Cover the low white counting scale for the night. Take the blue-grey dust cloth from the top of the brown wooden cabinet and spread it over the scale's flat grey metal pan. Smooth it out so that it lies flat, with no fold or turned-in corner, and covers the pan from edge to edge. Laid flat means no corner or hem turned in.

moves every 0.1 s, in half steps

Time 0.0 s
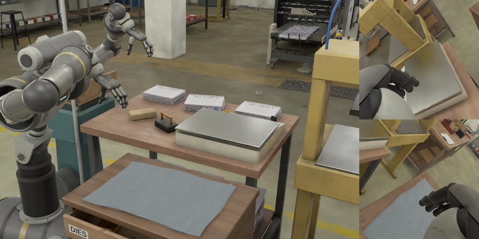C523 R440634590500600500596500473081t513490603i518589604m503590605r489590602l476588586e402602518 L456613686500600501404500526081t513510603i518411604m503411605r489410602l476412586e416620750

hold
R501502494 L503504491
R502506486 L505508477
R504514473 L509516454500502500500
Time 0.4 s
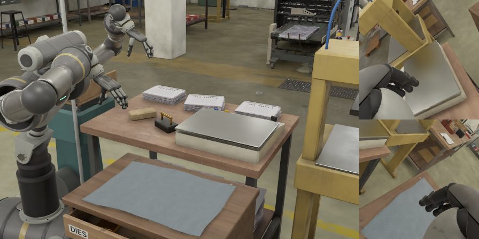C523 R440634589500600500596500473081t513490603i518589604m503590605r489590602l476588586e401603517 L457613684500600501404500526081t513510603i518411604m503411605r489410602l476412586e417619749

R504520461500502500500 L514524435
R506524450 L518532420500504500500
R508528444500502500500 L520538408
R507532442500504500500 L519542402500504500500
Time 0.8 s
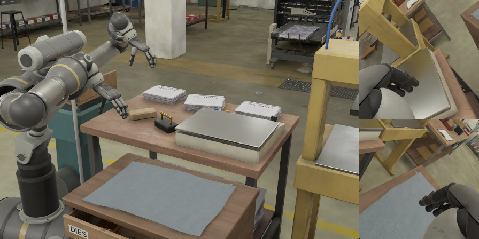C523 R442640577500600500596500472081t513490603i518589604m503590605r489590602l476588586e394610510 L461621664500600501404500529081t513510603i518411604m503411605r489410602l476412586e426614743

R507534440 L519544400500504500500e558466446
R507534440500502500500 L519546402498504500500
R505534443500502500500 L517546402498504500500
R506536444500502500500e446528476 L518550404500504500500
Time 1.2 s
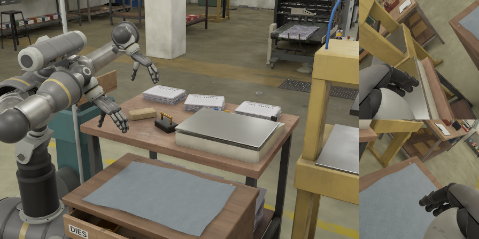C523 R443648564500600500595500470081t513490603i518589604m503590605r489590602l476588586e383618503 L464631643499600501405499532081t513510603i518411604m503411605r489410602l476412586e440608730

R506538444500502500500 L518552404
R504540445500504500500 L516554406500504498500
R504542447 L514556407
R504544447500502500500 L514560409498504500500e546504418
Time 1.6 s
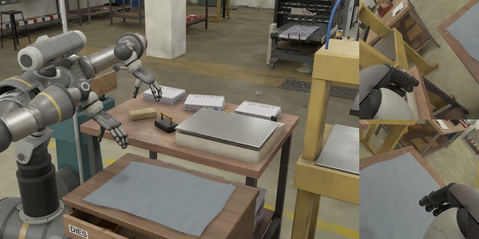C523 R444657553500600500595501468081t513490603i518589604m503590605r489590602l476588586e372624499 L468643622500600501406500534081t513510603i518411604m503410605r489410602l476412586e452607712

R500544449500502500500 L513560411498504500500
R499544452500504500500 L509564414500504500500
R501548451 L509568414500504500500
R501550453500502500500 L507572416
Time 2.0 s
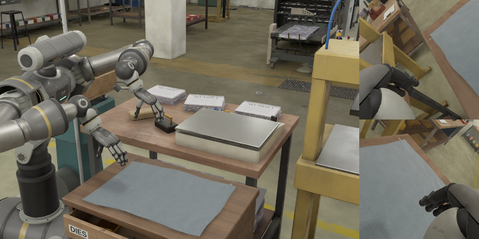C523 R444667542499600500594501466081t513490603i518589604m503590605r489590602l476588586e362630498 L470658603499600501407499537081t513510603i518411604m503410605r489410602l476412586e460611694

R499552456500502498500 L506572418498504498500e522530420
R498552458500502498500 L502576423e516532423
R496554460500504500500 L501580427500504500500e514540423
R496552464 L498578436500504500500e510544432
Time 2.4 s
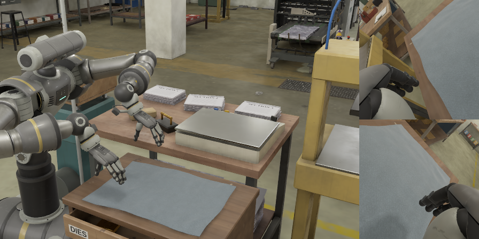C523 R443678533500600500593500464081t513490603i518589604m503590605r489590602l476588586e355633497 L470674587500600501408499540081t513510603i518411604m503410605r489410602l476412586e464618676

R497546470 L498568446500504500500e506540444
R497532480 L496552462e502532459
R496524486500502500500 L496538474e502524473
R499514492 L500522486e500514486
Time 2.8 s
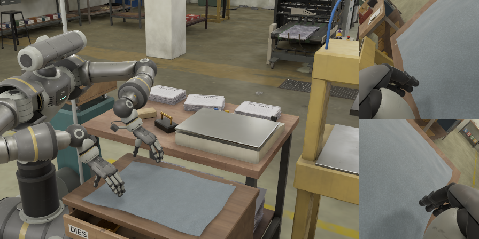C523 R442685529500600500593500464081t513490603i518589604m503590605r489590602l476588586e351635498 L469685579500600501409499541081t513510603i518411604m503410605r489410602l476412586e465625666

R502506498 L499510494e499504496
R500500500 L500500500
hold
hold
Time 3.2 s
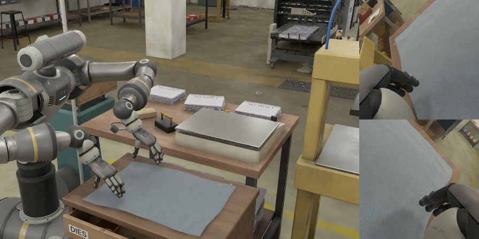C523 R443685529500600500593500463081t513490603i518589604m503590605r489590602l476588586e351635498 L469685579500600500409500541081t513510603i518411604m503410605r489410602l476412586e465626665

L500500500
R500502500 L498502500
R498514500 L498514500
R496526501 L498526498500500498500
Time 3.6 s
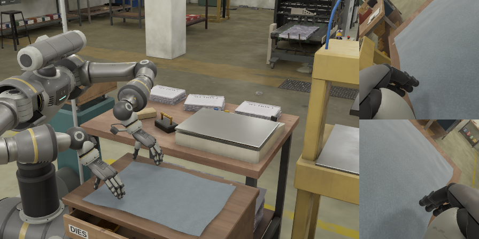C523 R442687529500600500593500463081t513490603i518589604m503590605r489590602l476588586e351635498 L469687579500600500409500541081t513510603i518411604m503410605r489410602l476412586e465627665

R496532501500500498500 L498532498
R498528498 L498528500
R498520498 L498522500
R500514500 L500514500
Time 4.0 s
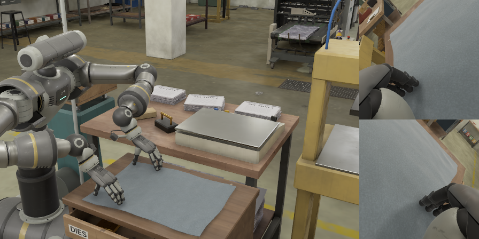C523 R442693528501600500593499463081t513490603i518589604m503590605r489590602l476588586e351636498 L468693578501600500409501541081t513510603i518411604m503410605r489410602l476412586e465631665

R500512500 L500510500
R500508500 L500506500
L498504500
hold
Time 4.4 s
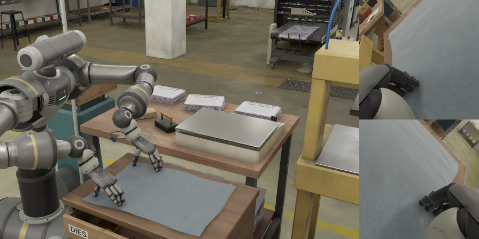C523 R442694528501600500593499463081t513490603i518589604m503590605r489590602l476588586e351637498 L468694578501600500409501541081t513510603i518411604m503410605r489410602l476412586e465631664

L500502500
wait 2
R500504500 L500504500
hold
R500506500 Lm500501501
hold
Lm500502501
L502506500
Rt500502501i500498501m500497501r500498500l500499501 Lt500499500i500502500m500503500r500502500l500501501
Rt500504501i500495501m500494500r500495500l500497502 Lt500496501i500505501m500506500r500505500l500503502
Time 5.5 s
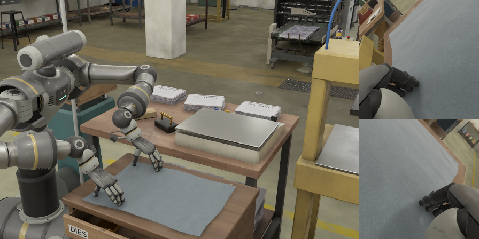C523 R442694528501600500593499463081t512490603i518588605m503589605r489589602l476587586e351637498 L468694578501600500409501541081t513510603i518413605m503410605r489411602l476413586e465632664

Lt500495501i500505501m500505500r500505500
Rt500505501i500495500r500495500l500497502 L500504500t500492501i500507500m500506500r500505500l500503502
Rt500508501i500494500m500494500r500495500l500497502 Lt500491501i500506500m500507501r500505500l500504502
Rt500509501i500494500m500493500r500495500l500496502 Lt500492501i500506500m500507501r500505500
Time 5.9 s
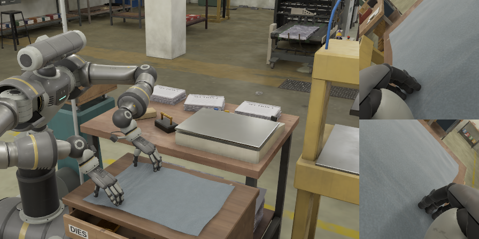C523 R442694529501600500593499464078t512492603i518581605m503584604r490582602l476583589e351637498 L468694578501600500409501541074t513504604i518420605m503414605r490418602l477417589e465632664

Rt500509501i500494500m500493501r500495500l500496502 Lt500493501i500506501m500507501r500505500l500503501
Rt500508501i500494500m500494501r500495500l500496502 Lt500493500i500506500r500505500l500503501
Rt500507501i500494501m500494501r500495500l501496502 Li500505500m500506500r500505500l500501501
Rt500507500i500494500r500495500l501496502 Lt500494500i500504500r500505500l500503502
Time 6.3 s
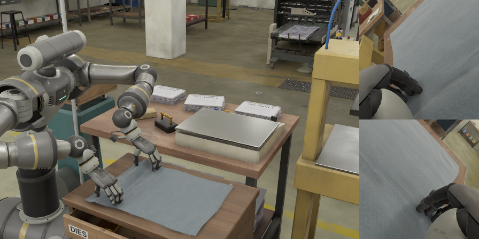C523 R442694529501600500593499464066t512498604i518575605m503580605r490576602l477577591e351637498 L468694578501600500409501541063t512499604i518427605m503419605r490424602l477420590e465632664

R500506500i500494500m500495500r500495500l500496501 Lt500493500i500505500m500506500r500505500l500506502
Rt501507500m500495500r500495500l500496501 Li500505500m500506500r500505500l500505502
Rt501507500i500495500m500495500r500495500l500496500 Lt500493500i500505500r500505500l500503501
Rt501507500i500495500m500495500r500495500l500499499 Lt500494500i500505500m500505500r500505500l500503500
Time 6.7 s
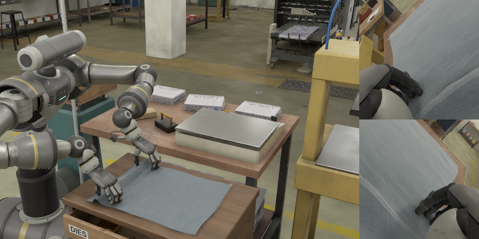C523 R442694529501600500593499464057t512503604i518570605m503576605r490570602l478570593e351637498 L468694578501600500409501541055t512494604i518431605m503423605r490430602l477426592e465632664

Rt500507500i500495500m500495500r500495500l499501499 Lt500494500i500505500m500505500r500505500
Rt500507500i500495500m500495500r500495500l499502498 Lt500494500i500505500m500505500r500505500l500503499
Rt500507500i500495500m500495500r500495500 Lt500494500i500505500m500505500r500505500l500503499
Ri500495500m500495500r500495500 Li500505500m500505500r500505500l500503500
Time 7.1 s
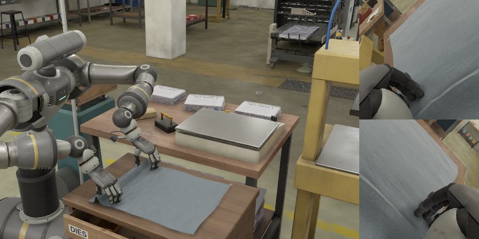C523 R442694529501600500593499464045t512510604i518565605m503571605r490563602l477570592e351637498 L468694578501600500409501541044t512489604i518435605m503429605r490437602l477432592e465631664

Rt500505501i500495500m500495500r500495500l500498499 Lt500495500i500505500m500505500r500505500l500505500
Rt500505501i500495500m500495500r500495500l500495500 Li500505500m500505500r500505500l500505500
Ri500495500m500495500r500495500l500494500 Lt500496500i500505500m500504500r500505500l500504500
Rt501505500i500495500m500495500r500495500l500494500 Lt500496500i500505500m500505500r500505500l500505500
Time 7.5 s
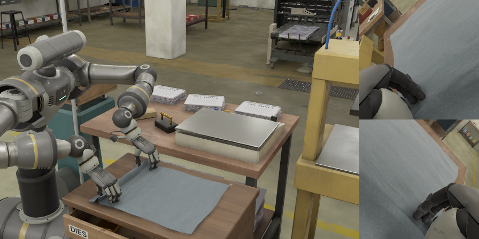C523 R442693529501600500593499464038t512512605i518560605m504566605r490557602l477565591e351637498 L468693578501600500409501541036t512486604i518439606m503434605r490443602l477437592e465631664

Rt501505500i500495500m500495500r500495500l500494500 Li500506500r500505500l500505500
Ri500495500m500496500r500495500l500494500 Lt500496501i500506500m500504501r500505500l500505500
Rt501506500i500495500m500495500r500495500l500495500 Lt500496500i500506499m500504500r500505500l499505500
Ri500494500m500496500r500495500l500495500 Lt500495500i500507499m500505500r500505500l499505500
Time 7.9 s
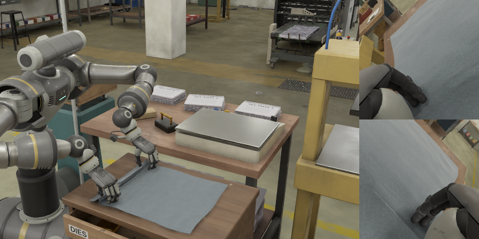C523 R442693529501600500593499464031t512515605i518556606m504560605r490551602l477558591e351637498 L468693578501600500409501541028t512483605i518445605m503439605r490449602l477443592e465631664

Rt500507500i500494500m500496501r500495500l500495500 Lt501494500i500506500m500505500r500505500l500505500
Rt500507499i500493499m500496500r500495500l500495500 Li500504500m500505500r500505500l500505500
Rt500508499i500492499m500495500r500495500l500495500 Lt500493500i500504500m500505500r500505500l500505500
Rt500505499i500495499m500494499r500495500l500495500 Lt500492500i500505500m500506500r500505500l500505500
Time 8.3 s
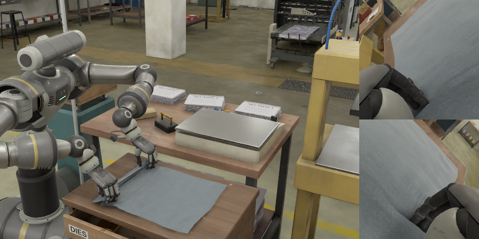C523 R442693529501600500593499463023t512518605i518553606m504554605r490545602l477551592e351637498 L468693578501600500409501541022t512481605i518451605m503443606r490455602l477450592e465631664

Rt500502500i500497499m500495500r500495500l500495500 Lt500496499i500505500m500506499r500505500l500505500
Rm500495500r500494500l500495500 Li500505500m500506499r500505500l500505500
Rm500496500l500495500 Li500506500m500506500r500504500l500505500
Rm500495500l500495500 Li500505499m500505500l500505500
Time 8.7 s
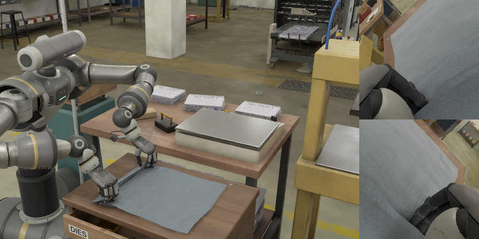C523 R442693529501600500593499463020t512518605i518552606m504549605r489540603l476546592e351637498 L468693578501600500409501541016t512481605i518455606m503449605r490460603l477455592e465631664

Rm500495500r500498499l500495500 Li500506499m500505500l500505500
Rm500495500l501496500 Li500505499m500506500
Rm500495500 Lt501495500i500501500m500501500r500499500l500501500
Rm500495500 Lt502480496i499506498m500504498
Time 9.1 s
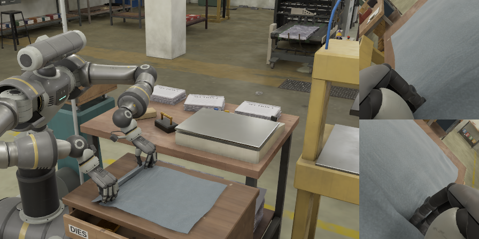C523 R442693529501600500593499463016t512518605i518552606m504543606r489539603l477541592e351637498 L468693578501600500409501541012t512481605i518461604m503452606r490461602l477459592e465631664

Rm500495500l500499500 Lt504466488i498513494m501509496r500501500l500501500
Rt501513498i499495499m500498499r500502500l500502500 Lt505460481i498517491m501512495
Rt502527492i499489496m500495496 Lt505463481i497518490
Rt504539483i499483492m501491494r500501500l500501500 Lm500505498
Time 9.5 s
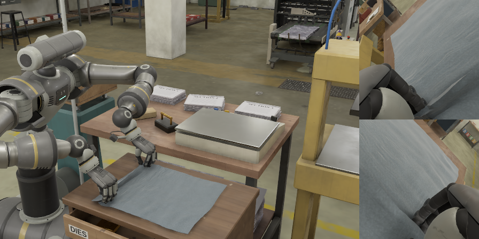C523 R442694529501600500593499464001t513529603i517544603m503540604r489541603l477542592e351637498 L468693578501600500409501541000t513474604i518462604m504461602r489460603l477460592e465631664

Rt504538482i499485493m501488494r501499499 Lt505462480i497518489m500505498
Rt504529485l500499500
Ri496486494r500498500l500498500 Lt505462480m500506497
Rt503529485m500489495
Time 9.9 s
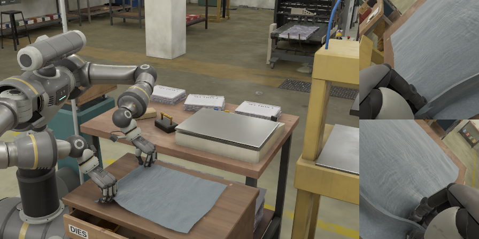C523 R442694529501600500593499463000t514533602i522544604m505540605r489539602l477540592e351637498 L468693578501600500409501541000t513473604i518461604m503461603r489460603l477461592e465631664

Rt503529484i494485493
Rm500488494 Lm502506497
Rt503530483i494484492
L502506500500500500500
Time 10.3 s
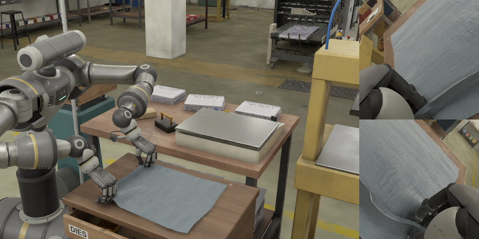C523 R442693529501600500593499463000t514533603i520544605m503539605r489538602l477540592e351637498 L468693578501600500409501541000t513473604i518461604m505461603r489461603l477461592e465631664

Ri496483492
Ri497482491
R501502496 L504500499
R505486493498498500500t504531483i498481491 L508484497500500498500
R511466492497498496500 L513466494497498496500e500476498
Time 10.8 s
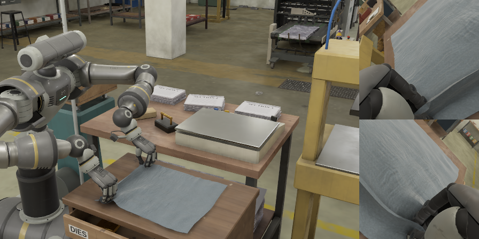C523 R442693528501600500593499464000t513533603i517545605m503539605r489538602l477540592e351636498 L468693578501600500409501541000t513473604i518461605m505461603r489461603l477461592e465631665

R513450494 L513450492497498496500e498466498
R513448492499498496500t504531482i499479490 L513448492499498496500
R513456492499498496500 L513456494499498496500r500501499
R509468495497498496500 L509468495
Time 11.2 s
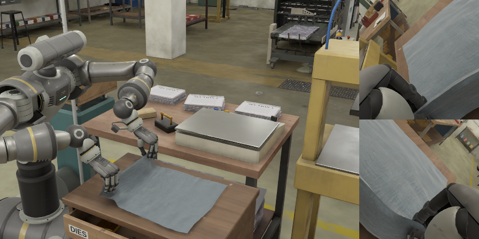C523 R445682527504600499594496465000t513533603i517545606m503539606r489538602l477540592e351635498 L471682577504600499408504539000t513473604i518460605m505461603r489461603l477461592e465625664

R504484497i499479489 L506484497498500498500
hold
L500502502500500500500
hold
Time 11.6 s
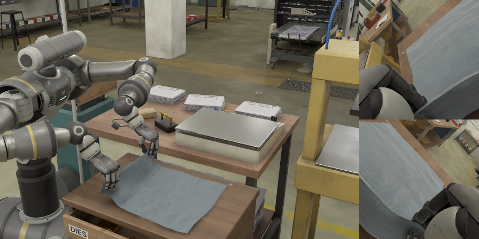C523 R446680526505600498594495466000t514533603i517545606m503539606r489538602l477540592e351634498 L472680576505600498408505539000t513473604i518460605m505461603r489461603l477461592e465624665

hold
L500502500
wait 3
R506480497501500496500 L506482497499500496500
R513456492503500491500 L513458494497500492500
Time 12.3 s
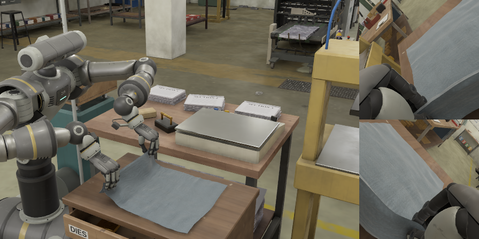C523 R446678526506600498594494466000t514533603i517545606m503539606r489538602l477540592e351634498 L473678576506600498408506539000t513473604i518460605m505461603r489461603l477461592e465623664

R520432487504500487500 L521432491494500489500e494462503
R524416486506498485500 L526416488494502487500e492452503
R530398487507498481500 L533398489493502483500e489448506
R537386488507496479500 L537386490493502481500e487448510
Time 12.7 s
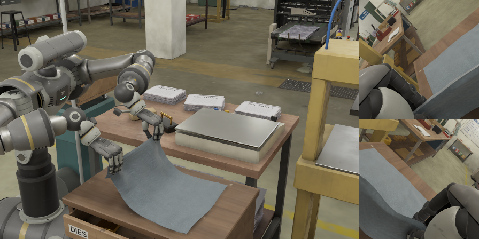C523 R452660523518598503593484466000t514533603i517545606m503539606r489538602l477540592e350632498 L478661573516599493410517540000t513473604i518460605m505461603r489461603l477461592e463614665

R542382498505496479500 L544382499493500481500e486450514
R548386507505496479500 L550386506491500483500e487456522
R558392519503498479500 L560392519491502483500e489462532
R566398532499498482500e572464507 L566398534493502483500e492470542
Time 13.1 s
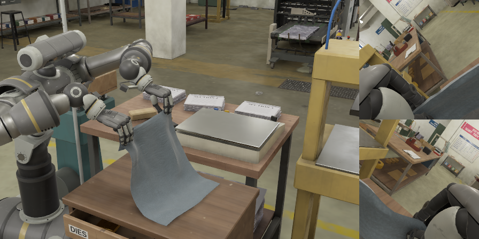C523 R463635525533594506590471468000t514533603i517545606m503539606r489538602l477540592e359627498 L489636574528595487413531539000t513473604i518460605m505461603r489461603l477461592e460604670

R572410549497496482500 L575410551493500483500e494480552
R577424565496496484500 L579424563491500483500e495490559
R581440577496492484500 L580438575492500485500e494498568
R582452584496488484500 L582452584494500485500
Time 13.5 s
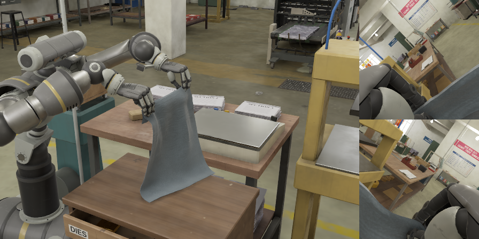C523 R480618538543590505587460472000t514533603i518545606m503539606r489538602l477540592e378619502 L506618587539590482418543537000t513473604i518460605m505461603r489461603l477461592e459601683

R583464588496486484500 L583464590494500485500
R581472593496484484500 L581472593494500485500
R579478595498482484500 L580478597494500487500e490520568
R576482598498480484500 L578482599494500487500e486518565
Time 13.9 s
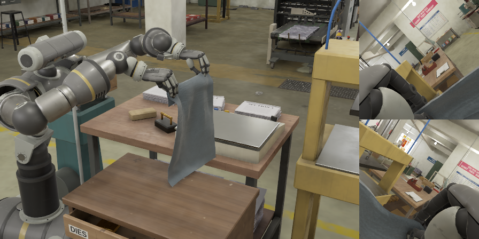C523 R498611558552585508585450484000t514534603i518545606m503539606r489538602l477540592e397615511 L525612607549585478423553535000t513473604i518460605m505461603r489461603l477461592e458606698

R574488600498482484500 L577486603494500487500e487522559
R574490602498484484500 L575490604496498488500e486524553
R575496604500486484500 L575496606496498490500e487526547
R574498602500488484500t504531482 L573496606496498490500e488520538
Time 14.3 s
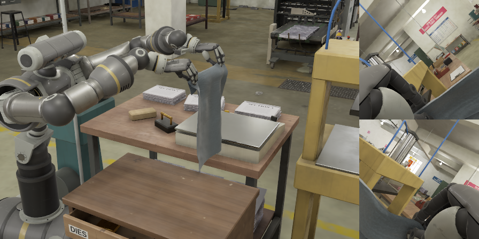C523 R514609580560579514580440495000t514534603i518545606m503539606r489538602l477540592e414614524 L541609629555579475428561533000t513473604i518460605m505461603r489461603l477461592e455610709

R571500604502490484500 L571496606496498490500e489518532
R567498605503490481500 L569496607498494490500e490514524
R569504605503488481500 L569502609500492490500e496514515
R569504605503488481500 L569502607502490490500e499512508
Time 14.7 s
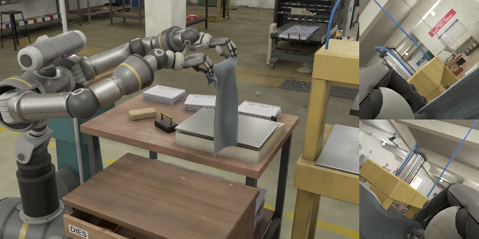C523 R530608603568571520572431500000t514534603i518546606m503539606r489538602l477540592e428616542 L557608652562575476431566529000t513473604i518460605m505461603r489461603l477461592e453613714

R567504607505488483500 L566502611502486490500e502510502
R565504605505488483500 L564500610502486490500e505508493
R557502596505488483500 L558500600503486491500
R552506587506490485500i498477489e521504606 L552502589505486493500
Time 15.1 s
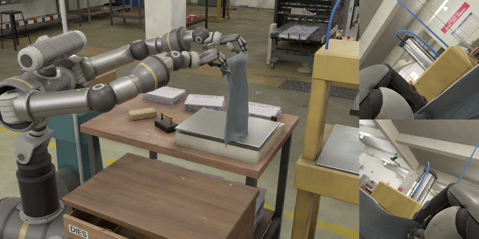C523 R544609626574561529563422504000t514535603i518546606m503539606r489538602l477540592e437620565 L571609675569571484433570524000t513472604i518460605m505461603r489461603l477461592e454615713

R546506572506492487500e510492602 L544502576505488495500
R538500561504494487500e503496599 L536502565505488495500
R525498545502496490500e499504583 L526498549503490495500
R518502528503496493500 L519502533504494497500
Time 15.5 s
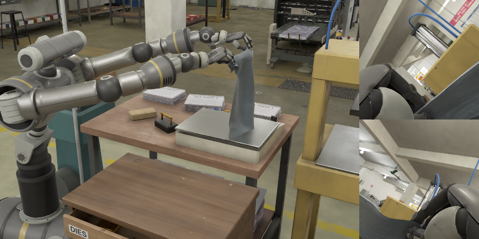C523 R551609640577554534556418504000t515535603i518546606m503539606r489538602l477540592e439619586 L578609688572569491434572521000t513472604i518460605m505461603r489461603l477461592e458617706

R511502508 L513500516
hold
R501498494
hold
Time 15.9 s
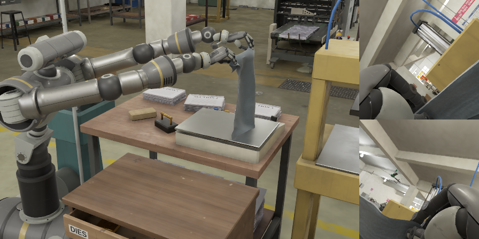C523 R553609643577552536555416504000t515535603i518547607m503539606r489538602l477540592e438620591 L581609691572569492434572521000t513472604i518460605m505461603r489461603l477461592e459617703

hold
hold
hold
hold
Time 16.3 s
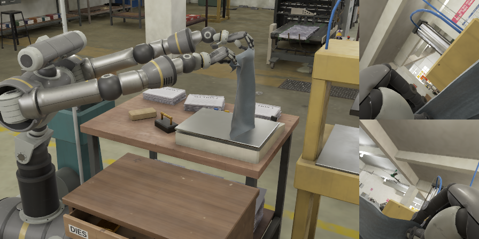C523 R553609643577552536555416504000t515535603i518547607m503539606r489538602l477540592e438620591 L581609691572569492434572521000t513472604i518460605m505461603r489461603l477461592e459617703

hold
hold
hold
hold
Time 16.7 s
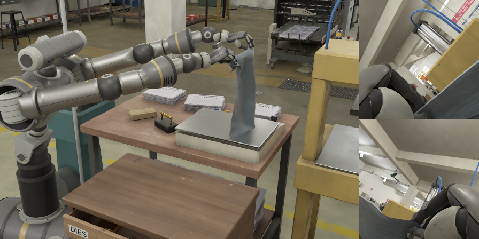C523 R553609643577552536555416504000t515535603i518547607m503539606r489538602l477540592e438620591 L581609691572569492434572521000t513472604i518460605m505461603r489461603l477461592e459617703

hold
hold
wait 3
R501490496500502498500 L500488500497500496500
R499480496499502496500 L502474500497500492500
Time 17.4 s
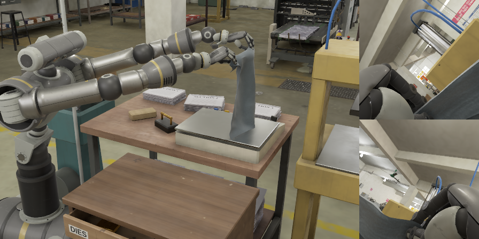C523 R554609643578552535554416504000t515535603i518547607m503539606r489538602l477540592e438620592 L581608691573568492434573520000t513472604i518460605m505461603r489461603l477461592e459617703

R499476496501502494500 L504468499498498490500
R499478496 L504472499498498490500
R499488496500500498500 L504484501
R500494498 L503494504
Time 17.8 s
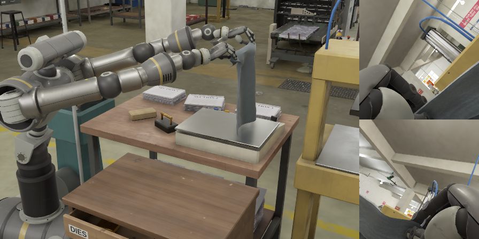C523 R553604643580550535552415503000t515535603i518547607m503539606r489538602l477540592e438618593 L582603691577564491439577519000t513472604i518460605m505461603r489461603l477461592e460615701

hold
hold
hold
hold
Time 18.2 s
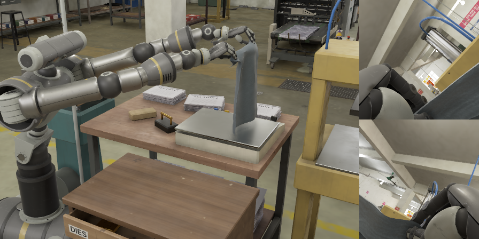C523 R553604643580550535552414503000t515535603i518547607m503539606r489538602l477540592e438618593 L582602691577564491439577519000t513472604i518460605m505461603r489461603l477461592e460615700

hold
hold
hold
hold
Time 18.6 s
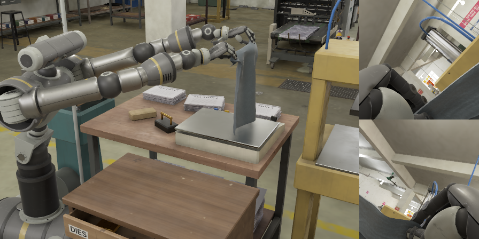C523 R553604643580550535552414503000t515535603i518547607m503539606r489538602l477540592e438618593 L582602691577564491439577519000t513472604i518460605m505461603r489461603l477461592e460615700

hold
hold
hold
hold
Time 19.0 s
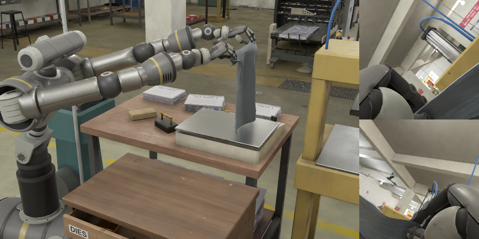C523 R553604643580550535552414503000t515535603i518547607m503539606r489538602l477540592e438618593 L582602691577564491439577519000t513472604i518460605m505461603r489461603l477461592e460615700

hold
hold
hold
hold
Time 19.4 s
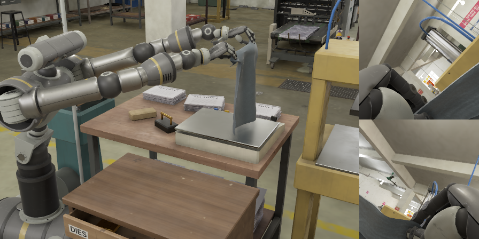C523 R553604643580550535552414503000t515535603i518547607m503539606r489538602l477540592e438618593 L582602691577564491439577519000t513472604i518460605m505461603r489461603l477461592e460615700

hold
hold
hold
hold
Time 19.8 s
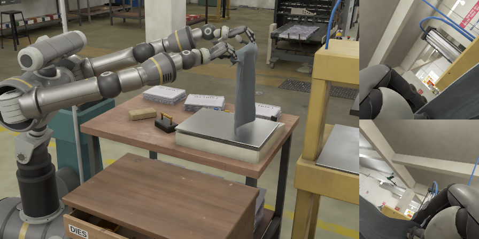C523 R553604643580550535552414503000t515535603i518547607m503539606r489538602l477540592e438618593 L582602691577564491439577519000t513472604i518460605m505461603r489461603l477461592e460615700

hold
hold
hold
hold
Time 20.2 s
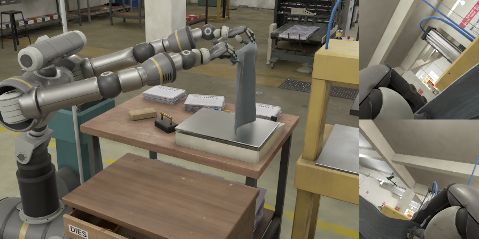C523 R553604643580550535552414503000t515535603i518547607m503539606r489538602l477540592e438618593 L582602691577564491439577519000t513472604i518460605m505461603r489461603l477461592e460615700

hold
hold
hold
hold
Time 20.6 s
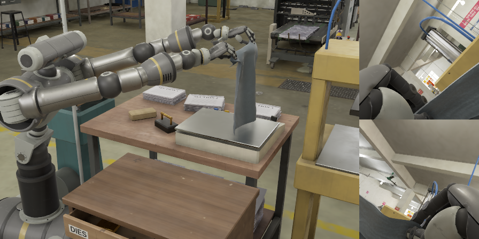C523 R553604643580550535552414503000t515535603i518547607m503539606r489538602l477540592e438618593 L582602691577564491439577519000t513472604i518460605m505461603r489461603l477461592e460615700

hold
hold
hold
hold
hold
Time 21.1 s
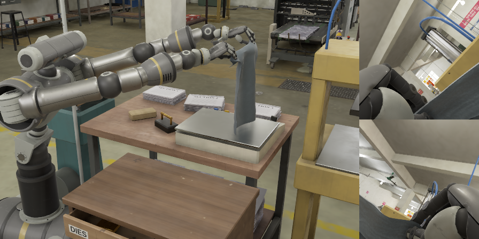C523 R553604643580550535552414503000t515535603i518547607m503539606r489538602l477540592e438618593 L582602691577564491439577519000t513472604i518460605m505461603r489461603l477461592e460615700

hold
hold
hold
hold
R496518499499502506500 L495520505501504504500
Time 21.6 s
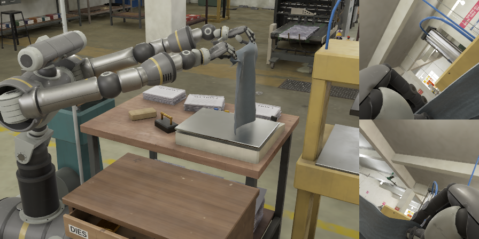C523 R553604643580550535552414503000t515535603i518547607m503539606r489538602l477540592e438618593 L582602691577564491439577519000t513472604i518460605m505461603r489461603l477461592e460615700

R486536502498504514500 L489540508500508510500
R473550510497506521500e505496453 L476554518498510514500
R460554516498508527500e501488455 L463560524499512518500
R447560524497508531500e500488462 L447564535499514522500
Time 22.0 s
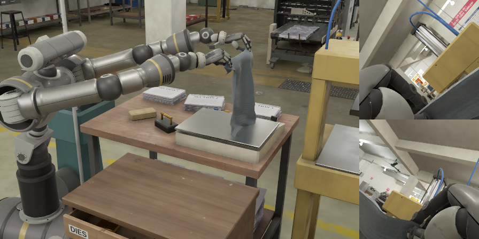C523 R549612645575559531561421502000t515535603i518547607m503539606r489538602l477540592e438618585 L578611693571569487434572522000t513472604i518460605m505461603r489461603l477461592e456620711

R440564532497506533500e500492474 L439568536501516522500
R440566532497506531500 L439570538502514524500
R440566532497506531500 L439570536502512524500
R440568532496504529500 L437570536502510524500
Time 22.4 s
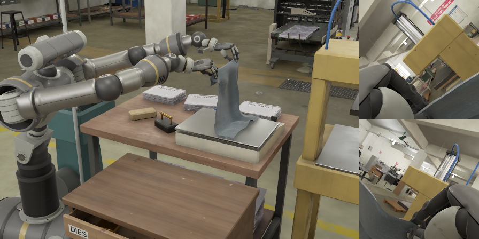C523 R535628652559576526579439499000t515535603i518547607m503539606r489538602l477540592e438617581 L564627701555581481425558531000t513472604i518460605m505461603r489461603l477461592e448626726

R442568533498504527500 L439572536503508522500
R444568533498502527500 L441574536505506521500e457512549
R442568533498500525500 L440574534507506521500
R442568531497500523500 L440572534509506521500
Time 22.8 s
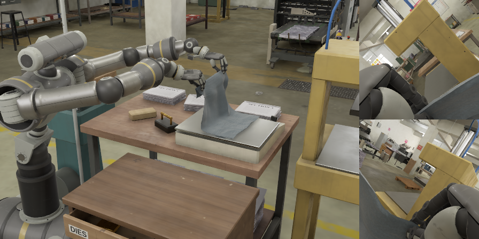C523 R524642659546586524588453499000t515535603i518547607m503539606r489538602l477540592e439620582 L552641708543588481419547536000t513472604i518460605m505461603r489461603l477461592e438629737

R444570531497500523500 L440574534509504521500
R444572531497498523500e504532514 L440576534509504521500
R446572531497498521500e502536514 L442578533509504519500
R446570531497496521500e502534516 L442576531509502519500
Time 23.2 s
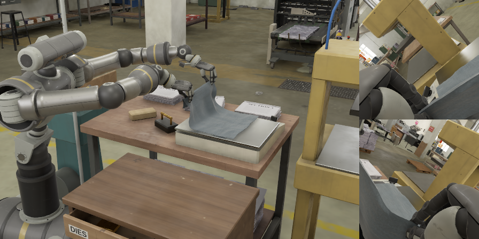C523 R511657666531592523595468499000t516535603i518547607m503538605r489538602l477540592e439626585 L539656715529595486415532541000t513472604i518460605m505460603r489461603l477461592e430632744

R446572531497496519500 L442578533509502521500
R446574531497494519500 L442578533509502521500
R448574530497494517500 L444578531509502519500
R450568528496494515500 L448572528507502517500
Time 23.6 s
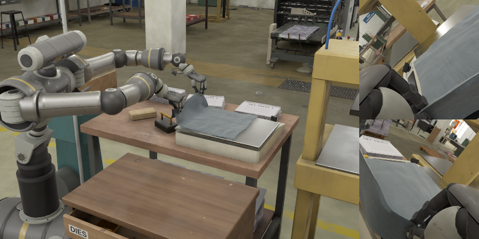C523 R498675673516596521599483503000t516535603i518547607m503538605r489538602l477540592e440633588 L526674722514599493412516544000t513472604i518460605m505460603r489461603l477461592e422634748

R457560525496494513500e498538514 L455564525506502515500
R469548519497494509500e498538510 L465552520506500513500
R478536514499496506500 L474538514505500509500
R487518506 L485520508
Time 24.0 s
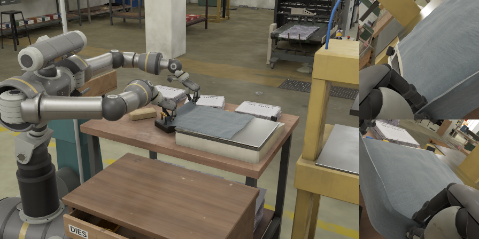C523 R490686677508598520599490507000t516535603i518547607m503538605r489538602l477540592e439640591 L518685727506600497411506545000t513472604i518460605m505460603r489461603l477461592e418635750

L495508505500500502500
R502500500500498500500
hold
hold
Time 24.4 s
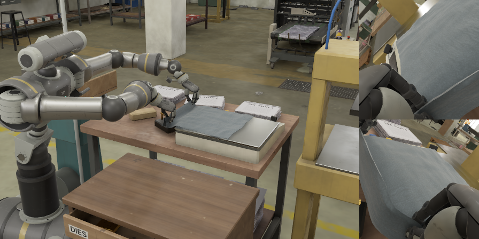C523 R489687678507598519599491507000t516535603i518547607m503537605r489538602l477540592e439640591 L517686727505600498411505545000t513472604i518460605m505460603r489461603l477461592e418635750

R511502492500502502500 L509504495
R520506487499504504500 L521508489500502502500
R529508481497506505500 L528512484
R533506481497506505500 L532510483502502502500
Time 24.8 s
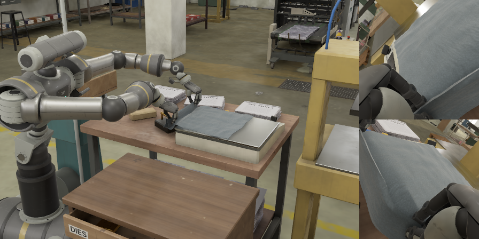C523 R493688676505598518600494505000t516535603i518547607m503537605r489538602l477540592e439640592 L521688725504600498412505546000t513472604i518460605m505460603r489461603l477461592e422636748

R535504478497504505500 L531506481502504502500
R535504476498504502500 L533506479503504504500
R533504479498502502500 L529506481
R528504482 L524506486
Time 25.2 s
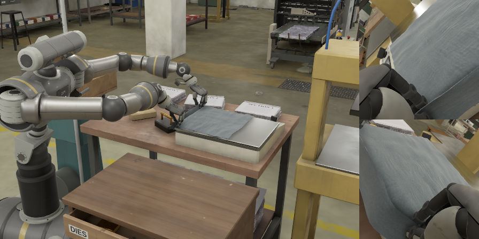C523 R499689672503599517600497502000t517535603i518547607m503537605r489538602l477540592e439641592 L527689721502600499413502548000t513472604i518460605m505460603r489461603l477461592e430637744

R522504486498502500500 L517506491
R519512489 L513510494e515496490
L508510497
R504508497
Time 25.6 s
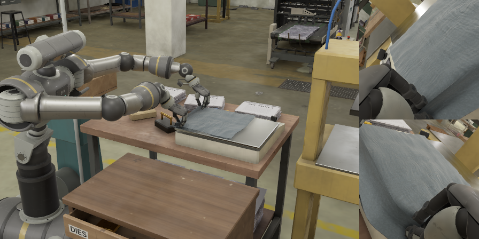C523 R502689670503599516600497501000t517536603i518547607m504536604r489538602l477540592e438640593 L530689719502600499412503548000t513472604i518459605m505460603r489461603l477461592e433637741

hold
hold
Lt504464481
Rt499523488i498482492m500498498r499505502l498505501 L500508502500502502500t503470487i497514493m499502499r499495502l498495501
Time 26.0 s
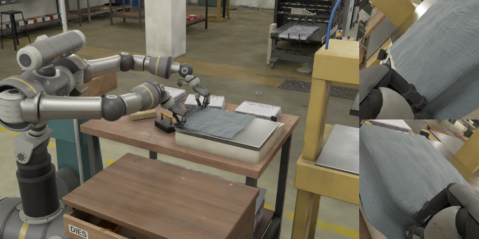C523 R502689670503599516600497501000t517536603i518548607m504536604r489538602l477540592e438640593 L530689719502600499413502548000t513471604i518459605m505460604r489461603l477460592e433637741

Rt496495502i500507501m499522504r497523505l494519503 Lt500498501i500488503m499480505r498476504l495478503
Rt495465503i499530500m499542503r497543502l498542497 Lt499528502i501461502m498459504r498458502l498462498
R502506500t495454501i500535499m500547500r500544498l501537495 Lt500540499i500459500m499458500r501458498l501464495
Rt498460498i499532496m502538497r502535496l504524493 L498508500t500547495i498469497m499469497r502476497l503475492
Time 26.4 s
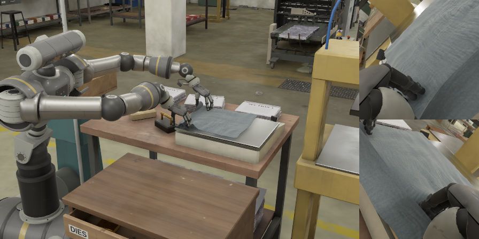C523 R501689669503599516600497501050t513509607i518573608m502570608r487575606l473576592e439640592 L530689719502600499413502549050t513489607i520427608m503426608r487423606l474427593e433637741

Ri499517496m502527494r504516496 Li498483496m500482496r503489497
Rt500493498i499507498m502517495r502506498l502506497 Lt500508497m500489497r501494498l502492496
Rm501510496r500501499l501506497 Lt500498501i500494498m500492498
Rm500497502l500506497 Li500498499m500498499r500498499
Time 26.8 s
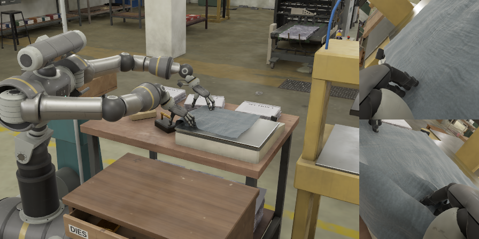C523 R502690669503599516600497501081t513490603i518589604m505599601r490591602l476586587e439641592 L529690720502600499413502549081t513513602i518411604m503406604r489410602l476413586e432637742

R500498500m499492503l500503498 Lm500503501
Rm499492503 L500498500m500504502
R498498500 L498498500m500503501
Rm499498501
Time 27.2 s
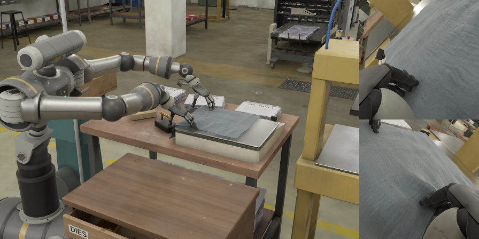C523 R501689670503599516600497501081t513489603i518589604m504591605r489590602l476588586e439640592 L529690720502600499413502549081t513511603i518411604m503410605r489410602l477412586e432637742

R496500501 L496500503m500501500
R496500499m500499500 L496500503
R494500499 L494502503
R494500499 L494500503
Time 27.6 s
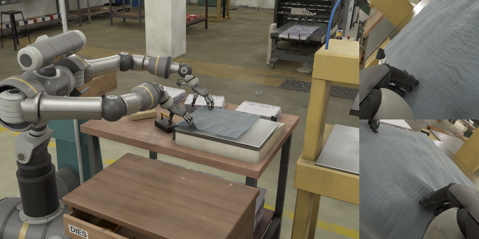C523 R500689669503599516600497501081t513490603i518589604m503589605r489590602l476588585e439640592 L528690720502600499413502549081t513511603i518411604m503410605r489410602l477412586e431637742

R494502501 L494500503
R494500501 L494500503
R494500499 L494500503
L496500503
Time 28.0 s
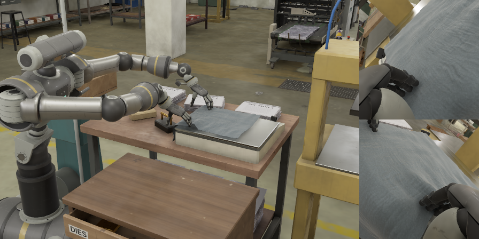C523 R499689669503599516600497501081t513490603i518589604m503589605r489590602l476588585e439640591 L527689721502600499413502549081t513511603i518411604m503410605r489410602l477412586e430637743

R498500500 L498500500
R498490500 L498492500
R500476500500498498500 L500478500500498500500
R502460500 L502458498498494498500
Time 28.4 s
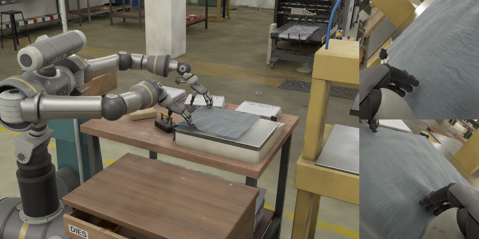C523 R499685669504599516600496502081t513490603i518589604m503589605r489590602l476588585e439639590 L527686721502600499412502548081t513511603i518411604m503410605r489410602l477412586e430636744

R504444501502498498500 L501444496498492498500
R506438501501496496500 L503438495497492496500
R508438499499494496500 L505438495497490496500
R517448491499494496500 L516448483499488496500
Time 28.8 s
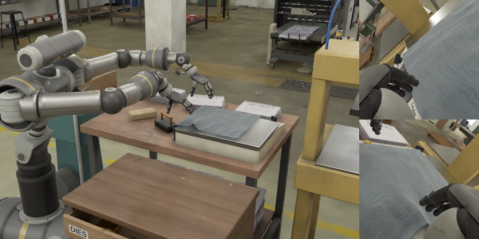C523 R500674669505599516600494504081t513490603i518589604m503589605r489590602l476588585e439632589 L528675720504600498410505542081t513511603i518411604m503410605r489410602l477412586e428634744

R533456479499494494500 L529456465499484494500
R556462457497490492500 L549462440499480492500
R578464439495488493500e503496477 L568464419497476492500e558482455
R590468429496488490500 L580466403497472492500
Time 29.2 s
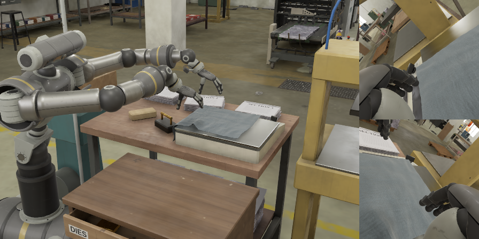C523 R514664659510599514599489513081t513490603i518589604m503589605r489590602l476588585e440629586 L540665705510599497404511526081t513511603i518411604m503410605r489410602l477412586e437631738

R596472424496488490500 L585468396498472490500
R586474430496488490500 L576474405498474490500
R570480443497488492500 L563478421499478492500
R545488463 L541486451499486494500
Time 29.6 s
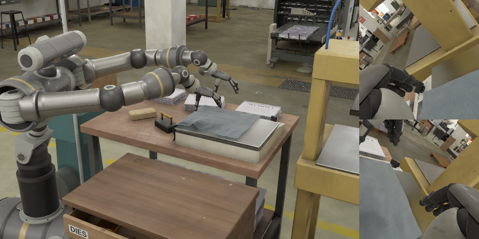C523 R531659645514598513596483521081t513490603i518589604m503589605r489590602l476588585e440628586 L555659686516599499402516509081t513511603i518411604m503410605r489410602l477412586e451628722

R520494485498498498500 L519494479
hold
hold
Li500502501
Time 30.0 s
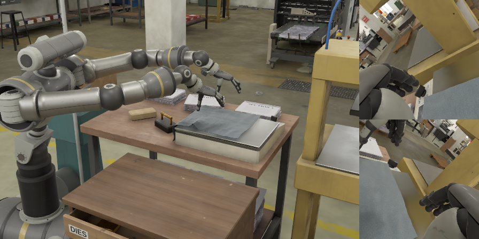C523 R532659644515598512596483522081t513490603i518589604m503589605r489590602l476588585e439628588 L556659685517598499402518507081t513511603i518411604m503410605r489410602l477412586e453627719

R502504498 Lt505496501i500499500
L500502500t529479501i501488495m500492499r500497499
R500500500 Lt548453490i503480489m500481495r499489496l497496498
Lt543432473i504475483m500470488r497476487l494492494
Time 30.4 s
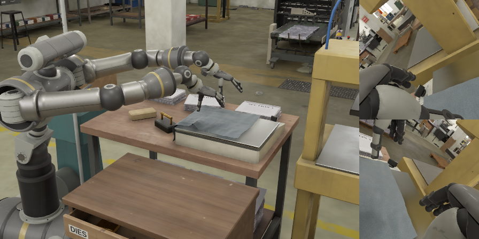C523 R532659644515598512596483522081t513490603i518589604m503589605r489590602l476588585e439628588 L556659685517598499402518507078t542492604i519401600m503401604r489406601l476412585e453627719

L500500500t511425461i504478481m500472484r496474483l492487489
Lt488445468i502488488m501484489l493488488
Lm501492492r499491491
Lt489491496m500496495
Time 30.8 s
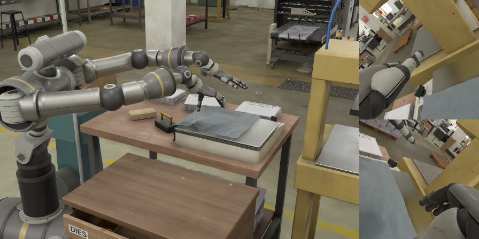C523 R532659644515598512596483522081t513490603i518589604m503589605r489590602l476588585e439628588 L556659685517598499402517507025t552416564i522383585m504374588r485380583l468399575e453627719

Rl500499501 Lt493496499i500497497m500497497r500498498
Rt506503501i500502499m500501500 Ll499498497
Rt529521501i501510495m500508499r500503499
Rt548547490i503523486m500518496r499510496l498503498 Lt499499499i500498497
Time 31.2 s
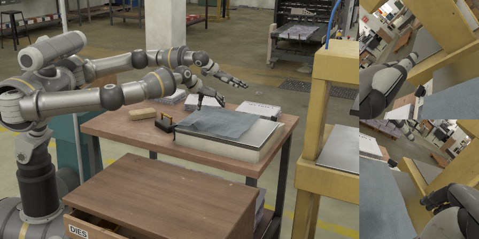C523 R532659644515598512596483522081t532500605i518593603m503595605r489592601l476587586e439628588 L556659685517598499402517507025t547413563i522380582m504371586r485378582l467399575e453627719

Rt543568473i504529480m500528489r497523488l494510493
Rt511574461i504521483m500526486r497526484l492513489
Rt488554469i502510490m500519486r498515489l493511489 Li501499498
Rt482529483i501504495m500510491r499507494l496507492 Li501498497
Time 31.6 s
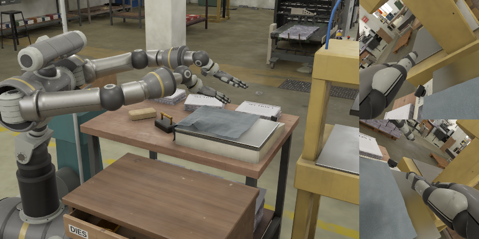C523 R532659644515598512596483522028t557580567i522616587m503625589r486617587l469599577e439628588 L556659685517598499402517507024t547413562i522381584m504371586r485378582l467399575e453627719

Rt491510493i500502498m500506495r499504496
Rt493505498i501505495r499504496
R502508500r499502497 L502510500
R504526499500500502500m500500499r500502497e512512486 L504528497500500502500e510540502
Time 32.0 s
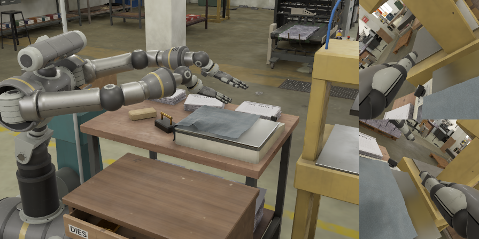C523 R532660644515598512596483522025t548587563i522619583m503629586r485621583l468600575e439629588 L556660685518598499402518508024t547413562i523381584m504371586r485378582l467399575e453628719

R504546501t498501500i500500499m500501498e527528467 L506548497501500504500e518576509
R508562499501500504500i500500499r500502498l499502497e538542456 L508566499501500504500e521592515
R508562499m500501498e538544456 L506562499500500502500e517592518
R500548500t501500500i500500499e536540458 L498548502e515584516
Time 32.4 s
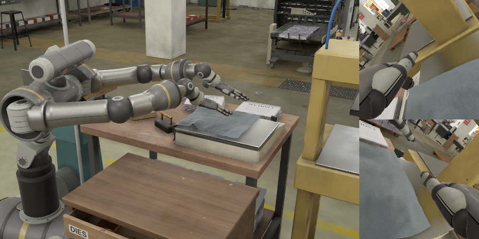C523 R534674644512598513596485522022t547587563i522617585m503627588r485622582l467600575e446637580 L557674685515599499401515508024t547413562i523381584m504371586r485378582l467399575e457646721

R496540501500500500500i500503496r500502498e535538462 L498540502500500500500e514572514
R500542500t499500500e533540467 L500542498e514570514
R502542500e534540468 L500542498e514568512
R498536500e532538471 L498538500e512566512
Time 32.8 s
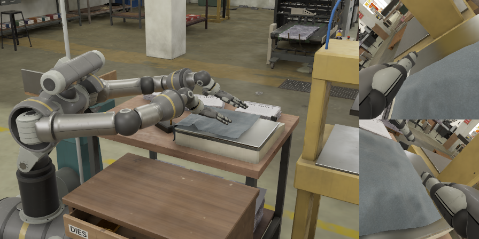C523 R534682644512598513597485521022t546587563i522618585m503627589r485622581l467601575e454646573 L557683685514599499401514508024t547413562i523381584m504371586r485378582l467399575e460662724

R496532501t501500500e530534473 L498530502e512564510
R496530503t501500500e531536475 L498530500500500498500e513564508
R498528500500500498500e531536475 L498528500e513566508
R498518500499500496500e529532477 L496518499500500498500e515566504
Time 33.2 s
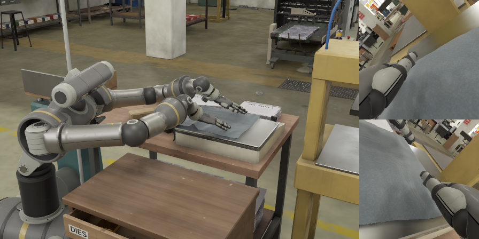C523 R533690644513598513596484521023t547587563i522618584m503627589r485622581l467601575e460654567 L557690685516599499401516507024t547413562i523381584m504371586r485378582l467399575e463676726

R496502501499500496500t501500500e518516485 L496500501499500496500e512552498
R496492501 L496490503e505526495
Rt499500500 Le501506496
Rt498501500 L498500498
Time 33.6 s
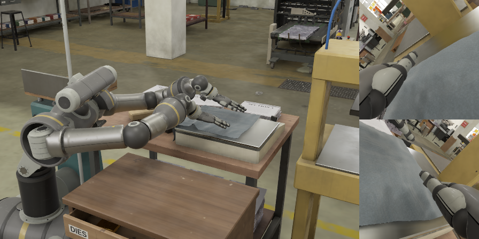C523 R532688644515598512596482521023t548587563i522618584m503627589r485622581l467601574e463655565 L556688686518598499402518507024t547413562i523381584m504371586r485378582l467399575e465683726

R502510500t497501500
Rt496502500
Rt499500500l500502498 Le499494504
Rt501500500 Le494476513
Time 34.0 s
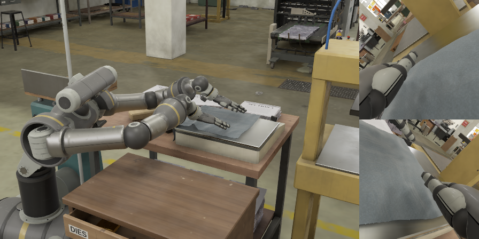C523 R532688644515598512596483521022t546588563i522618584m503627589r485622581l467602574e463655565 L556689685517598499402517507024t547413562i523381584m504371586r485378582l467399575e465682726

Rt499500500l500502498 Le491466518
Rt498501500l499502498 Le491462518
Ri500499500l499502498 Le490464516
Rt497501500 L500502500e492466511
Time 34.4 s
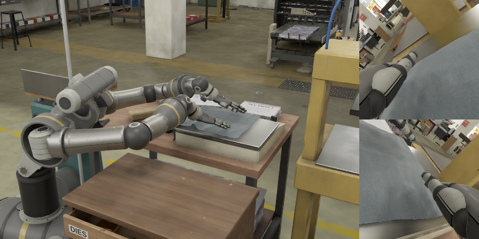C523 R532689644515598512596483521022t545588563i522618585m503627588r485622581l466604571e463656565 L556689685517598499402517507024t547413562i523381584m504371586r485378582l467399575e463675729

Rt499501500l500501498 Le491468509
Rt501500500i501504495l501500500 L500502500e491470509
Rl500499501 Le493470507
Rt502499500 L500504500e493472507
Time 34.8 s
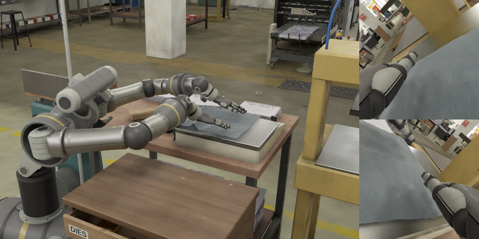C523 R532689644515598512596483521022t545588563i522618585m503627588r485622581l467604571e463655565 L557689685517598499402517507024t547413562i523381584m504371586r485378582l467399575e462668731

Rt500500499i500503496l500499501 Le495472505
Rt501499500 L500500502498500500500e496472503
L500500500e494472503
Le498472500
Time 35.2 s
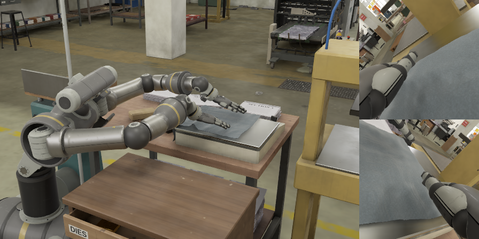C523 R532689644515598512596483521023t546587562i522618585m503627588r485622581l467603572e463655565 L556689685517598499402517507024t547413562i523381584m504371586r485378582l467399575e460662732

Rt501500500 Le496472501
Le500474498
L500500500e500478498
Le496484501
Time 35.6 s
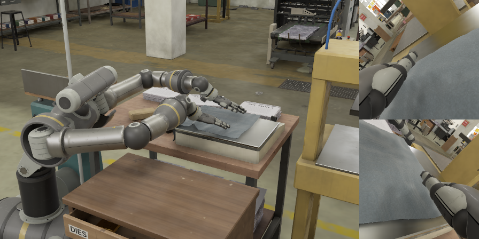C523 R532689644515598512596483521023t547587562i522618585m503627588r485622581l467603572e463656565 L556689685517598499402517507024t547413562i523381584m504371586r485378582l467399575e460656732

hold
hold
hold
hold
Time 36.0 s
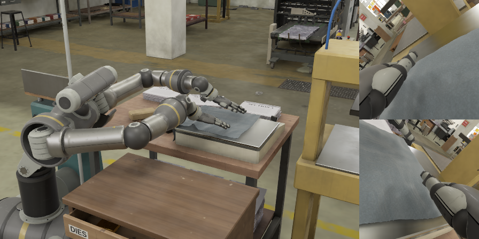C523 R532689644515598512596483521023t547587562i522618585m503627588r485622581l467603572e463655565 L556689685517598499402517507024t547413562i523381584m504371586r485378582l467399575e459655732

R519514507498500498500 L516516510
R537528515493502495500 L531530517
R541538518493502495500 L538540520
R535536515493502497500 L531536517500502500500
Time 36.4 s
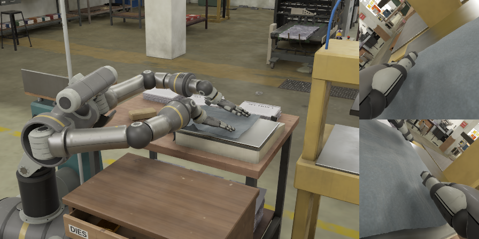C523 R539695647517598509596481521023t547587562i522618585m503627588r485622581l467603572e464658572 L562695688517599498402517508024t547413562i523381584m504371586r485378582l467399575e462657730

R521524507 L516524510
R507518505 L505516503
R500514500 L500512500
R500510500 L500510500
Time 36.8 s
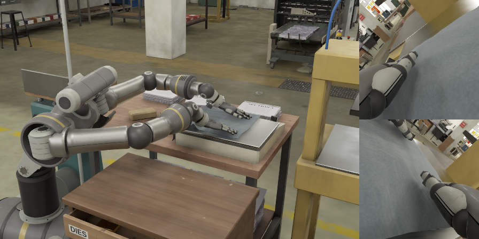C523 R541698648518598507596481521023t547587562i522618585m503628587r485622581l467603572e464660575 L564699689517598498402517508024t547413562i523381584m504371585r485378582l467399575e463658729

R500506500m500502497
R500504500500500500500
Li500497496
Rm501502497
Li500497496
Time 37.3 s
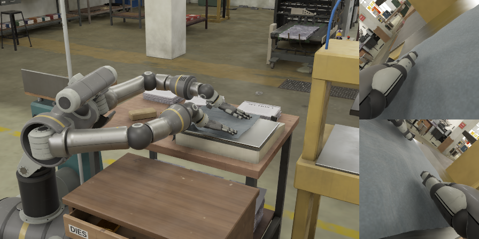C523 R541699648518598507596480521024t547587562i522618584m504629586r485622581l467603572e464661575 L564699689518598498402518508025t547413562i523380582m504370584r485378582l467399575e463658729

R503502495i500503496m501502496 L505502495i500499498m500502502
R510502484m500502496 L512502486
R520502473i500500499m500502496 L520502475m500502503
R531500463i500500499m499502494 L529502463m500502503
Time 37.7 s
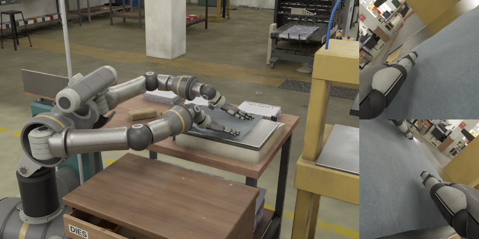C523 R544699644518598507596480521024t547587562i522618584m504630585r485622581l467603572e464661573 L567699686518598498402518508025t547413562i522380583m503370585r485378582l467399574e465658727

R538500458i500500499m499503493 L536502460i500498497
R540502457i500503495m500500499 L541502461i500497496m500502502
R543502461i500504494m500498503 L543502463
R543502463i500504493m500496507 L543502465i501498497m501503503e538492447
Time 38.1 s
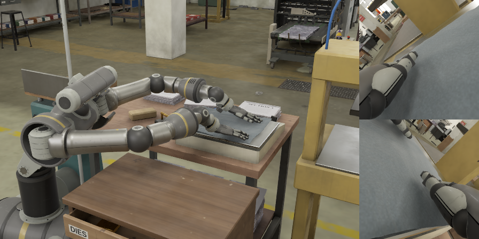C523 R553699635518598507596481521025t547587562i522620583m504630583r485622581l467603572e464662572 L575699677518598498402518508025t547413562i522380582m503370584r485378582l467399574e473657718

R541500467i500501498m500498504 L543502467
R540498472 L540500472m501504504
R535502476i500499500 L533502477i500499498
R526502484i500499500m500500499 L524502484
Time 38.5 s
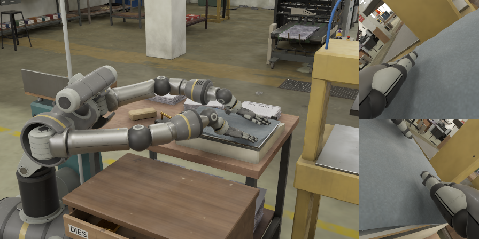C523 R560699629518598507596481521024t547587562i522618584m504630585r485622581l467603572e464663577 L583699671518598498402518508024t547413562i523381583m503371585r485378582l467399574e480657707

R517502489m499499500 L515502492l499498498
R507502495i500503496 L508502497
Ri500504494
Ri500504494 Ll500498498
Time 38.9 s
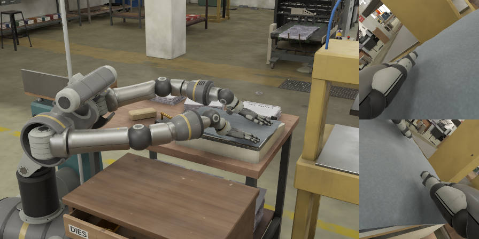C523 R562699628518598507596481521024t547587562i522619583m503629585r485622581l467603572e464664579 L584699670518598498402518508024t547413562i522381584m503371585r485378582l466397572e481657705

Ri500501498m500500501 L500502500
Li500497496l500499498
R504502499i500499500 Li500497497m501502503
R508504497
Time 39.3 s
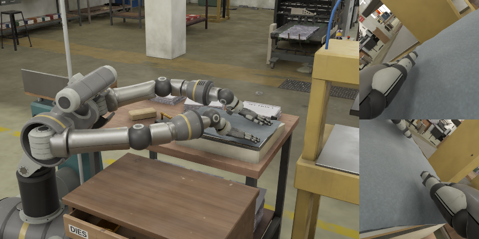C523 R562699628518598507596481521024t547587562i522618584m503629585r485622581l467603572e464664580 L584699670518598498402518508024t547413562i522380583m504371585r485378582l467397572e481657705

R510504496 Ll500499499
R510504496i500503495m500499501 Ll500499499
R510504496i500503494
R507504495i500501497 Ll500499498
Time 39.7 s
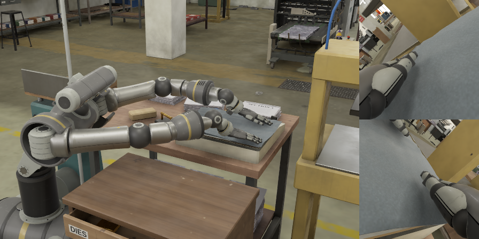C523 R564699627518598507596480521025t547587562i522620582m504630585r485622581l467603572e463664584 L584699670518598498402518508025t547413562i522378580m504371586r485378582l467396571e481657705

R504502497i500501497
Ri500501500m500498502 Lm500503503
Ll499499499
hold
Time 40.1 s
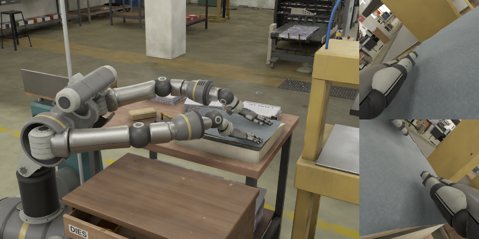C523 R564699626518598507596480521026t547587562i522621580m504630584r485622581l467603572e463664584 L584699670518598498402518508025t547413562i522378580m504371585r485378582l467397572e481657705

R500500500i500499501m499497503 L500500500
R498484502 L500486500l500499498
R494466503 L498468502m499503503
R488450504m500500501 L496452503m499500501
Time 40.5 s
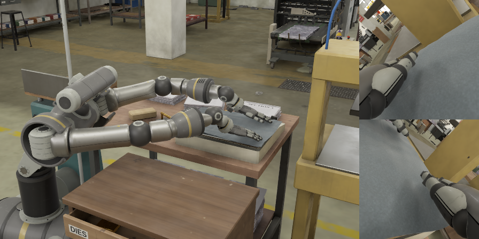C523 R564694627518598507596481521024t547587562i522621581m503627587r485622581l467603572e463662584 L584694671517598498402517508024t547413562i522378580m504374588r485378582l467397572e481656705

R484444504m500501499 L492446503m500498498l500499499
R470450515500500502500m500501499 L479452511500500502500l500499499
R451456526499502504500e501476457 L462458526501502504500m500498497e474474540
R427458538497504507500 L438458542501504506500m500498497l500499498
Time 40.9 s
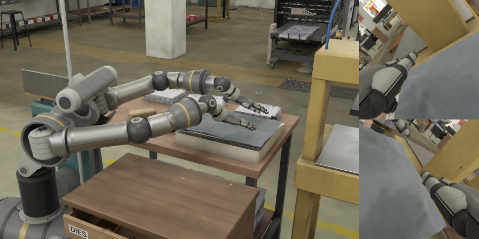C523 R556684631516598506596483520025t547587562i522621581m503628586r485622581l467603572e463656577 L578684675516599499402516509024t547413562i522378580m504373589r485378582l467396571e478652710

R406456549495506509500 L416458556501506508500
R393458555495506509500 L405460565502506510500
R391464557496506511500 L403464566500506510500l500499499e433518577
R406472549496506511500 L416472556499506508500e445524561
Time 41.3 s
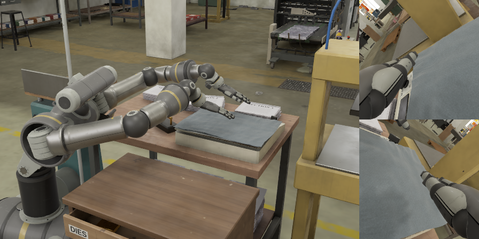C523 R533675642510599503598490516025t547587562i522621581m503629586r485622581l467603572e462647572 L558675688510600498401510513024t547413562i522378580m504374589r485378582l467397572e464652727

R425476540495504509500e488454512 L433478549501504508500e454518546
R457488523e489462506 L462488528l499499498
R485494508 L485494508
hold
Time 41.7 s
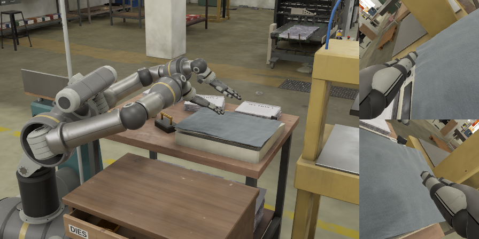C523 R525673646507600501599493515025t547587562i522621581m503629586r485622581l467603572e460640573 L550673693507600499401507515024t547413562i522378580m504374589r485378582l466397572e458654733

Ll500499499
Ll500499499
hold
Ll500499499
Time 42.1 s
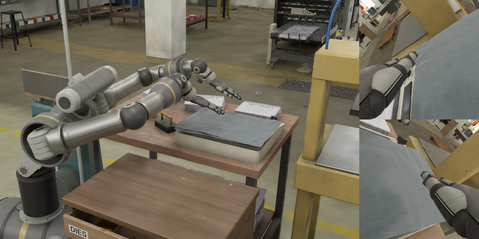C523 R525672647507600501599493515025t547587562i522621581m503629586r485622581l467603572e460640574 L551673693507600499401507515024t547413562i522378580m504374589r485378582l466396571e458654733

L502500498
R500500500
hold
R500498500
hold
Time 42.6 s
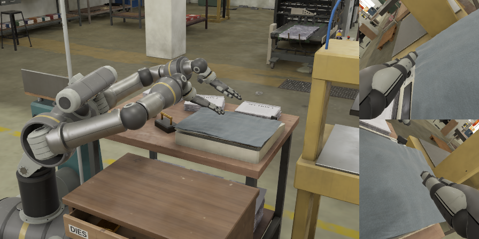C523 R525672647507600501599493515025t547587562i522621581m503629586r485622581l467603572e460640573 L551673693507600499401507515024t547413562i522378580m504374589r485378582l466396570e458654733

R492512503 L492512511500506500500
R474536512503500495500 L473532533500516500500
R459560521505500491500 L452554556500524500500
R449574524504500489500 L440566568500530500500
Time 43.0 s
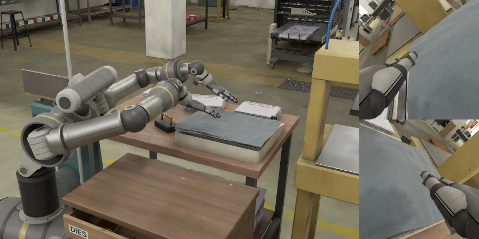C523 R520679649511599503598489515025t547587562i522621581m503629586r485622581l467603572e461643571 L545679700507600499403507525024t547413562i522378580m504374589r485378582l466396570e451658739

R447576524504500489500 L439568566500530500500
R455570523505500493500 L450562554500526500500
R468556515503500495500e510544498 L465550538500516500500
R481540509e510548498 L481538519
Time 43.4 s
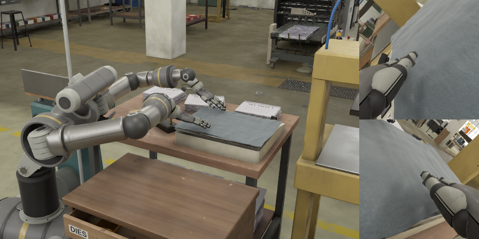C523 R511694654517598506597483514025t547587562i522621581m503629586r485622581l467603572e462650570 L535692711507600497410507542024t547413562i522378580m504374589r485378582l466396570e438664746

R491528505e506534501 L491526507500502500500
R495516505 L494518503
R494510503 L494512503
R496506499 L496508503500500502500m500498497
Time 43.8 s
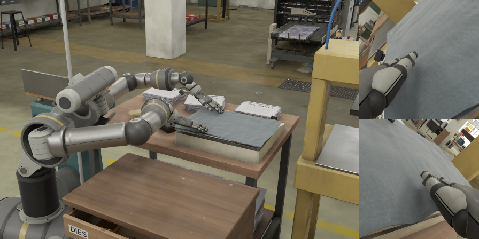C523 R509698655517598506597482514025t547587562i522621581m503629586r485622581l467603572e463654570 L533696713507600497410508543025t547413562i522378580m504372587r485378582l466396570e435665747

R497504496
R497502494 L499504504m500498497
R495502493
R493500493m500499501 L499502506m500498497
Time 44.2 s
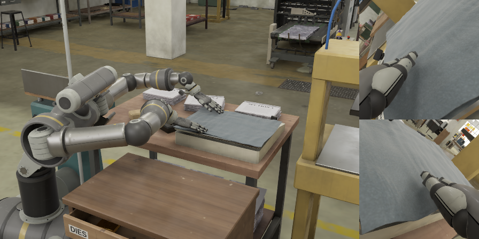C523 R508699654517598506597482514025t547587562i522621581m504630585r485622581l467603572e463654569 L533697713507600497410507543026t547413562i522378580m504370585r485378582l466396570e435665747

R495500493 L499502506m499499497
Lm499499497
Lm499499496
Rm500498502 L500500500m499499495
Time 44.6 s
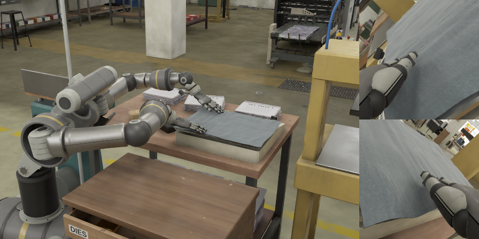C523 R508698653517598506597482514025t547587562i522621581m504630585r485622581l467603572e463654568 L532697714506600497410507543026t547413562i522378580m504369583r485378582l466396570e434665747

Rm499498502 Lm499499497
Lm500501502
Lm500502504
R500502502m499498502
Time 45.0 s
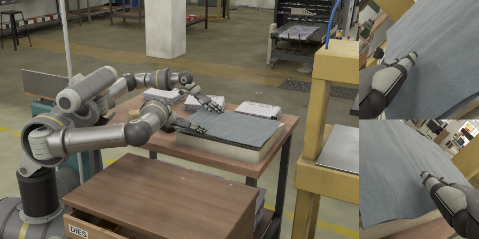C523 R508698653517598506597482514025t547587562i522621581m504629585r485622581l467603572e463654568 L532697714506600497410507543026t547413562i522378580m503369582r485378582l466396570e435665747

R500504502 Lm500502503
hold
Rm500498503 Lm500502503
hold
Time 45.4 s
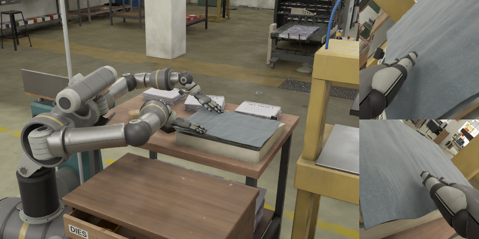C523 R508699653517598506597482514025t547587562i522621581m503630585r485622581l467603572e463654568 L532697714506600497410507543026t547413562i522378580m503370584r485378582l466396570e435665747

hold
R498502502 L499502504
R497502507 L497502507m500502503
R495502509m501497504 L495502509m500502503
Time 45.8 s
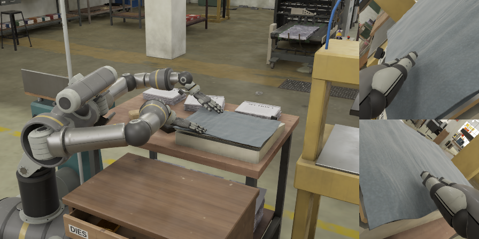C523 R507699654517598506597482514026t547587562i522621581m503630584r485622581l467603572e463654569 L532697715507600497410507543026t547413562i522378580m504370584r485378582l466396570e434665747

R497500509m501496504 L495502509
R499500506 L497502507m500502502
Rm501496504
Lm500501501
Rm502497504
R500500500 L500500500
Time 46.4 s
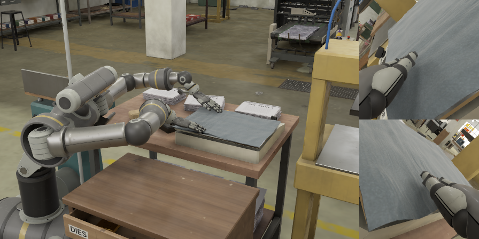C523 R507699655517598506597482514025t547587562i522621581m503629585r485622581l467603572e463654570 L531697716507600497410507543025t547413562i522378580m504371585r485378582l466396570e433666747

R498484500 L500484502
R498462502m501496504 L500462502m499501499
R498442502m500499501 L498442500m499500499
R494434501m499502497 L494436501m500498497
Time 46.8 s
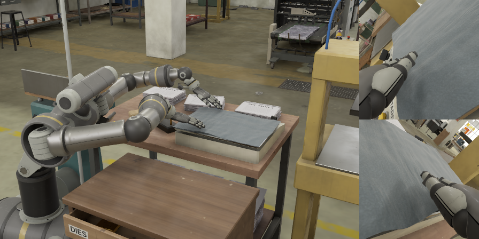C523 R507691655517598506597482514023t547587562i522621581m505626589r485622581l467603572e462650570 L531689716506600497410507543024t547413562i522378580m503373589r485378582l466396570e434665747

R486432498500502502500 L491434505
R473432496499504504500m499502497 L484436513
R456430493497506507500e480434501 L474434518m500497497
R442428491497510507500e474424502 L467432523500500502500
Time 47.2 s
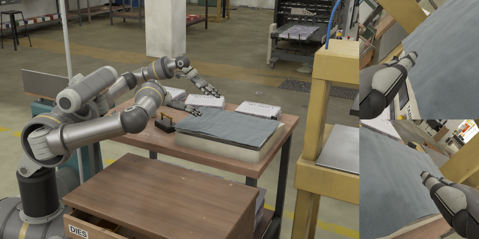C523 R501677654514599504598485512025t547587562i522621581m504628586r485622581l467603572e460640570 L528675718506600497410507543024t547413562i522378580m504373588r485378582l466396570e434663747

R433428488497512509500e474434504 L462432526m500497497
R433436486495512509500e472438502 L462440528m500498497
R443444487495512509500e474446504 L469450523500500502500
R452454491497510507500 L474458518
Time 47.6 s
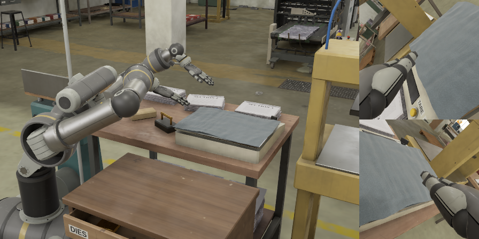C523 R487662651509600501600491503025t547587562i522621581m504629585r485622581l467603572e454626570 L520662724505600497410506543025t547413562i522378580m504372587r485378582l466396570e433663747

R473474494 L485476510m500499498
Lm500499499
Lm500498497
Lm500498497
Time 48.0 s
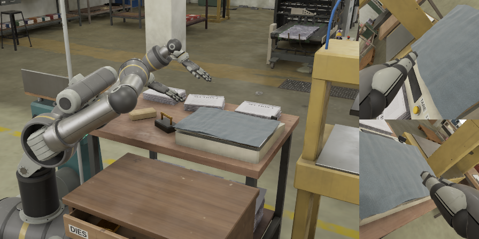C523 R483659651508600500600492501025t547587562i522621581m504629585r485622581l467603572e452624571 L518659726505600497410506543025t547413562i522378580m504372587r485378582l466396570e433662747

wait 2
Lm500498497
hold
L502502502
hold
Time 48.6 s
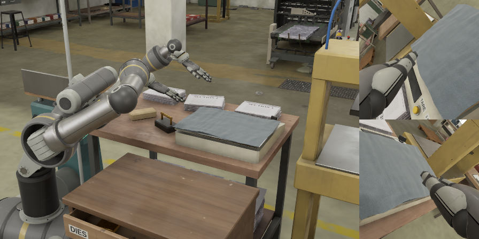C523 R483659651508600500600492501025t547587562i522621581m504629585r485622581l467603572e453624571 L518659726505600497410505543024t547413562i522378580m504373588r485378582l466396570e433662747

Lm500498497
hold
hold
hold
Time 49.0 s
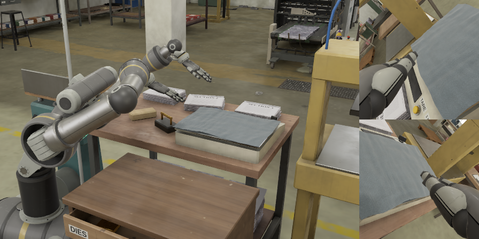C523 R483659651508600500600492501025t547587562i522621581m504629585r485622581l467603572e453624571 L518659726505600497410505543024t547413562i522378580m504374589r485378582l466396570e433662747

hold
hold
hold
hold
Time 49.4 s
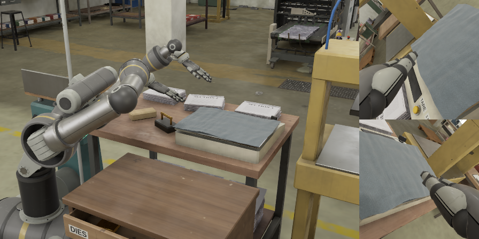C523 R483659651508600500600492501025t547587562i522621581m504629585r485622581l467603572e453624571 L518659726505600497410505543024t547413562i522378580m504374589r485378582l466396570e433662747

done
